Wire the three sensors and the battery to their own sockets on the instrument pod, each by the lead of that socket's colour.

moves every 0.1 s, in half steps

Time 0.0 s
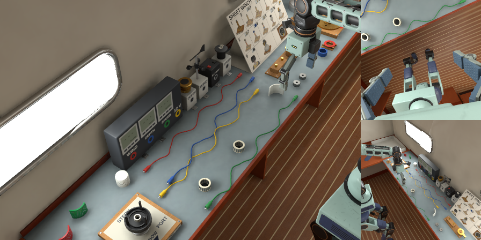C546 R582734517500600500571500570138e627653442

hold
B504499500
B514495500
B528489500
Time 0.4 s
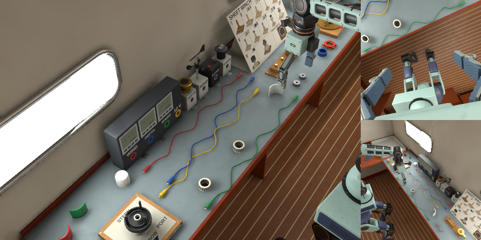C546 R580733520500600501571500570138e626653445

B540485500
B550481500
B555480500
B556479500
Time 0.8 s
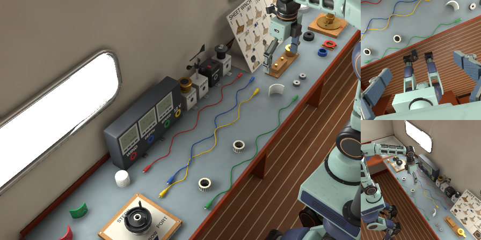C546 R572734539500600500571500570138e617653464

B553480500
B545483500
B535487499
B523492499
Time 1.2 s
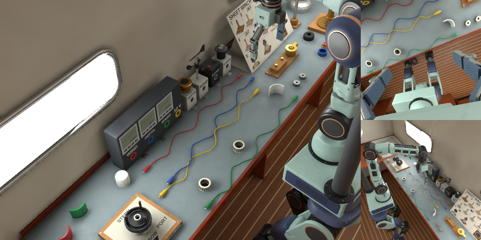C546 R562734560500600500571500570138e608653484

hold
hold
hold
hold
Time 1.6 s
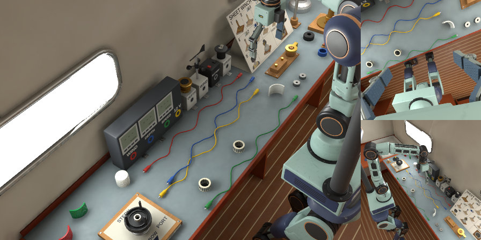C546 R562733561500600500571500570138e607653486

hold
hold
hold
R476518479501488503460
R450536455503476503460
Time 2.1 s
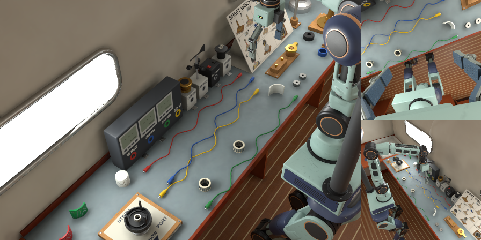C546 R560735559499600500569501573136e607653485

R434544439505468504460
R427548436504464506460
R427550436502464505460
R428552434502464507460
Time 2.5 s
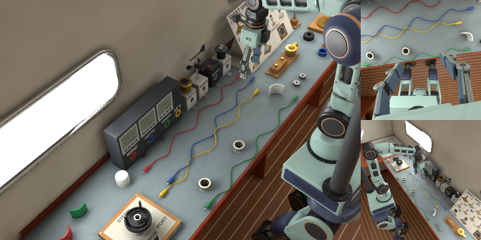C546 R545745546496600503548500588083e608653483

R426552432502464507460
R429550435502466507460
R427552436501464509473
R427550436501464509500
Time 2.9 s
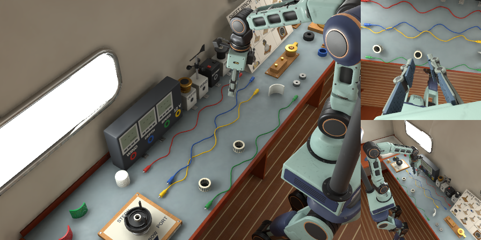C546 R529757531490599503522500597027e603653484

R428550434501464509500
R427550436499464508500
R427552436499464508500
R425552436499464508500
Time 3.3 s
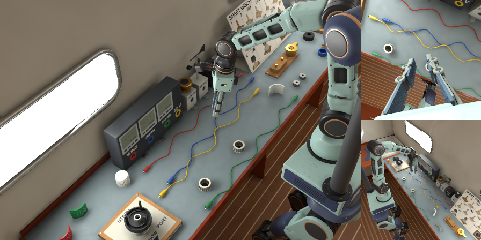C546 R514768517485599500495500600027e594654487

R428552434497464508500
R425552436497462508500
R424550438497464508500
R425552436497464508500
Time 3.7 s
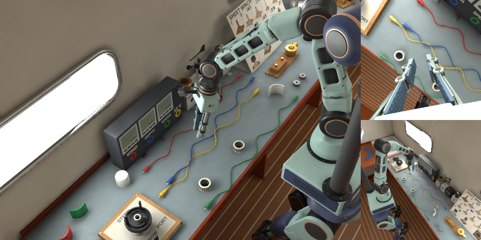C546 R498779502481598493468500595027e579659490

R424552438497464508500
R426552438497464508500
R424552438495464509500
R424552438495464509500
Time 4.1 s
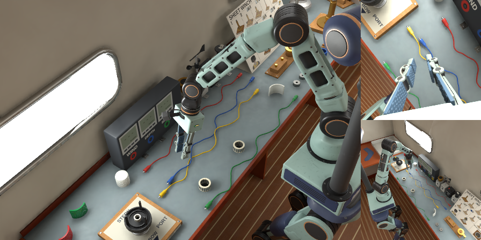C546 R482791488480597486444500583027e563667493

R424552439495464507500e425554510
R428552441495466507500
R439550451496472505500
R457544466497480503500
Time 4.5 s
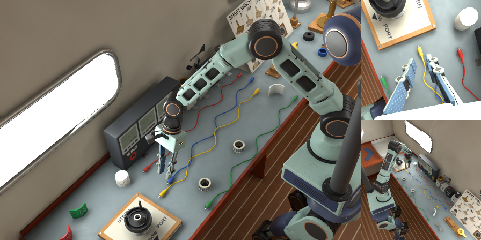C546 R467802475481596478425500566027e547679495

R477524481497488503500
hold
hold
R499500502
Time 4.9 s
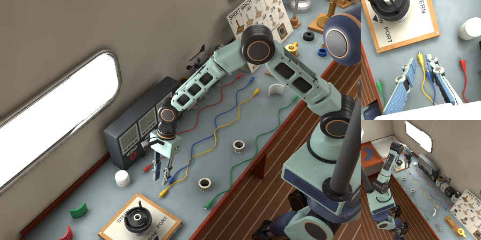C546 R464805472481595476421500562027e544682496

R499506502
R504532501
R506558500
R506572500
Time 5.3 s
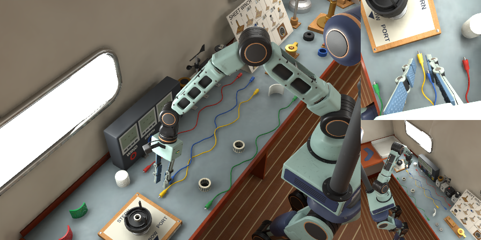C546 R465812473481595475422500562027e542685497

R504568501502498501500
R502552501
R500536500
R502518501
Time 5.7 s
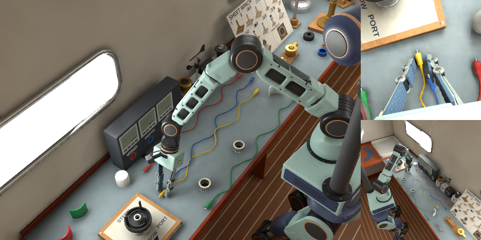C546 R465823473481595476421500561027e537692498

hold
R502508501500500500473
hold
hold
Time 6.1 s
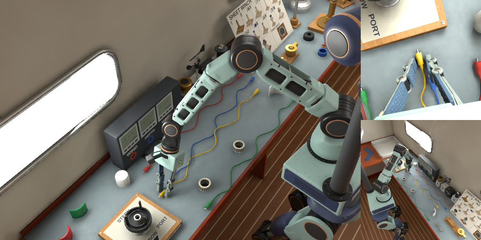C546 R466823472481595475421500561019e537692499

R497508503
hold
hold
hold
hold
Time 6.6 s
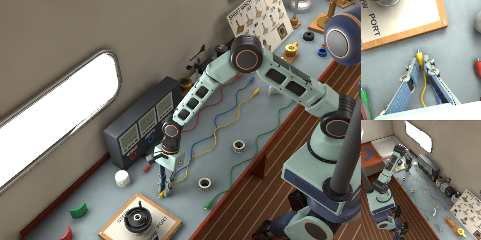C546 R466823472481595475421500561013e537692499

R499472510502506501500
R500438519502512501500
R506416532500520500500
R509424546500530500500
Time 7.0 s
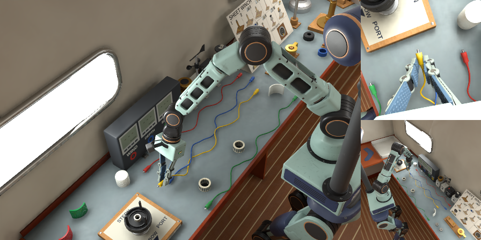C546 R466810478478595478429499570013e543684498

R509446554500536500500
R511470555501536498500
R511486555501536498500
R509494554501536498500
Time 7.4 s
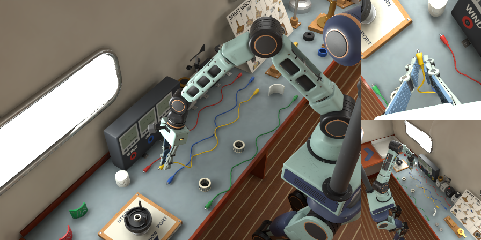C546 R468804490473595485450500587013e550677497

R509498554501536498500
R511500555501536498500
R510502556502536501500
R510502556502538501500
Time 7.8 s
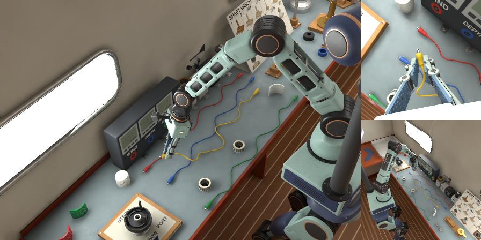C546 R470805502471595493476500597013e551675496

R509500554500538500500
R509500554501536498500
R511500555501536498500
R509502554500536500500e493502483
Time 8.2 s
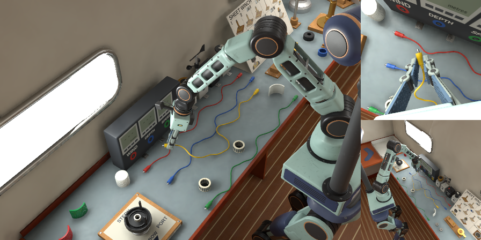C546 R472805514471596501504500600013e551675494

R509502554500536500500e491504484
R509500554503536499500
R508500556503538499500
R509502554500536500500
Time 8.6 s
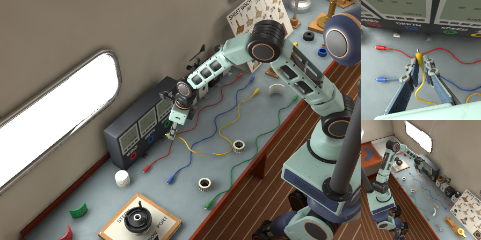C546 R474805526473596509531500595013e549676491

R510502556500536500500
R508500556500536500500
R507500553500536500500
R508502549501534498500
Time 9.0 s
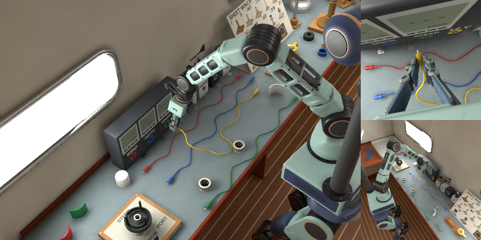C546 R476805538476596516556500583013e546679490

R504500531503520499500
R503500510502506501500
hold
R500500500500500500500
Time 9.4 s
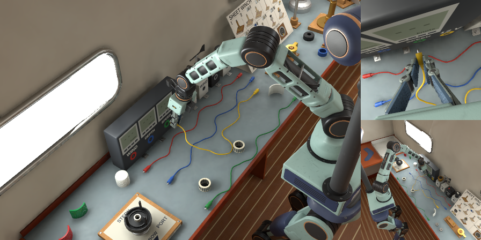C546 R476805540477596518560500580013e545680489

hold
R502504505
R519516530498500499500
R538528556
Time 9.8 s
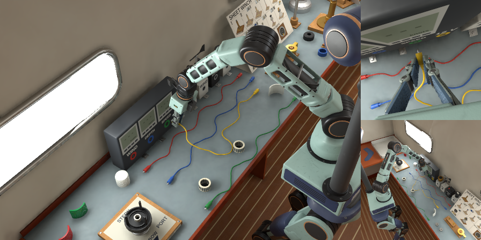C546 R479808544478596517561500580013e545681491

R546534569
R544532568500502500500
R526524554
R506516536
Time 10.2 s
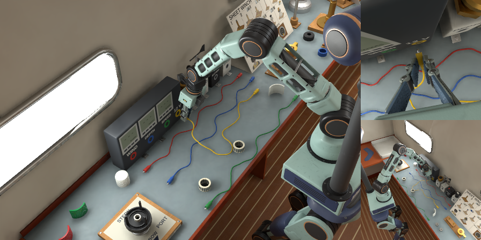C546 R486814557478596517561500579013e546683504

R495506521
R492502510
R494500506
R492500506
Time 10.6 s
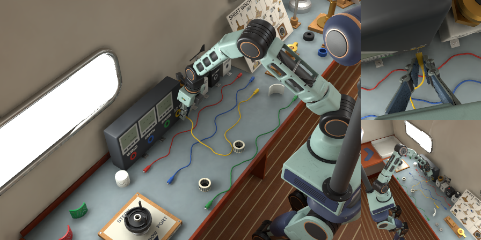C546 R484814560478596517561500579013e545685505

R488498509
R485500512501500503500
R483500513
R481500517503500503500
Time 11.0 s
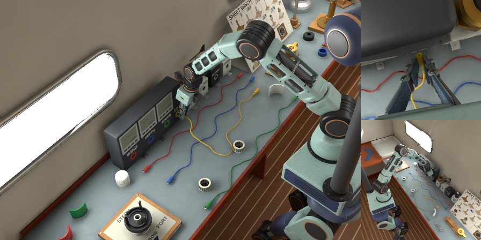C546 R482814561478596517561500579013e544686506

R482500515
hold
R494500506
R499500502501500503500
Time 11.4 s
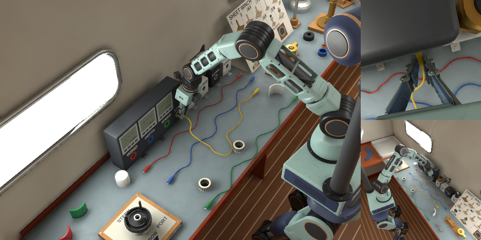C546 R482814561478596517561500579013e543687506

R503500499
R505500498500500500500
hold
hold
R505500498498502499514
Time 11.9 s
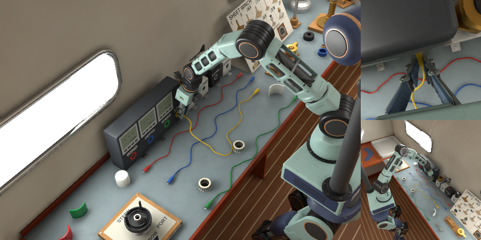C546 R482814561477596517561500579013e544686506

hold
hold
R500498500
hold
hold
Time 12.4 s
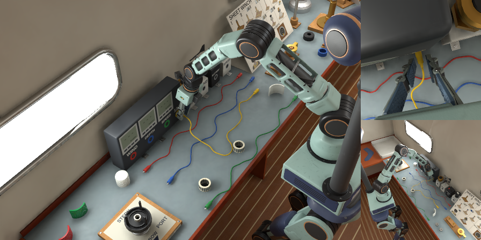C546 R483814561478596517562500579027e544686506

R502486494500498500500
R508460484500494500500
R509448469500486500500
R506458453500474500500
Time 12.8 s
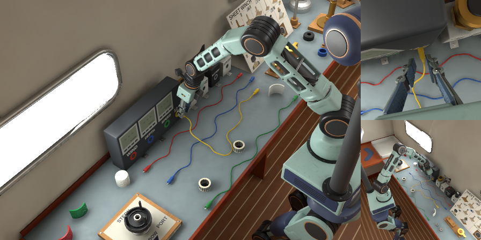C546 R484807558477596516558500582027e548680504

R499476442500466500500
R495488443500464500500
R492494444500464500500
R490498444500464500500
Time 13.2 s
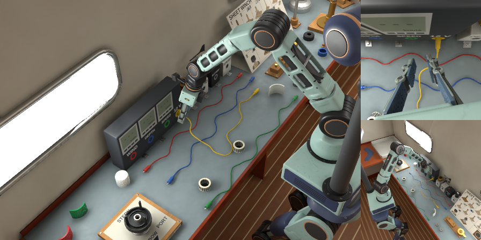C546 R483804547473596511537500593027e554675503

R490500444500464500500
R489502447500464500500e506496502
R487504447498464499500e505498504
R488502445498464499500e504500506
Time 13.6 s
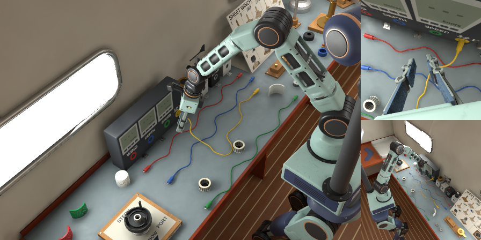C546 R481804533471596502507500600027e556674504

R489502445499462502500e506500508
R489502445499464502500
R488502445497464501500
R487502447498464499500
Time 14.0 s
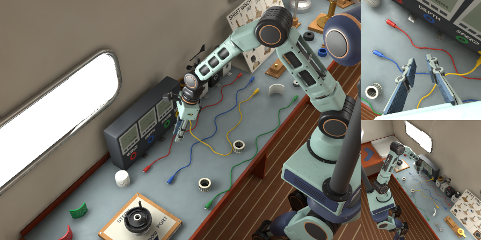C546 R478804521471595494479500598027e556674505

R488502445500462500500
R488502443500462500500
R488502443497464501500
R487502447497464501500
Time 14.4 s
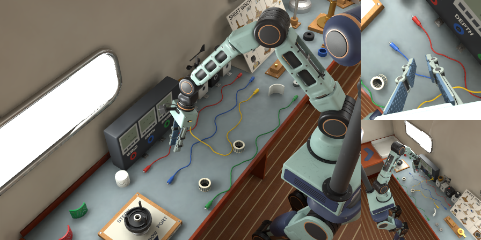C546 R476804509474595486453500588027e555676506

R486502449499464502500
R488502445500464500500
R488502445500464500500
R486502444497462501500
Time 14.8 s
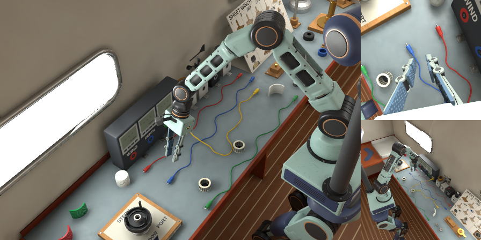C546 R473805497478595479431500572027e552678506

R488502445497464501500
R489502447500466500500
R489502458500474500500
R495502479500486500500
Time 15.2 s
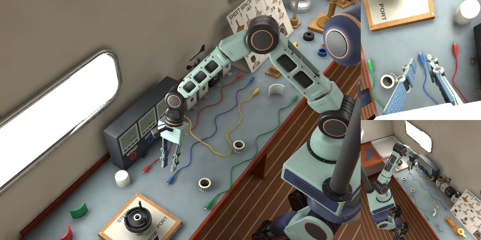C546 R471805486484595474415500553027e548681505

hold
hold
hold
R502530507
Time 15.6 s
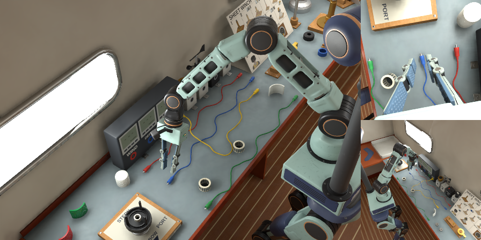C546 R471805485484595474414500551027e548681506

R506560513
R506576513498498499500
R502566507
R501552503
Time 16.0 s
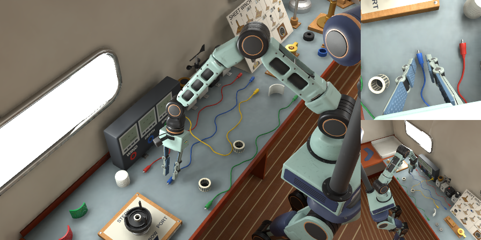C546 R471819488485595473414501550027e543689510

R502536501
R502518501
hold
R500508500500500500490
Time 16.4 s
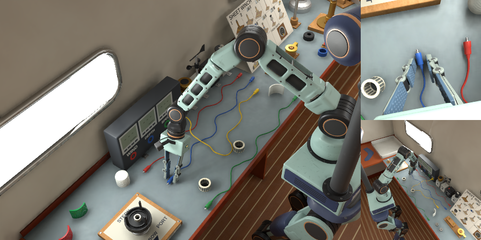C546 R472823488484595473414500550027e541692511

R500508500500500500490
R500508500500500500490
R500506500500500500482
hold
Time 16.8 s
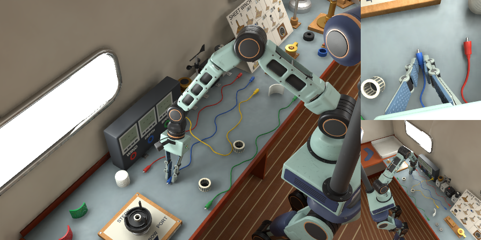C546 R472823488484595473414500550014e541692511

hold
hold
hold
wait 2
R497470501501506498500
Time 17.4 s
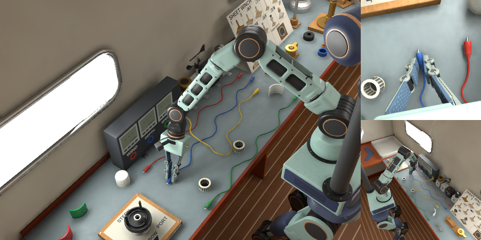C546 R472823488484595473414500551013e541692511

R494436504501512498500e524456474
R489420507500522500500
R486430510500532500500
R483452513500536500500
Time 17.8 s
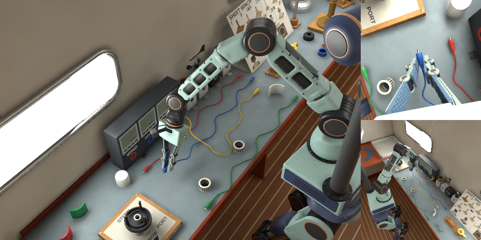C546 R469808490479595477425500566013e547682505

R482472510500536500500
R482486510501536498500
R483492513503536499500
R483496513502536501500
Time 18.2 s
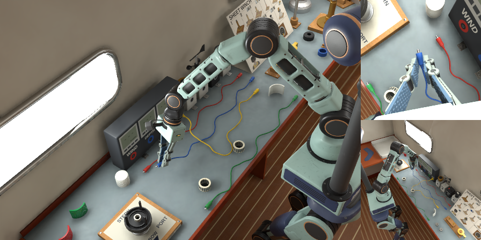C546 R465805492475595483446500584013e548679499

R483498511500536500500
R483500511500536500500
R481500512502536501500
R482500510502536501500
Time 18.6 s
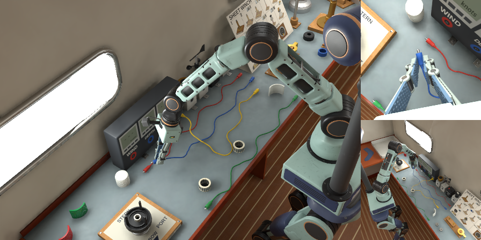C546 R461805495471595491471500596013e547679493

R482500510500536500500
R482500510501536498500
R483500513501536498500
R482500510502534501500
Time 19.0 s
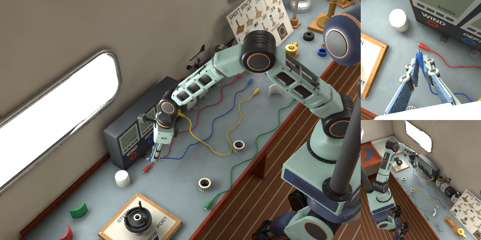C546 R457805497471596499498501600013e544681486

R482502510502536501500
R481502512502536501500
R481502512500536500500
R482502510500536500500
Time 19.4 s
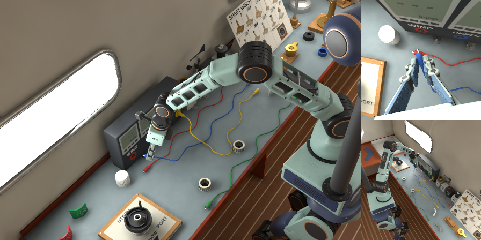C546 R453805499472596507525501597013e541684478

R482502510500536500500
R482504510500536500500
R481506512500536500500
R481512512500536500500
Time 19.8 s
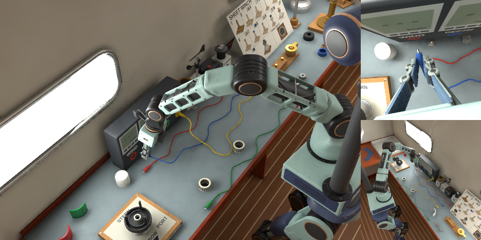C546 R449806502475596514550501587013e537690471

R482514510502534501500
R487510506502520501500
hold
hold
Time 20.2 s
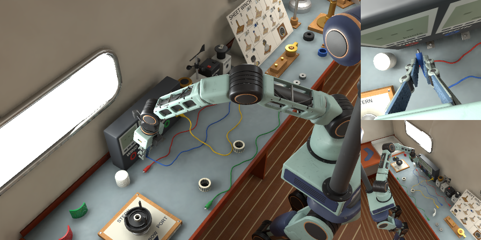C546 R447808503477596518560500580013e534695468

hold
R515508522
R533514545e503490520
R543518558e507486530
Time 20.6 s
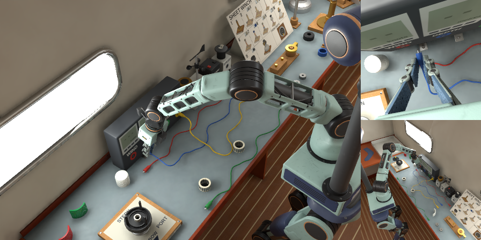C546 R451810509477596517560500580013e534694470

R545518560e506484536
R540518556e504488537
R530514547e503492533
R513510534e498500523
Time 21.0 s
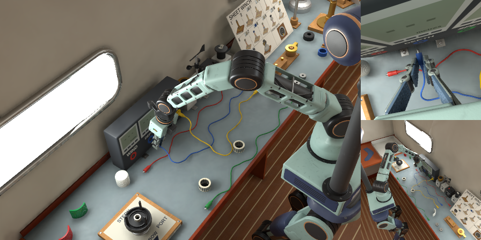C546 R459814521477596517560500580013e535691478

R500506525e495506515
R493504514e495508509
R495502509e496506505
R492498506e497506503
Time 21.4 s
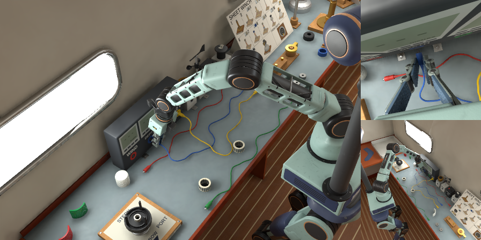C546 R458814524477596517560500580013e534692480

R489498507e497506503
R488500509501500503500e495508502
R487502512
R485500514
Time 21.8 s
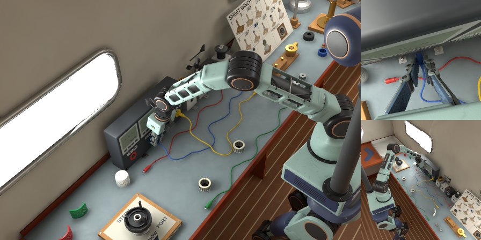C546 R456814525476596517560500580013e534693481

R481500517503500503500
hold
R488500511
R494500506501500503500
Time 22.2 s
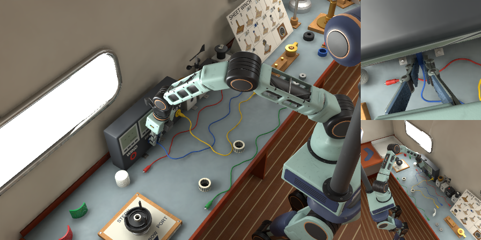C546 R455814525476596518560500580013e533694481

R499500502500500500500
R503500499
R505500498500500500500
hold
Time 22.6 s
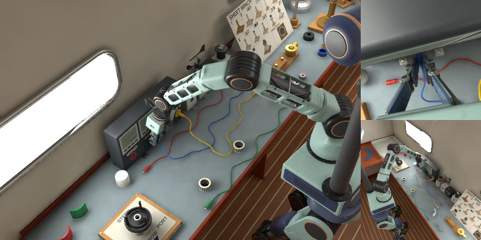C546 R455814525476596518560500580013e533694481

hold
R505500498498500499514
hold
hold
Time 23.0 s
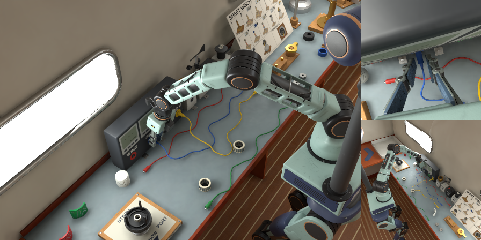C546 R456814525476596517560501580027e534693481

hold
R504484495501498498500
R511456487503492499500
R515444476502482501500
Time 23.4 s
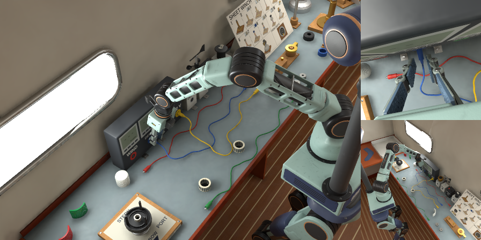C546 R457808523476596517556500583027e536690480

R512460470500472500500
R505480472500466500500
R498492474500464500500
R498496476500464500500
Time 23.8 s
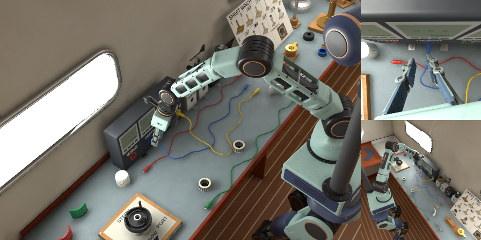C546 R458804517472595511534500594027e542683483

R495498479500464500500
R492500480500464500500
R492502480500464500500
R492502480500464500500
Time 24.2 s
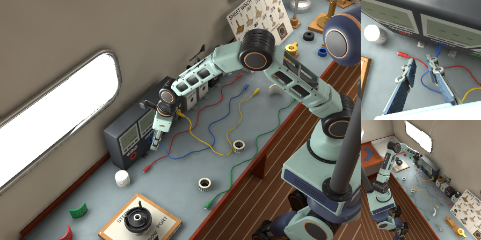C546 R457804512470595503507499600027e543682489

R494500481500464500500
R492502480500464500500
R492502480500464500500
R492502480500464500500
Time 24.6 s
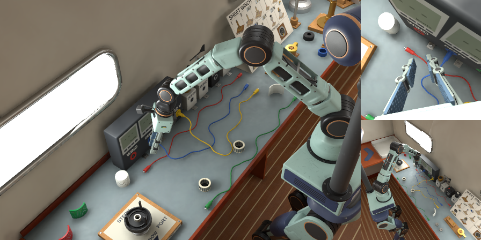C546 R455804508470595495480498598027e544683495

R492502480500464500500
R490502482500464500500
R491502482499464502500
R491502482499464502500e494512517
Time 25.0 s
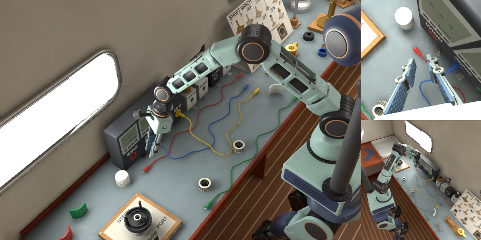C546 R454804504472595488454498589027e543685501

R491502482500464500500e491514514
R488502479500464500500
R489502483499466502500
R483502488499464502500
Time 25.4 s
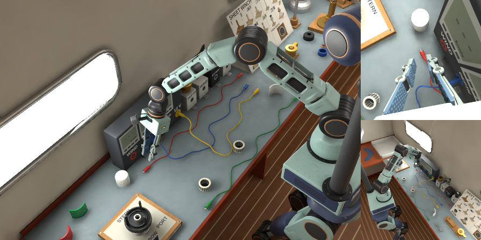C546 R451804500475595481432497573027e541689504

R477504492500464500500
R479506495498472499500
hold
hold
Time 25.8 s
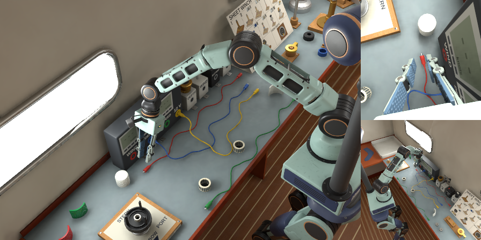C546 R448805499480595476421498561027e538695507

hold
hold
R502530507502500501500
R504558512503500503500
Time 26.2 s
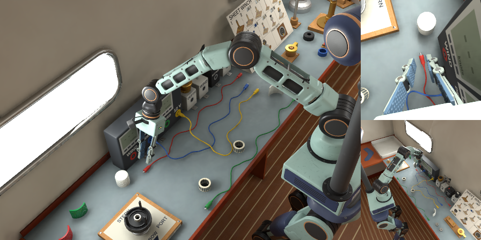C546 R448809500479595477421497561027e537696508

R504572512503500503500
R504566508
R501552504
R499536502
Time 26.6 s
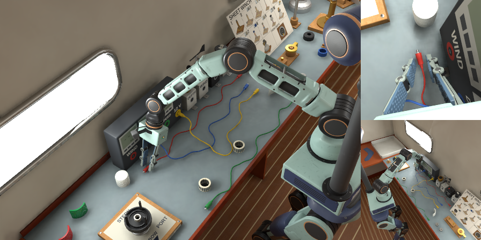C546 R448822502478595478421495561027e534702510

R500518500
hold
R502508501502500501473
hold
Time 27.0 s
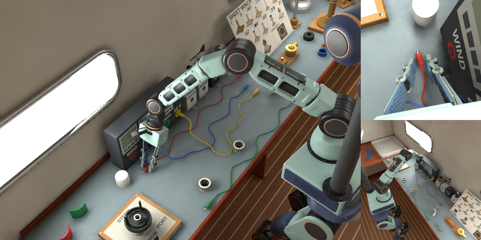C546 R449823501477595478421495561021e534703510

hold
R497506503500500500500
hold
hold
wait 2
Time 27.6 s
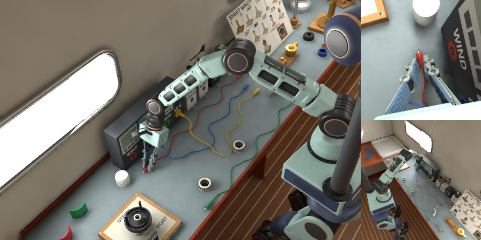C546 R449823501478595478421495561013e534703510

R503470499502506501500
R509436499502512501500
R514420496500522500500
R516432497500532500500
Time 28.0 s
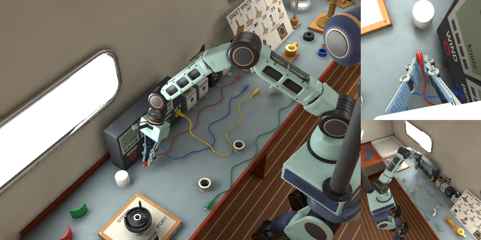C546 R450813501475595481427494568013e538694507

R512452502501536498500
R509472505499536497500
R506486506499536497500
R506494508499536497500
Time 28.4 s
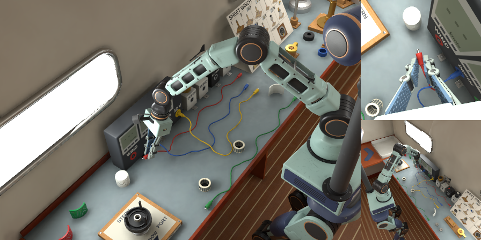C546 R452805502472595487445495583013e542686501

R504496508501538498500
R504498508501536498500
R506498508501536498500
R505500510498536499500
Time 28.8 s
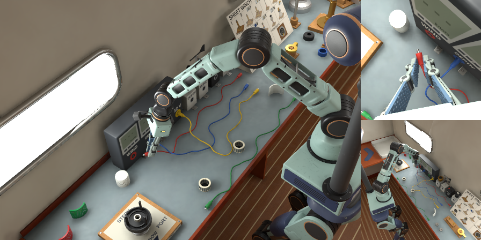C546 R454805504471595496473496596013e542684494

R503500510498536499500
R503502510500536500500
R504500508501536498500e494502458
R504500508499536497500
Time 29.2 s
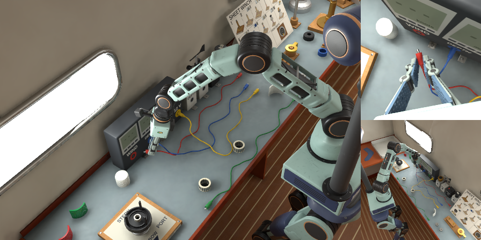C546 R454805506471596503500497600013e541684487

R503500510498536499500
R503502510500536500500
R503504510500538500500
R503504510500538500500
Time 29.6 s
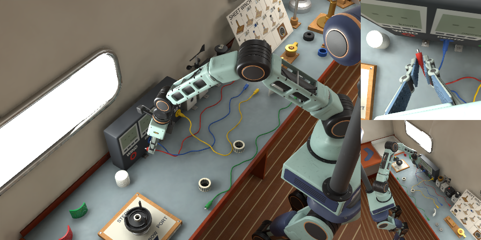C546 R455805508473596509528499596013e540685480

R502504511498536499500
R500504513498536499500
R497510514500536500500
R493512514499532502500
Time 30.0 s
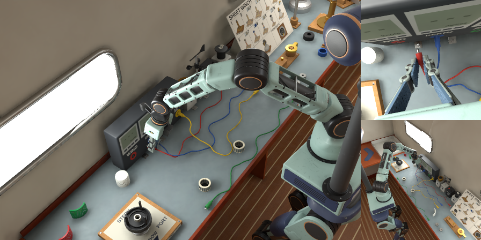C546 R455807510477596515553500585013e537688474

R497508509499520502500
R499502504
hold
hold
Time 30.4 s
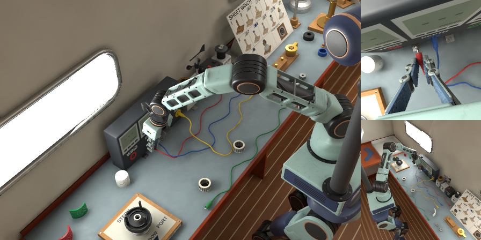C546 R454808512478596517561500580013e536690473

R482512479
R463522460500502500500
R455526453
R457522460
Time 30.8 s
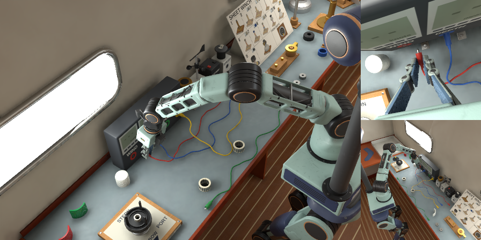C546 R448812505478596517561500579013e533696469

R466514477
R474508491
R482502502
R489500507
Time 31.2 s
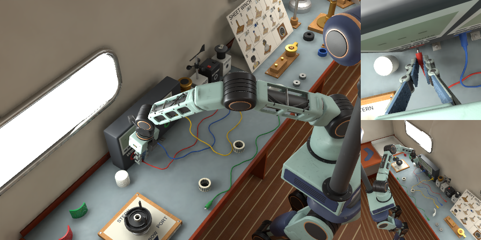C546 R442814502478596517561500579013e530702468

R491500507
R491502507
R488500509502500501500
R485500512503500503500
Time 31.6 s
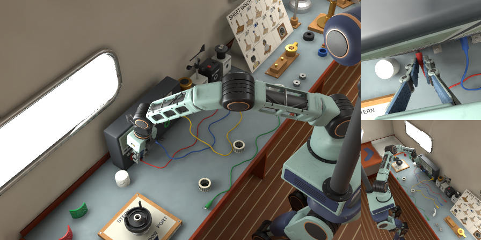C546 R441814503479596517561500579013e529703469

R480500514
R477500517502500505500
hold
hold
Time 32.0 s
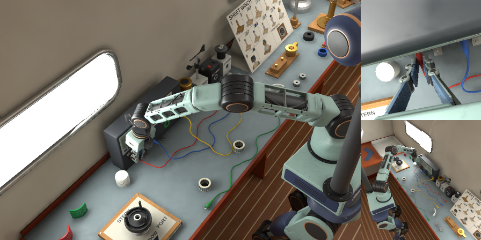C546 R439814504479596517562499579013e528705470

R491498507501500503500
R497498503e503498492
R500498500499500502500e503496491
R503498499e502496494
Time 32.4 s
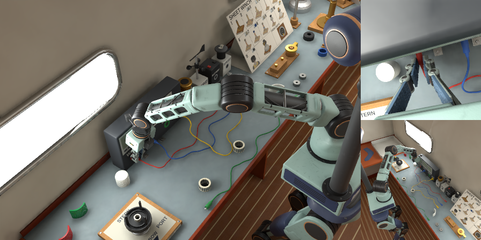C546 R439814504478596517562500579013e528705469

hold
hold
R503498499500500500514
hold
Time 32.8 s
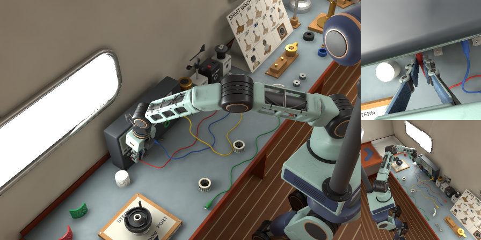C546 R439814504478596517562500579013e528704469

hold
hold
R501496498
R509472493500496500500
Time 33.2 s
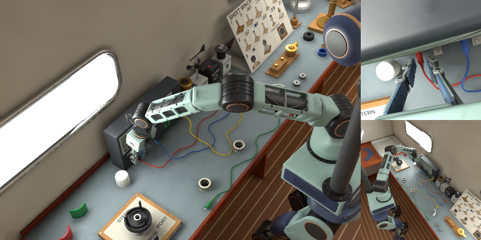C546 R440813504478596517561500579027e528704469

R520450486500490500500
R536452475500480500500
R548470466500470500500
R554484462501464498500
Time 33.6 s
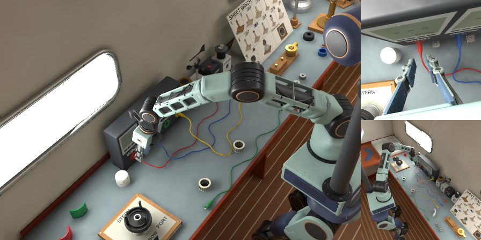C546 R446805500476596514552501585027e536691468

R554494462501462498500
R554500462500462500500
R553500463500464500500
R554500462500464500500
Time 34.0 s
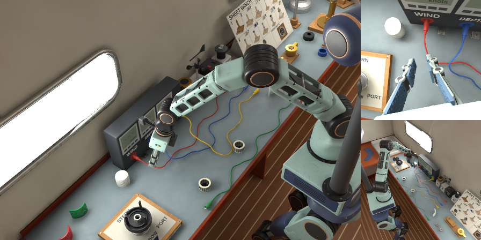C546 R459804490471596507523500597027e544681471

R554502462498464499500
R553502463499464497500
R551502463501462498500
R552502461500462500500
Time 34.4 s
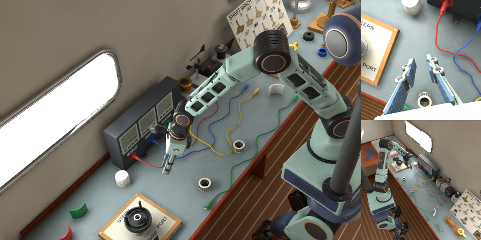C546 R469804483471596500499500600027e551674476

R554502462498464499500
R553502463498464499500
R552502461498462499500
R552502461498464499500
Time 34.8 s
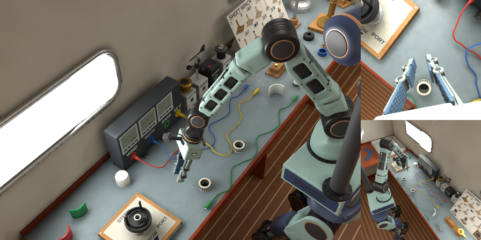C546 R482804474472595490467500594027e557669483

R552502461498464499500
R552500461498462499500
R552500461498462499500
R551502463500462500500
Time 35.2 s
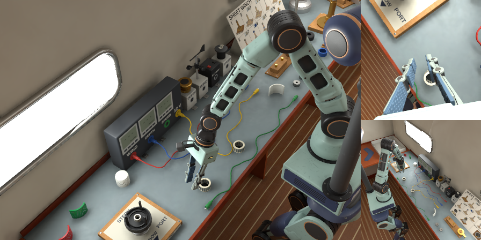C546 R494804466475595482442500582027e562667488

R551502463500464500500
R549502462498464499500
R546502465498466499500
R528502480498480499500
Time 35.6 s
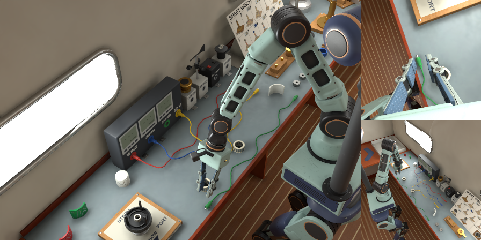C546 R503805459480595477424500565027e564665492

hold
hold
hold
R502532505501500498497
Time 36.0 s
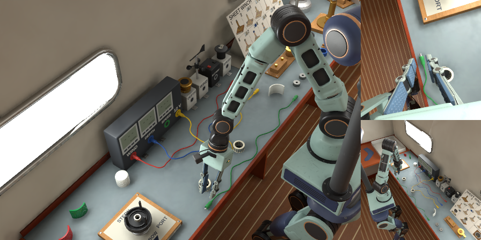C546 R506805457481595475421500561027e564665492

R506562513501498498500
R504574512
R505568510
R503552503
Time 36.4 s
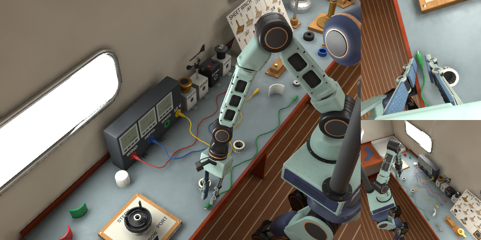C546 R506817459482595475420501560024e553674496

R499538502
R499520502
hold
R502508501500500500490
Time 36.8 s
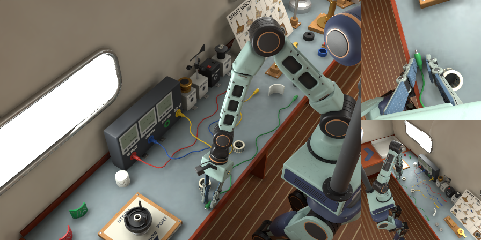C546 R507823459482595475420500560024e550677497

R500508500500500500490
R500508500501500498490
R500506500501500498483
hold
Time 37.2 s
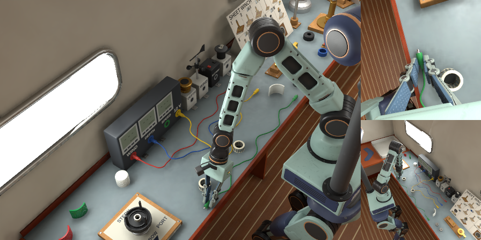C546 R507824459482595475420500560014e550677497

hold
hold
hold
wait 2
R498468506500504500500
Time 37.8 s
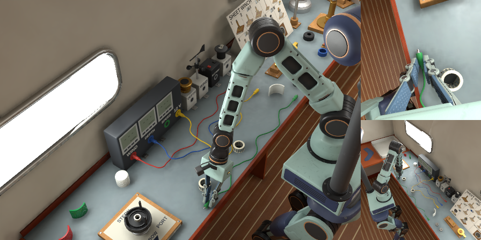C546 R507824459482595475420500560013e550677497

R497430514500510500500
R494406530500520500500e580436477
R489406543500528500500e584440472
R485412550501534498500e580452471
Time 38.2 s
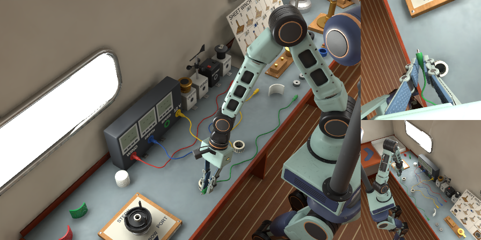C546 R505806465478595478429500570013e565665493

R483418554501538498500
R483426554501538498500
R483430555501538498500
R485432556503538499500
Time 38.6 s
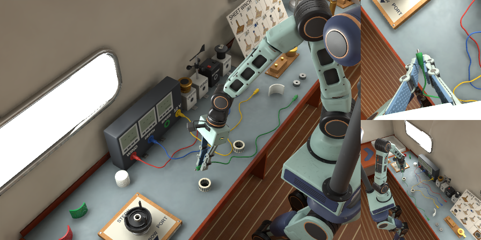C546 R502789477474596485452501588013e579658488

R485432556502538501500
R483438555500540500500
R478444556501540498500
R474460557501538498500
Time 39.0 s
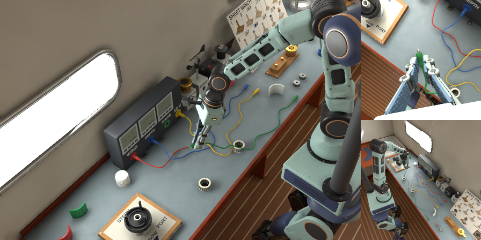C546 R498777488472596492476501597013e587656485

R470480555503536499500
R461506556502538501500
R452530557500538500500
R447544560500540500500
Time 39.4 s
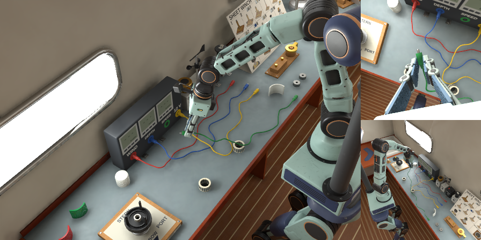C546 R489776502472596502508501600013e580658487

R445548559502538501500
R446548557502538501500
R445550559502538501500
R443552559502538501500
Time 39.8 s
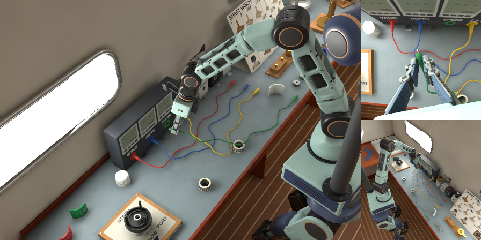C546 R477786515475596510537500593013e563666489

R446550557502538501500
R450546552502534501500
R460536543499528502500
R476520526499516502500
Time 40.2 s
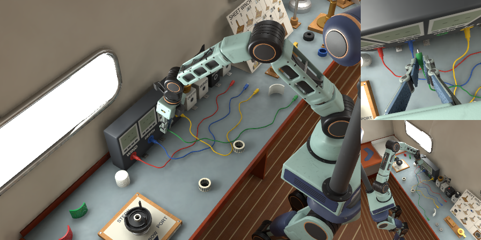C546 R466796526479596516559500581013e548677490

hold
R500500500502500501500
R501500498
hold
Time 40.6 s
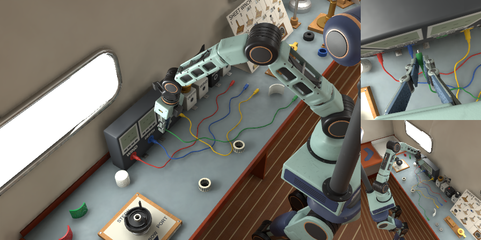C546 R465797527479596517561500580013e547678490

hold
hold
R512520519
R525540536
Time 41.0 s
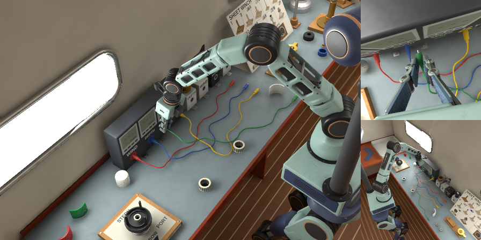C546 R467800529479596517561499580013e547679491

R532552549
R533554552499500502500
R530550547
R526542541
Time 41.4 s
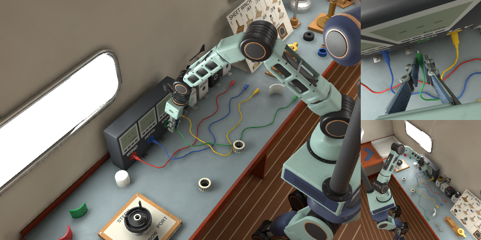C546 R474811540478596517560500580013e546682499

R510528531500498500500
R498516525
R492504516
R492500506
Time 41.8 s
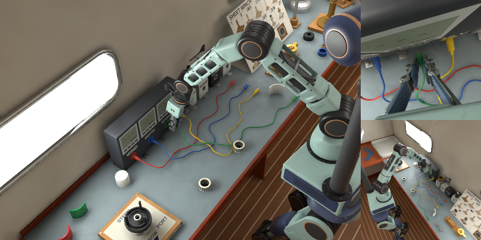C546 R474814544478596516560500580013e544685504

R490500505502500501500
R491500507
R488500509501500503500
R485498512
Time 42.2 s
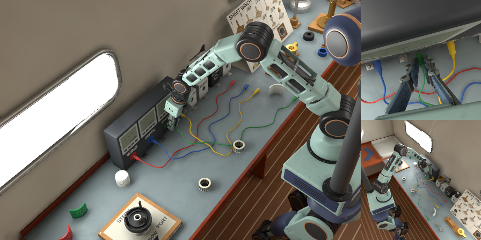C546 R472814545478596517560500580013e543686504

R482498515503500503500
R480498516
R480500516
hold
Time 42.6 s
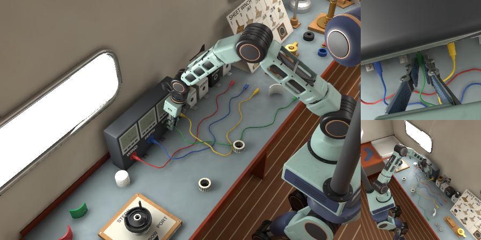C546 R471814546479596517560499580013e543687504

R486498510502500505500
R494498506501500503500
R497498501
R500498500
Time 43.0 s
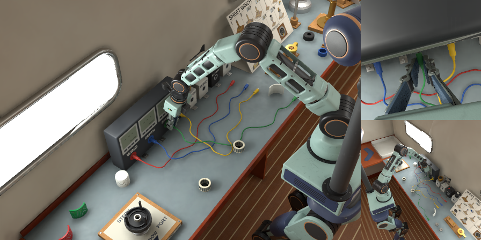C546 R471814546478596517560500580013e543687504

hold
hold
R492498506
R485498512501500503500
R477498517504500506500
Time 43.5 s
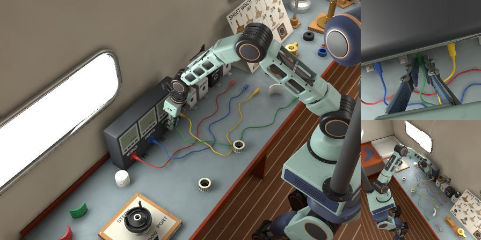C546 R471814546479596517560499580013e543687505

R471498522
hold
R477498517504500508500
R488498511502500505500
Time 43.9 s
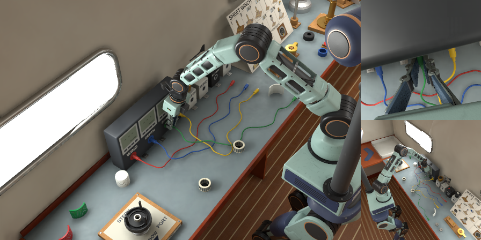C546 R471814546479596517560499580013e542688505

R497498501501500503500
R503498499499500502500
R503498497
hold
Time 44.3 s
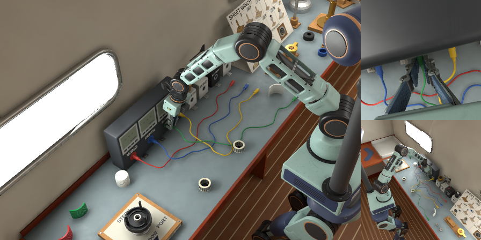C546 R471814546478596516560500580013e543687505

R503498497
hold
hold
R503498497500500500514
hold
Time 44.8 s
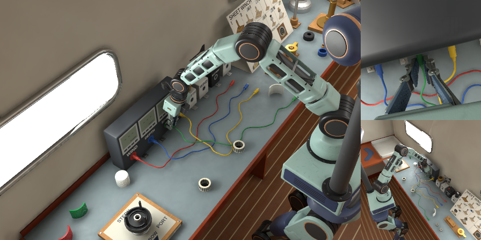C546 R471814546478596516560500580016e543687505

hold
hold
hold
hold
R506486500500502500500
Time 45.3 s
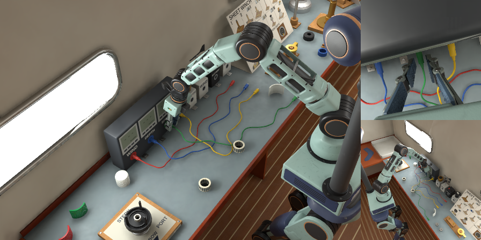C546 R471814546478596516560500580027e543687505

R517460500500504500500
R536448506500510500500
R556456522500520500500
R568474536500530500500
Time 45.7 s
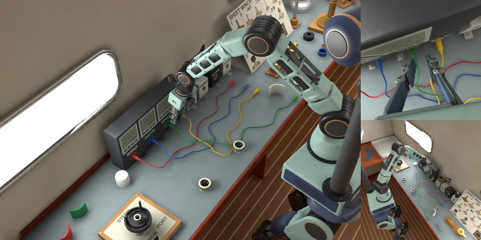C546 R479805548479596518567500575027e549679502

R571488546500534500500
R573496553501536498500
R569498556503536499500
R569500558502538501500
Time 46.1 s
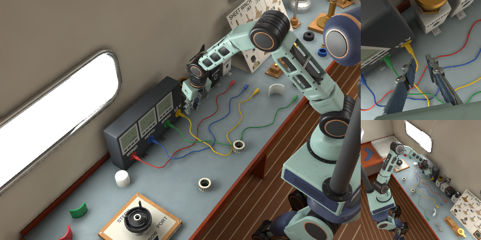C546 R494803559485596524584500555027e553676502

R569502558500538500500
R569502558501536498500
R571502559503536499500
R569502556502536501500
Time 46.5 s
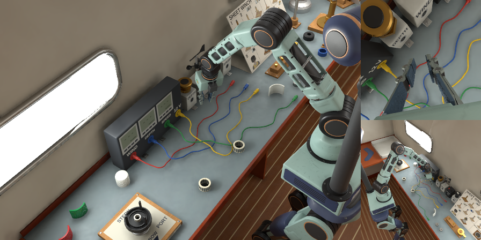C546 R507804570491596527595500533027e555675504

R569502558502538501500
R567504557501538498500
R569502558501536498500
R569502558503536499500
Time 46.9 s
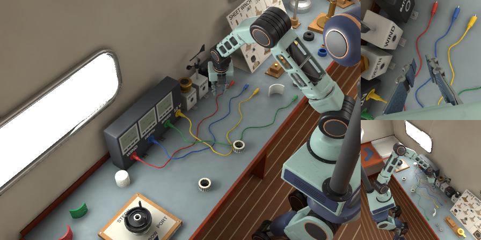C546 R524804585500596529600500502027e555677509

R569502558503536499500e489516519
R567502557502536501500e490520524
R568502560502538501500e494520530
R569504558501536498500
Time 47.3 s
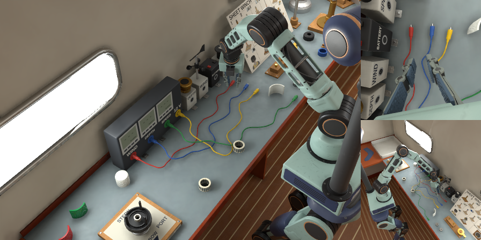C546 R536805596506595529597500477027e553681514

R568502560501536498500
R566502555503534499500
R556502547502530501500
R539502533502522501500
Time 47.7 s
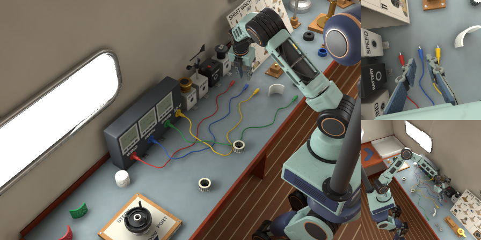C546 R552805610515595526587500450027e553686522

R517502517501510498500
hold
hold
hold
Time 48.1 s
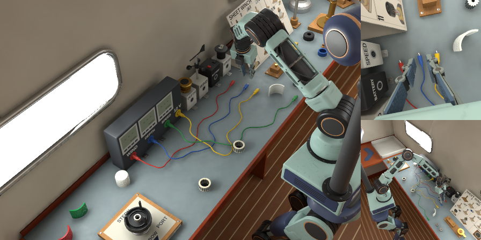C546 R554805612517595526584499446027e553687524

hold
R494530498
R486560497502500501500
R486574497
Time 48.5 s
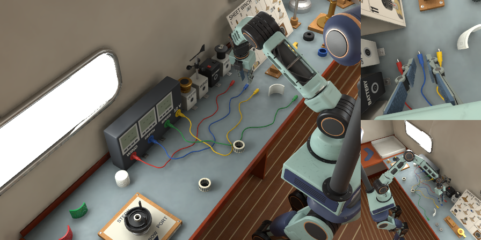C546 R552814611517595526584500446027e551691525

R492568497
R498554499
R498538499
R500518500
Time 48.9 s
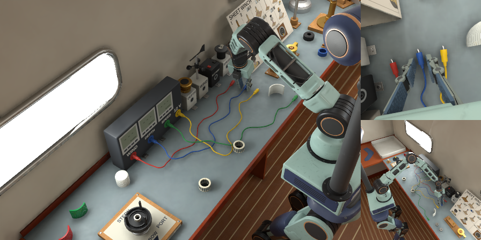C546 R552824611517595526584500446027e548698529

hold
hold
R500508500498500499490
R500508500498500499490
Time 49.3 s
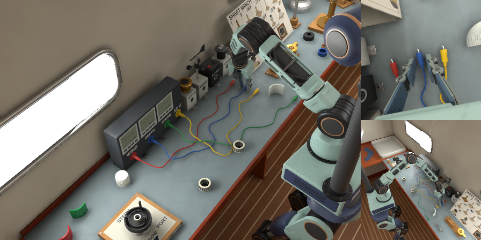C546 R552824611516595527584500446022e548698529

R501508498500500500490
R504506495498500499482
hold
hold
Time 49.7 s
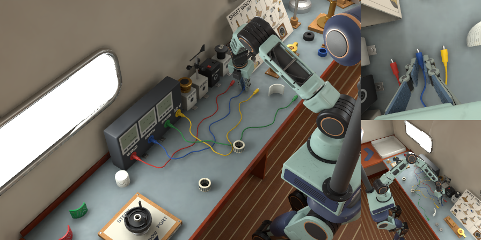C546 R552824611516595526584500446013e548698529

hold
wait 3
R496468494500494500500
R489434490498486499500
R479414486500476500500
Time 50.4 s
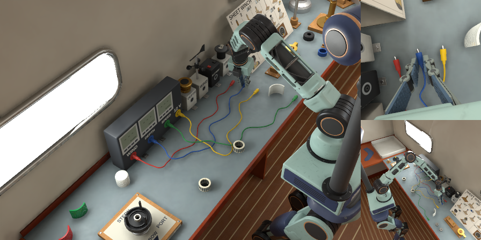C546 R551817610515595527587500451013e550693526

R472424482498468499500
R467446478498464499500
R466468477498462499500
R465486479500462500500
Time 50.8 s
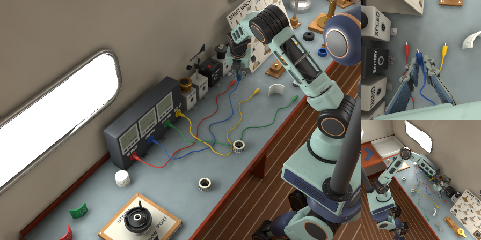C546 R544805606508595530597500475013e556682520

R467494480500464500500
R467498478498462499500
R467500480497462501500
R467500480497464501500
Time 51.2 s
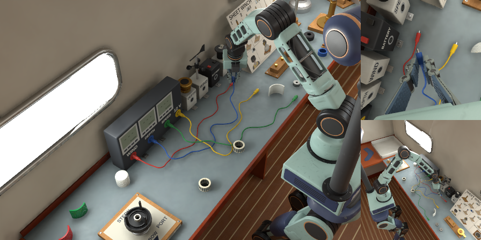C546 R537804601499595530600500503013e561678520

R467500480499464502500
R466502477500462500500
R467502478500462500500
R467504480498462499500
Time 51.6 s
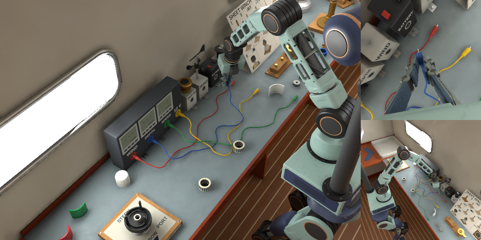C546 R530804596491595529595500531013e565676521

R467504480497462501500
R466502482497462501500
R467502480500462500500
R465506479500462500500
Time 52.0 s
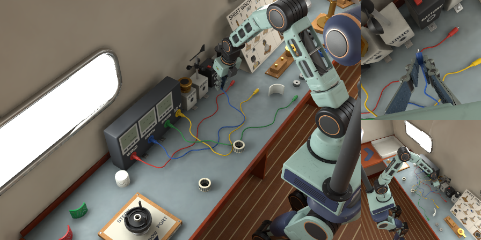C546 R522805592483596524582500557013e569675525

R467508480498464499500
R467512480498462499500
R469516481499464502500
R479514488499478502500
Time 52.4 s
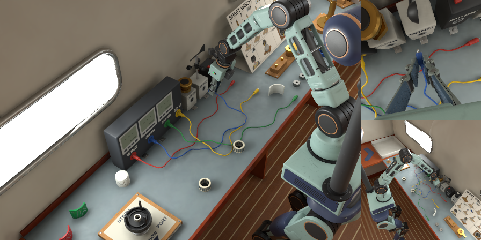C546 R515807588478596519563500577013e571677529

hold
hold
R502500501500500500500
hold
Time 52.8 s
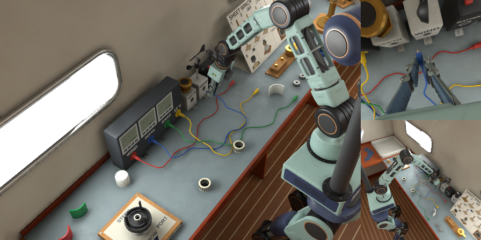C546 R514808587477596518561500579013e572678530

hold
R479510482
R454520467
R446524462
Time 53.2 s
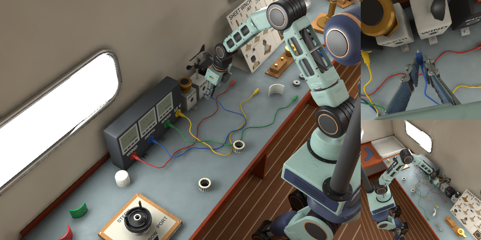C546 R510810584477596517561501579013e568679529

R452522468502500501500
R462516482
R472508496
R482502504
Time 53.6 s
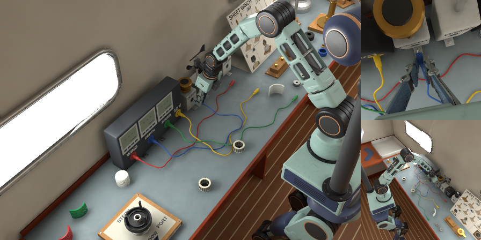C546 R501814579477596518561500579013e561682527

R490502505
R492500506
R489498507502500501500
R486498510
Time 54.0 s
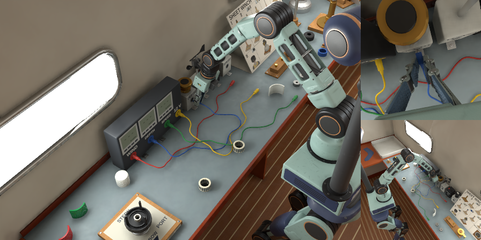C546 R499814580477596518561500579013e560684527

R482498515503500503500
R476500519504500506500
R471498522
R474498520
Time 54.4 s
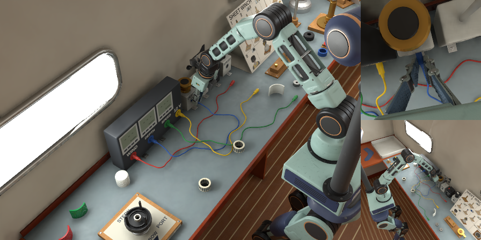C546 R497814581477596518561500579013e559685528

R479498518
R487498512504500506500
R496498505503500503500
R499498502501500503500
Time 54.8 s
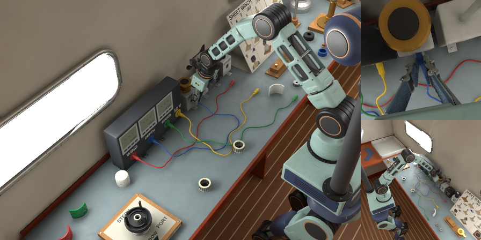C546 R497814581477596518561500579013e559685528

R502498501
hold
hold
R502498501501500498514
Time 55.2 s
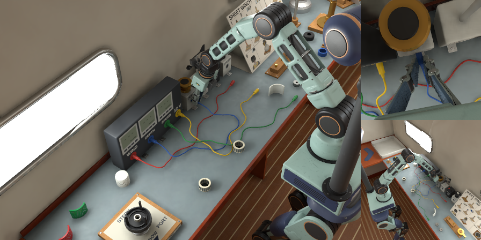C546 R497814581476595518561500579013e559684528

hold
hold
hold
hold
hold
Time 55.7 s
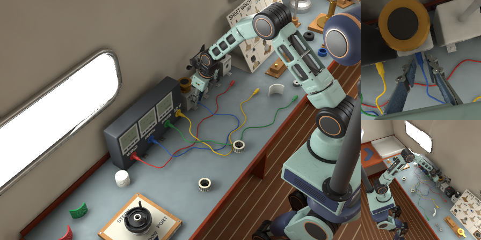C546 R497814581477596518561500579027e559684527

R507484498500504500500
R517458495500506500500
R530446500499514502500
R543458511499526502500
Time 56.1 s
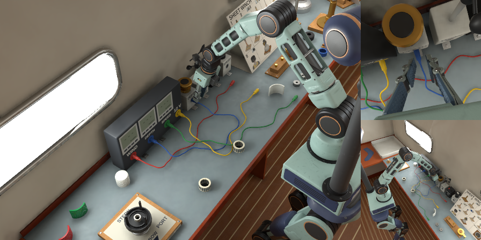C546 R501807581477595520565500576027e563679524

R546476520500534500500
R541488527501536498500
R537496532500538500500
R537502534500538500500
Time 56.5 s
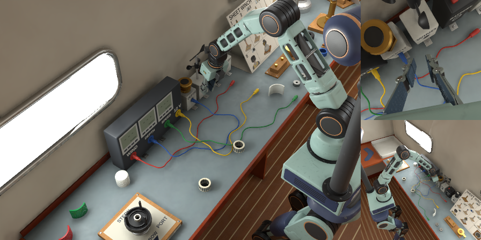C546 R509803586482595524581500559027e563676520

R536502536503538499500
R534500535503536499500
R534500537500536500500
R534504537500536500500
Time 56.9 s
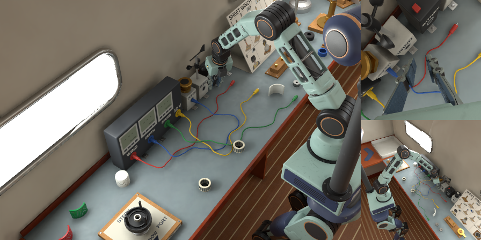C546 R518803595491595529595500530027e559679519

R534504537502538501500
R532502535502538501500
R534502537501536498500
R531502538501536498500
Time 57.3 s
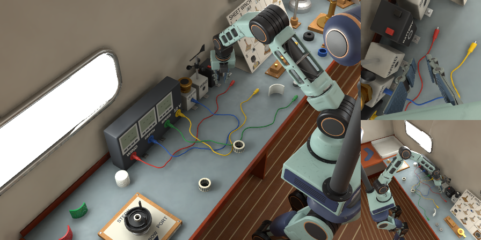C546 R525804603499595531600500502027e555683520

R529504538502536501500
R531504538502538501500
R533502539500538500500
R531502538500536500500
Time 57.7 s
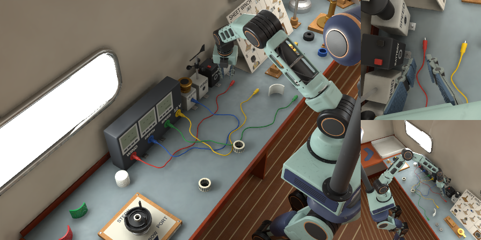C546 R532805611508595530597500474027e551689523

R531504538501536498500
R531504538501536498500
R524504529502528501500
R512502515502514501500
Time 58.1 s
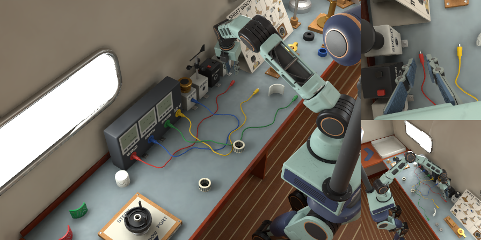C546 R538806619515595527587500451027e549695528

hold
hold
R500500500
R498516499
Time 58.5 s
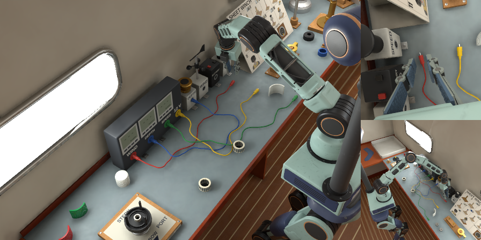C546 R538806620516595527586500450027e548696528

R493544495
R491566495
R493572495
R497562497
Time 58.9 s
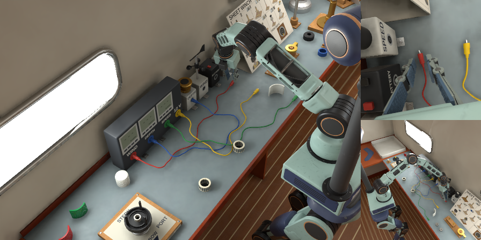C546 R537818619516595527586500450027e545703530

R498546499
R500526500
R500510500
hold
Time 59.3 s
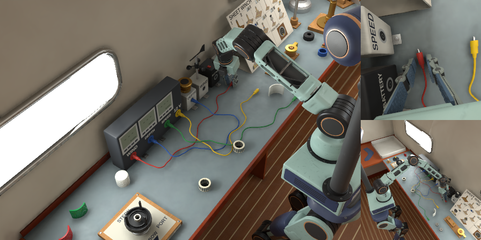C546 R537824619516595527586500450027e544706531

hold
R501508498500500500490
R501508498500500500490
R501508498498500499490
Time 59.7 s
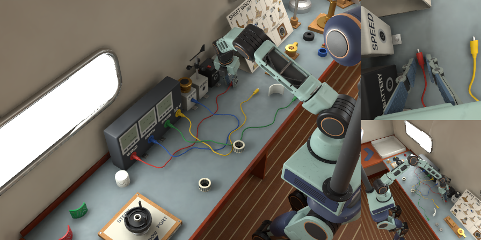C546 R537824619515595528586501450025e545706531

R500508500498500499478
hold
R503506499
hold
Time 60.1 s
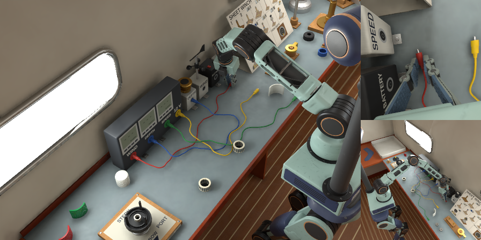C546 R536824619515595527586500450013e545706532

hold
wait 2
R501470496500494500500
R500436494498486499500
R494416492500476500500
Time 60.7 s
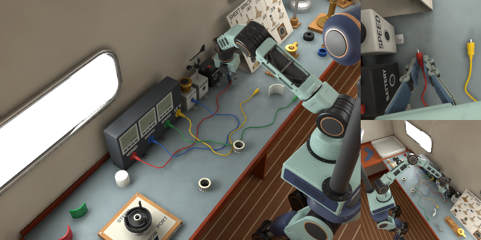C546 R536818618514595528589501454013e547701530

R493426489498468499500
R491448488498464499500
R493468489498464499500
R493482489498464499500
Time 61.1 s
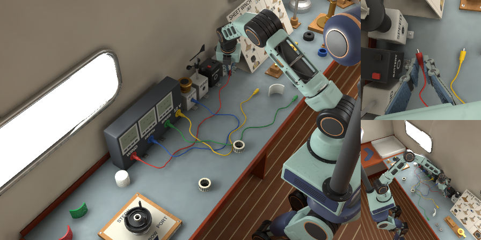C546 R535805616506595530598500478013e554689526

R491490488498464499500
R491496488500464500500
R491500488500464500500
R491500488497464501500
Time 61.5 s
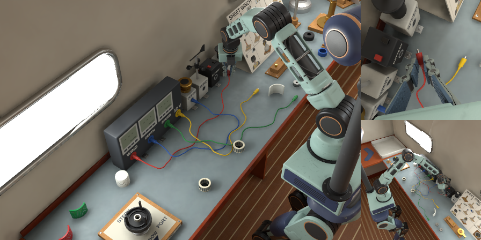C546 R533804613499595531600500506013e560684527

R491502488497464501500
R493502489498464499500
R493502489498464499500
R491502488499462502500
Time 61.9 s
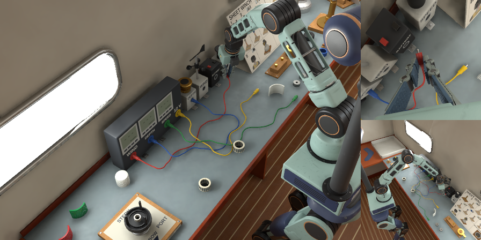C546 R531804611491596528594500533013e567681531

R491502488499462502500
R491504490498464499500
R490506492498464499500
R490506492498464499500
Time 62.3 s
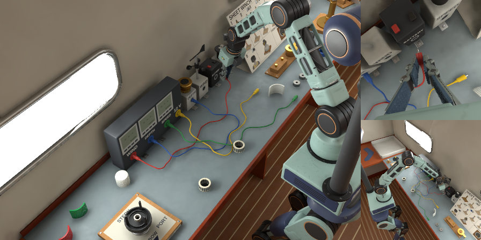C546 R529805608483596524582500558013e574680535

R488508492500464500500e519506517
R485512495500464500500
R482516498500466500500
R487510500500478500500
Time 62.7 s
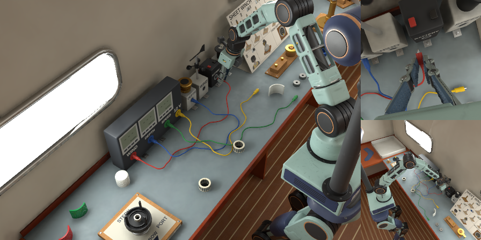C546 R526807607478596519563499578013e578682539

hold
hold
hold
R481510481
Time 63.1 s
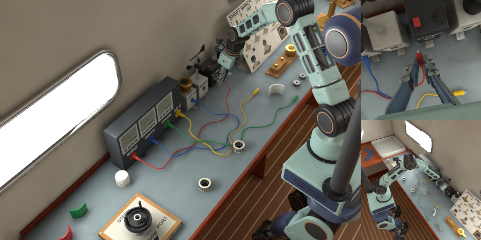C546 R526808607477596518561499580013e578683540

R463522460
R455526453
R459522460
R466514477
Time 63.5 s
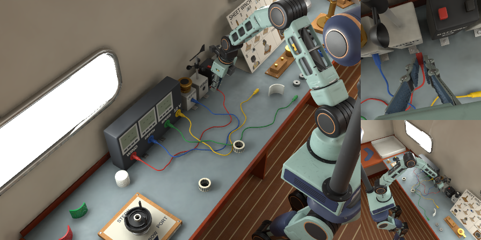C546 R517812599477596518561499579013e572684537

R472508490
R480504502497500501500
R490502505
R494500506
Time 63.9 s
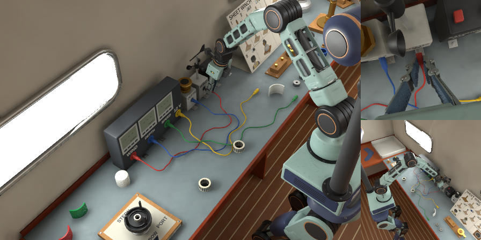C546 R513814598477596517561500579013e569686537

R491498507502500501500
R486500510
R480500514503500503500
R477500517
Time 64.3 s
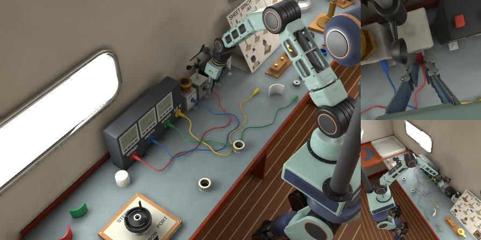C546 R511814599477596517561500579013e568687538

R473500522504500506500
R474500520
R480498516
R488498511503500503500
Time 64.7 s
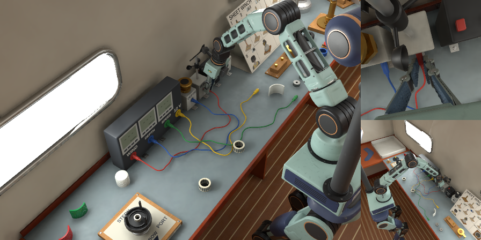C546 R510814600477596517561501579013e567688538

R497498503502500501500
R500498500
R503498499
hold
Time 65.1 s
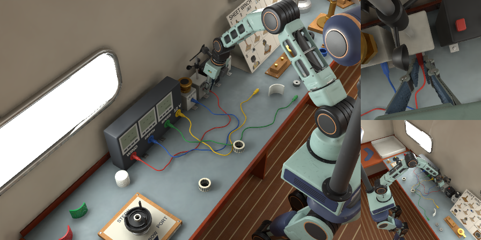C546 R510814600477596518561500579013e568687538

hold
R503498499500500500514
hold
hold
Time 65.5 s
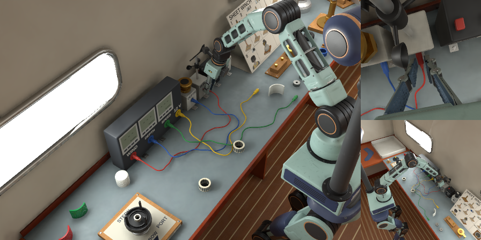C546 R511814600477596518561500579020e568687538

hold
R505486498500502500500
R516458491500506500500
R529446489500516500500
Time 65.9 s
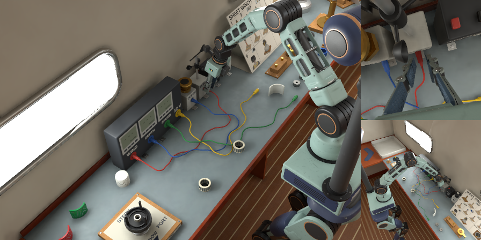C546 R512810599477596518562500578027e569684535

R541460493500528500500
R545480499500536500500
R544492503500538500500
R544496503501538498500
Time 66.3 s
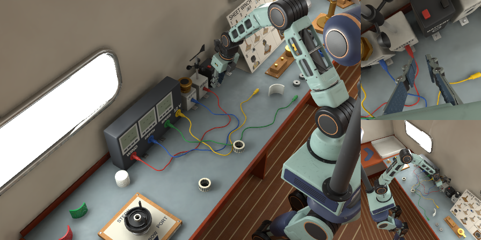C546 R521804598482595523580501561027e570677528

R541500504501538498500
R541500504500538500500
R541502504500538500500
R540502506501536498500
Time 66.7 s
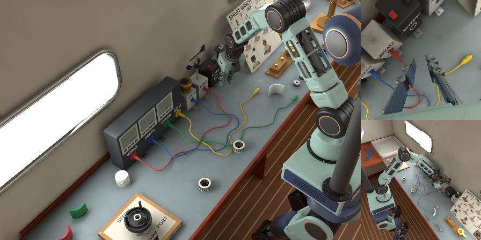C546 R531804599489595528594501535027e567676524

R540502506501536498500
R543502504500538500500
R543502504502538501500
R540502506503538499500
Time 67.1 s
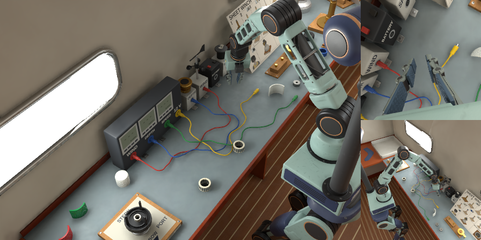C546 R540804600497595530600501508027e564676520

R540502506501538498500
R540502506500538500500
R542502506500538500500
R542502506501538498500
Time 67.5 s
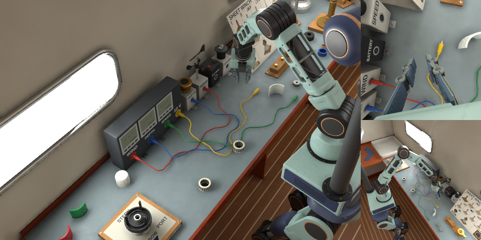C546 R549805601506595530598500479027e559678519

R540502508501536498500
R540502506500536500500
R542502506500538500500
R540502506501538498500
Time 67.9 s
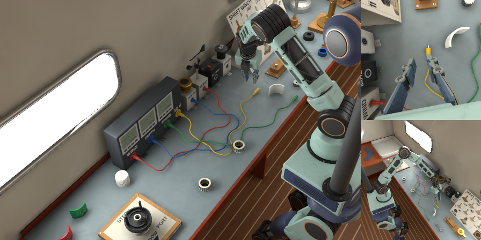C546 R558805603514595527588500453027e556681519

R540504506501536498500
R530504504502528501500
R518502504500514500500
hold
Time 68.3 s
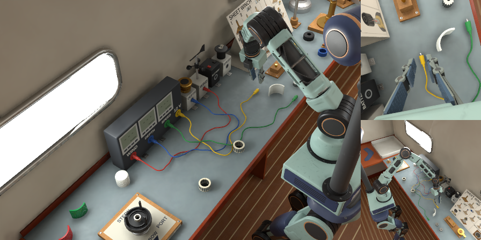C546 R564806604519595524577500436027e554684520

hold
hold
R493530495
R490560492502498501500
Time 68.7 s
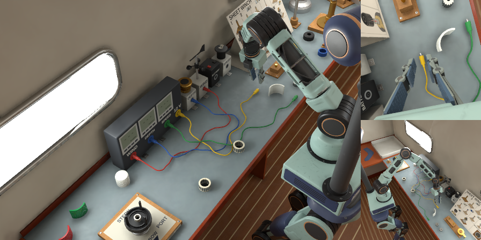C546 R564808604520595523577500436027e553685521

R490574492
R495566496
R497552497
R498536499
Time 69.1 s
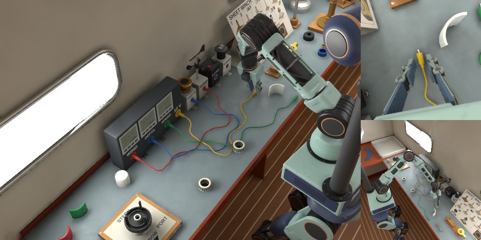C546 R562822603519595524577500437027e549693525

R500518500
hold
R500508500500500500490
R500508500501500498490
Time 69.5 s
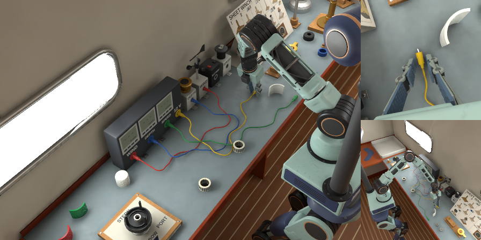C546 R562824603519595524577501437027e549694526

R500508500500500500490
R500506500498500499478
R503506499
hold
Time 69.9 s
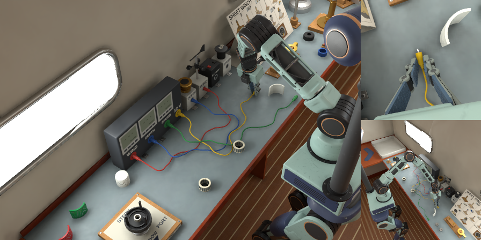C546 R562824603520595524577500437013e549694526

hold
hold
hold
hold
R497470501500494500500
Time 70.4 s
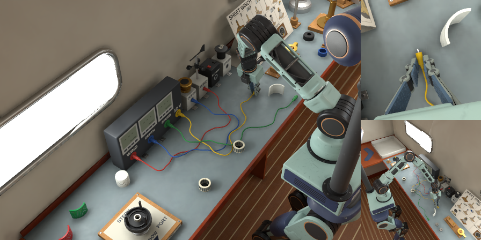C546 R562824603520595524578500437013e549694526

R494434504500486500500
R490414509500476500500
R489424513498468499500
R485446518498464499500
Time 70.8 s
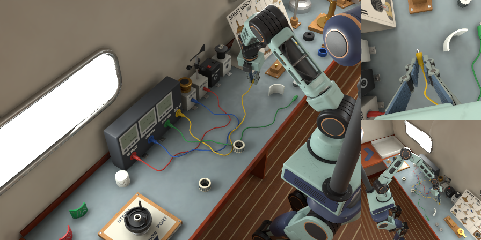C546 R560807605514595528589500454013e555683521

R485466518498462499500
R485482518500462500500
R484490516500464500500
R484496516500464500500
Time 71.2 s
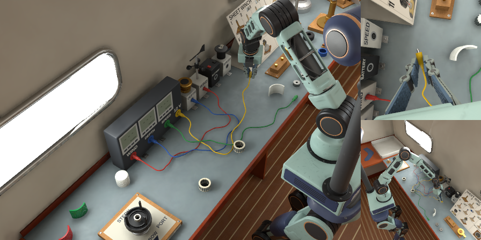C546 R556804609507595530598499480013e563679523

R486500516499464502500
R485502518499462502500
R485502518499462502500
R484502516498462499500
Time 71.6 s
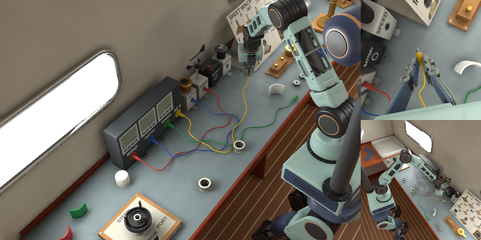C546 R553804612498595530600500508013e570677528

R486500516500462500500
R486502516500464500500
R485502518499464502500
R483504517497464501500
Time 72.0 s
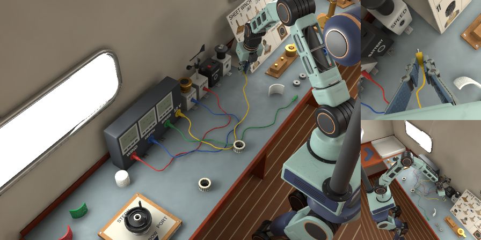C546 R550804616490595528594500535013e577678534

R485504518498462499500
R485504518500462500500
R485502518500462500500
R485506518500464500500
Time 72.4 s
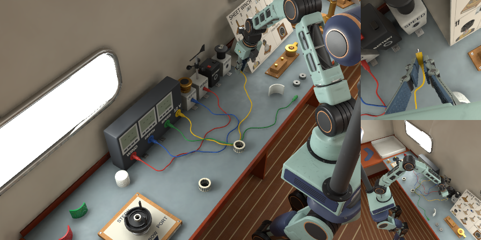C546 R546805620483596523580499560013e584681541

R485508518500464500500
R483514517499462502500
R486516516499466502500
R492512510500478500500
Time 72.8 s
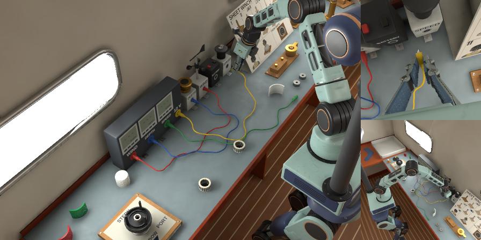C546 R543808624477596518562500579013e589687548

hold
hold
hold
R476510485
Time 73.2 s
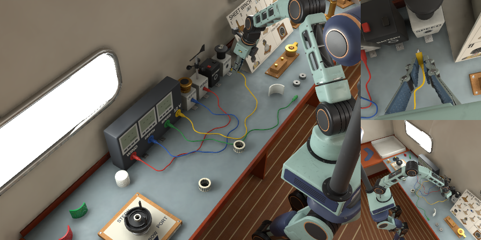C546 R543808623477596518561500580013e590687549

R451520470
R440526464
R445522468
R457516483
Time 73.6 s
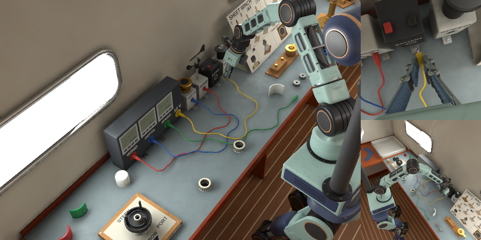C546 R531813616477596518561500580013e582688547

R469508498
R481504506
R490500505
R492500506
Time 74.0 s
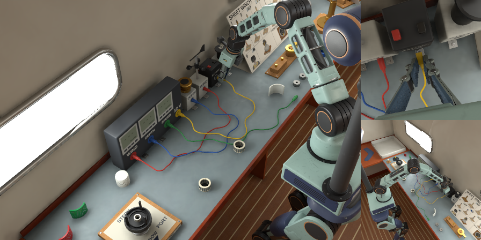C546 R527813617477596518561500580013e579691547

R491500507
R486500510501500503500
R480500514
R476500519502500505500
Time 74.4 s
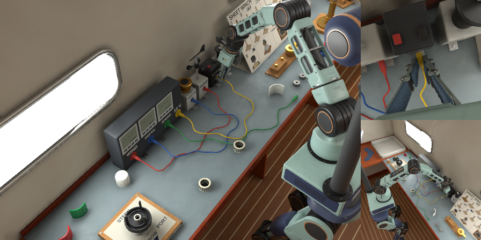C546 R526814618477596517561500580013e578692548

R471500522504500506500
R474500520
R480498516
R488498511505500504500
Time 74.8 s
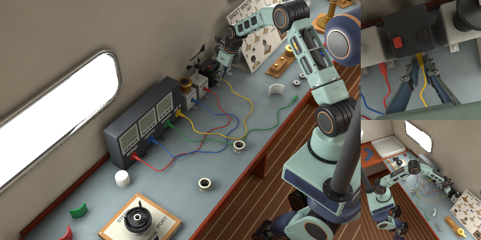C546 R525814619477596517561501579013e578693549

R497498503504500501500
R500498500502500501500
R503498499
hold
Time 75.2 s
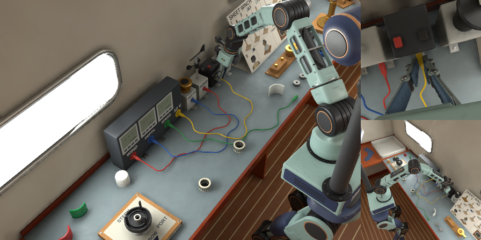C546 R525814619477596518561500579013e578692548

hold
R501498498500500500514
hold
hold
R503498499
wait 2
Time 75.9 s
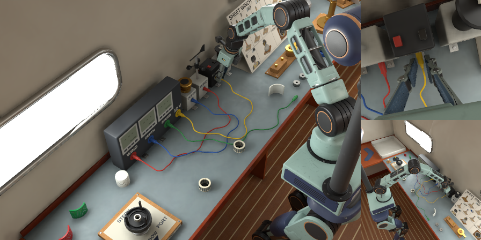C546 R525814619476596518561500579026e578692548

hold
hold
R505484498500502500500
R515456493500506500500
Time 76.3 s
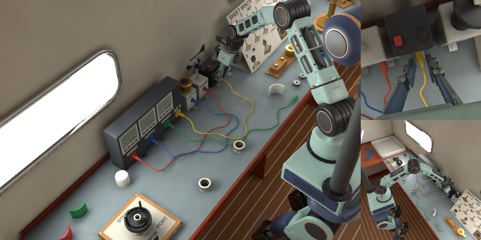C546 R526811618477595518562500579027e579691547

R531446485500514500500
R549458481500526500500
R561476477500534500500
R564488476500538500500
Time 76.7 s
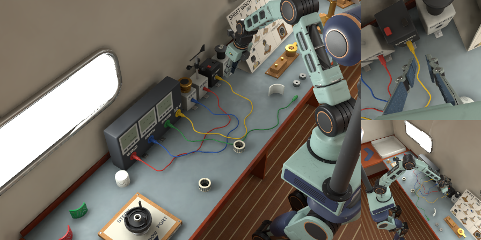C546 R537803614480595523576500565027e581681539

R564496476500538500500
R566500476499538497500
R566500476499538497500
R566500476500538500500
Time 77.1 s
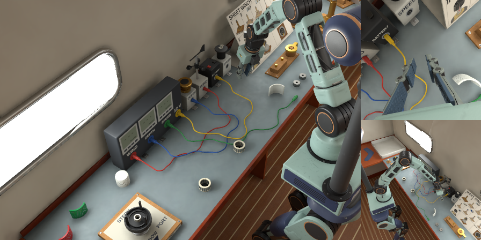C546 R551803609488595528592500540027e581675532

R566500476500536500500
R566500476500538500500
R563500478501538498500
R566500476501538498500
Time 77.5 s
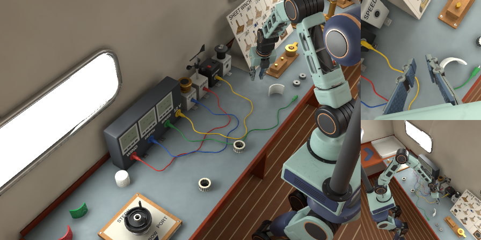C546 R565803604496595530599500513027e581671527

R565500478500538500500
R567502477498538499500
R565502478499538497500
R563500478501538498500
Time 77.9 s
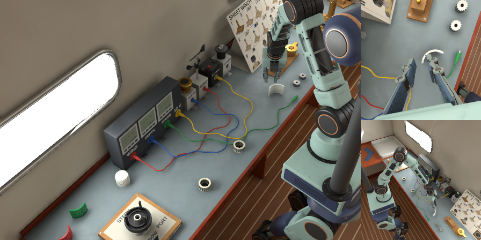C546 R580803599505595530599500484027e579669523

R564500476501538498500
R565502478501536498500
R565504478500538500500
R565504478500538500500
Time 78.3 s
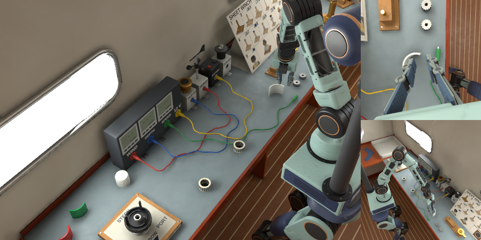C546 R594804594513595528590501456027e578669521

R565506478501536498500
R560510481501534498500
R545510486501528498500
R522506493
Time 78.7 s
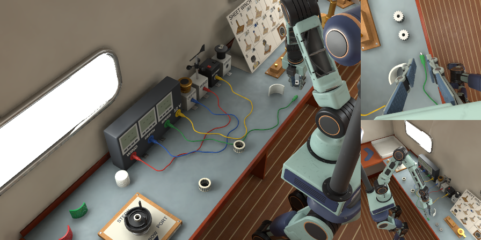C546 R605806591519595525578500438027e577670522

hold
R500500500498500499500
hold
hold
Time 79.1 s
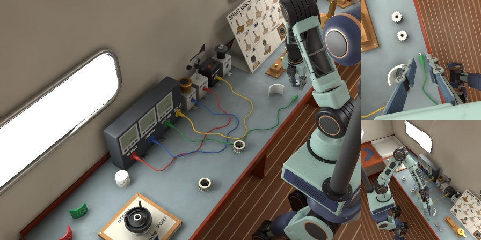C546 R605806591520595524578500437027e576670522

R492532497
R488562498500498500500
R490574499
R494566498
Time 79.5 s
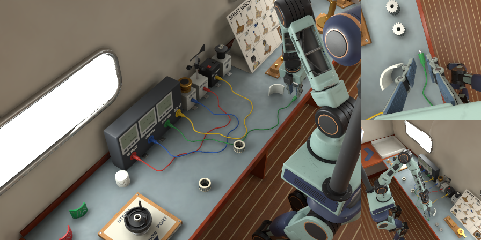C546 R603818590520595524579499438027e574676529

R497552497
R498536499
R498518499
R501508498
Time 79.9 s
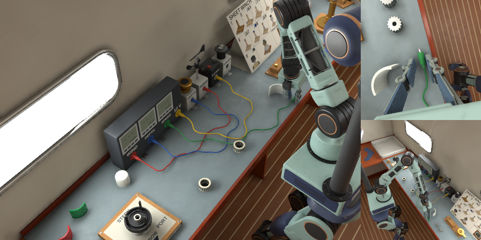C546 R603824590519595525579500438027e575680535

R501508498500500500490
R501508498498500499490
R501508498498500499490
R503508497498500499478
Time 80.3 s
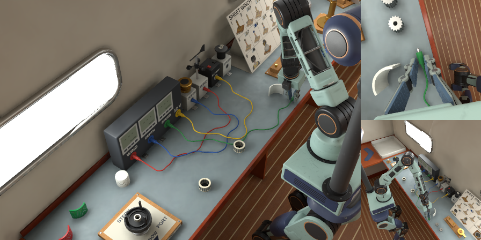C546 R602824591519595525579500438016e575680535

hold
hold
hold
hold
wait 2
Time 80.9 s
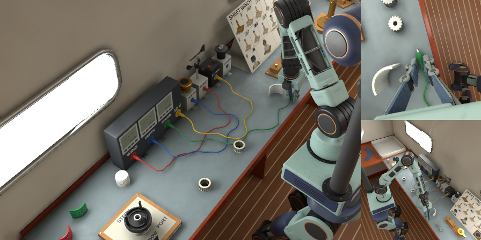C546 R602824591519595525579501438013e575680535

R503470497498496499500
R499432497498490499500
R485408505500478500500
R475410512500468500500
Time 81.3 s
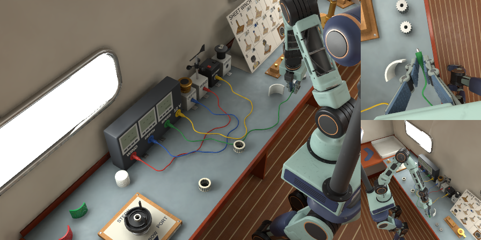C546 R601809591516595527586500448013e577672526

R469422517498464499500
R466436520498464499500
R462444523498462499500
R462448523499462502500
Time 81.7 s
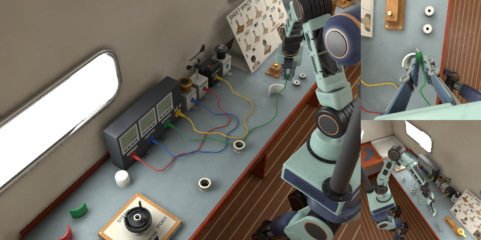C546 R593795595508595529597499474013e584664517

R462450523499462502500
R462454525500462500500
R460460529500462500500e515494495
R460466530499462502500
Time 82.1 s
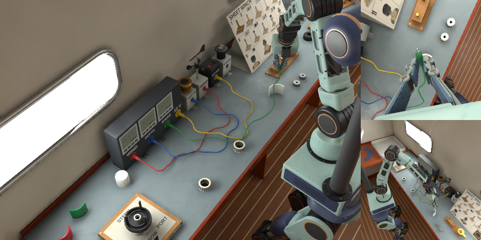C546 R584786601499595530600500503013e589662514

R459478539499462502500
R460492547500464500500
R459506556500464500500
R459510558500462500500
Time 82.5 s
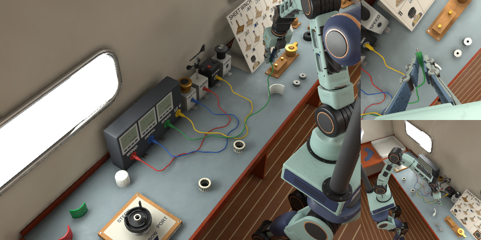C546 R575785611491596528595500530013e591664520

R458514559500462500500
R457514561500462500500
R457516563499462502500
R457516563501462503500
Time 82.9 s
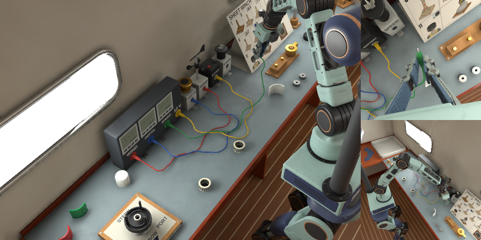C546 R566788625484596523583500556013e591673534

R457516561502464501500
R457514561502462501500
R461514558500464500500
R468512550502470501500
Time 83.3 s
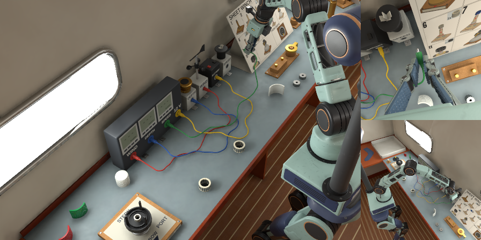C546 R558790636479596518566500575013e591684547

R479508529502482501500
hold
R500498500
hold
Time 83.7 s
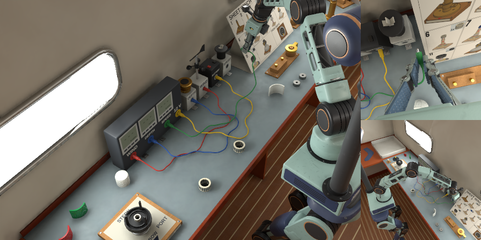C546 R555791640477596518560500580013e591689550

R498506499
R486526493
R473550486500502500500
R464568483
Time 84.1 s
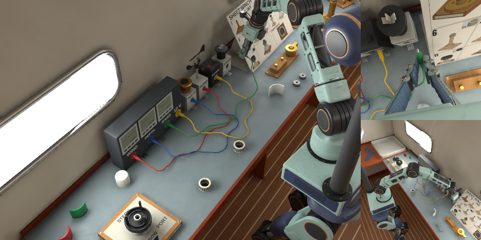C546 R551799638477596518561500579013e589690551

R462572482502502501500
R465566484
R469554487
R474536495
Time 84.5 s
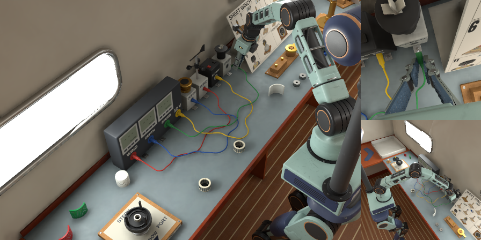C546 R544812635477596518562500579013e585696553

R478518503
R485506507
R491502507
R494500506
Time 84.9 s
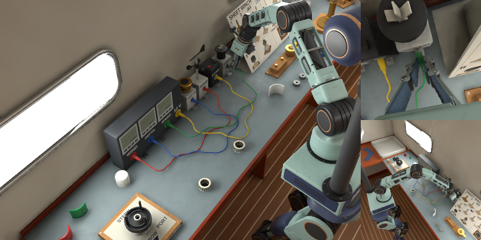C546 R541814636477596518561500579013e582699554

R492500506
R486500510501500503500
R480500516
R474500520502500505500
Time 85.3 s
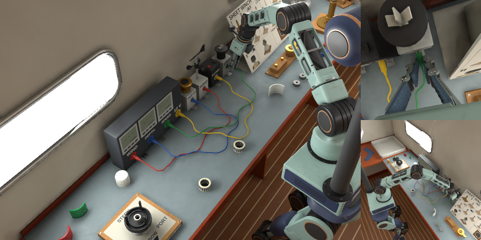C546 R540813637477596517561501579013e582700555

R471502524506502506500
R474502519
R478498515505500504500
R486498510504500501500
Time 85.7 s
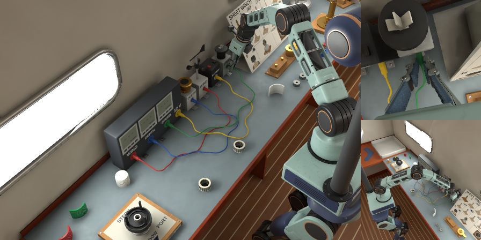C546 R539814638477596518562501579013e581702555

R494498504502500501500
R497498501
R500498500
hold
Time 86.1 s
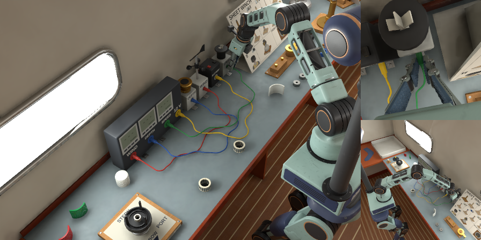C546 R539814638477596518562500579013e581701555

R500498500500500500500
hold
hold
R501498498500500500514
hold
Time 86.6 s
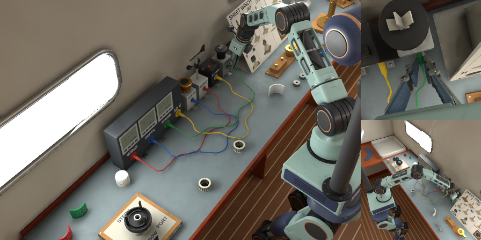C546 R539814637477596518562500579019e581701555

hold
hold
R500496500
R506466494
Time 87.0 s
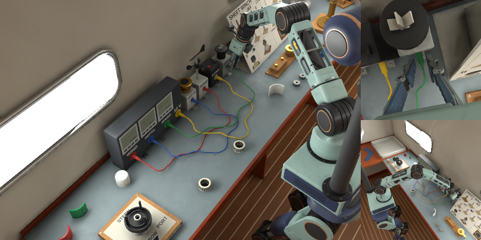C546 R539813637477596518562500579027e582700555

R515434486499500497500
R527412478496500494500
R533408473493500491500
R538406471491500490500
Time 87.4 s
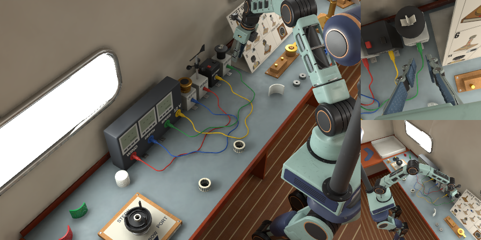C546 R545794632481597515562500579027e584689548

R538408471489500488500
R535418474491500488500
R528432480493500491500
R519460488
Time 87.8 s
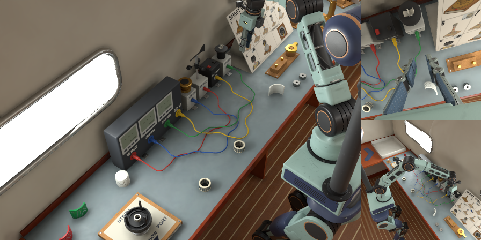C546 R552777627488599510562500579027e586681541

hold
hold
hold
hold
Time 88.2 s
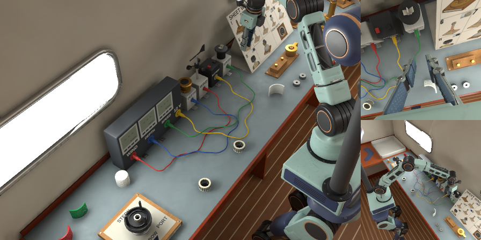C546 R553777627488599509562500579027e586680541

hold
hold
hold
hold
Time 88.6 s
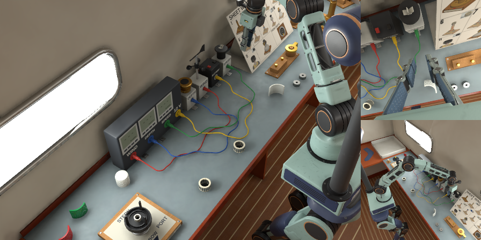C546 R553777627488599509562500579027e586681541

hold
hold
hold
hold
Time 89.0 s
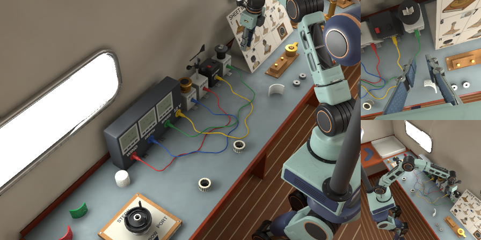C546 R553777627488599509562500579027e586681541

done
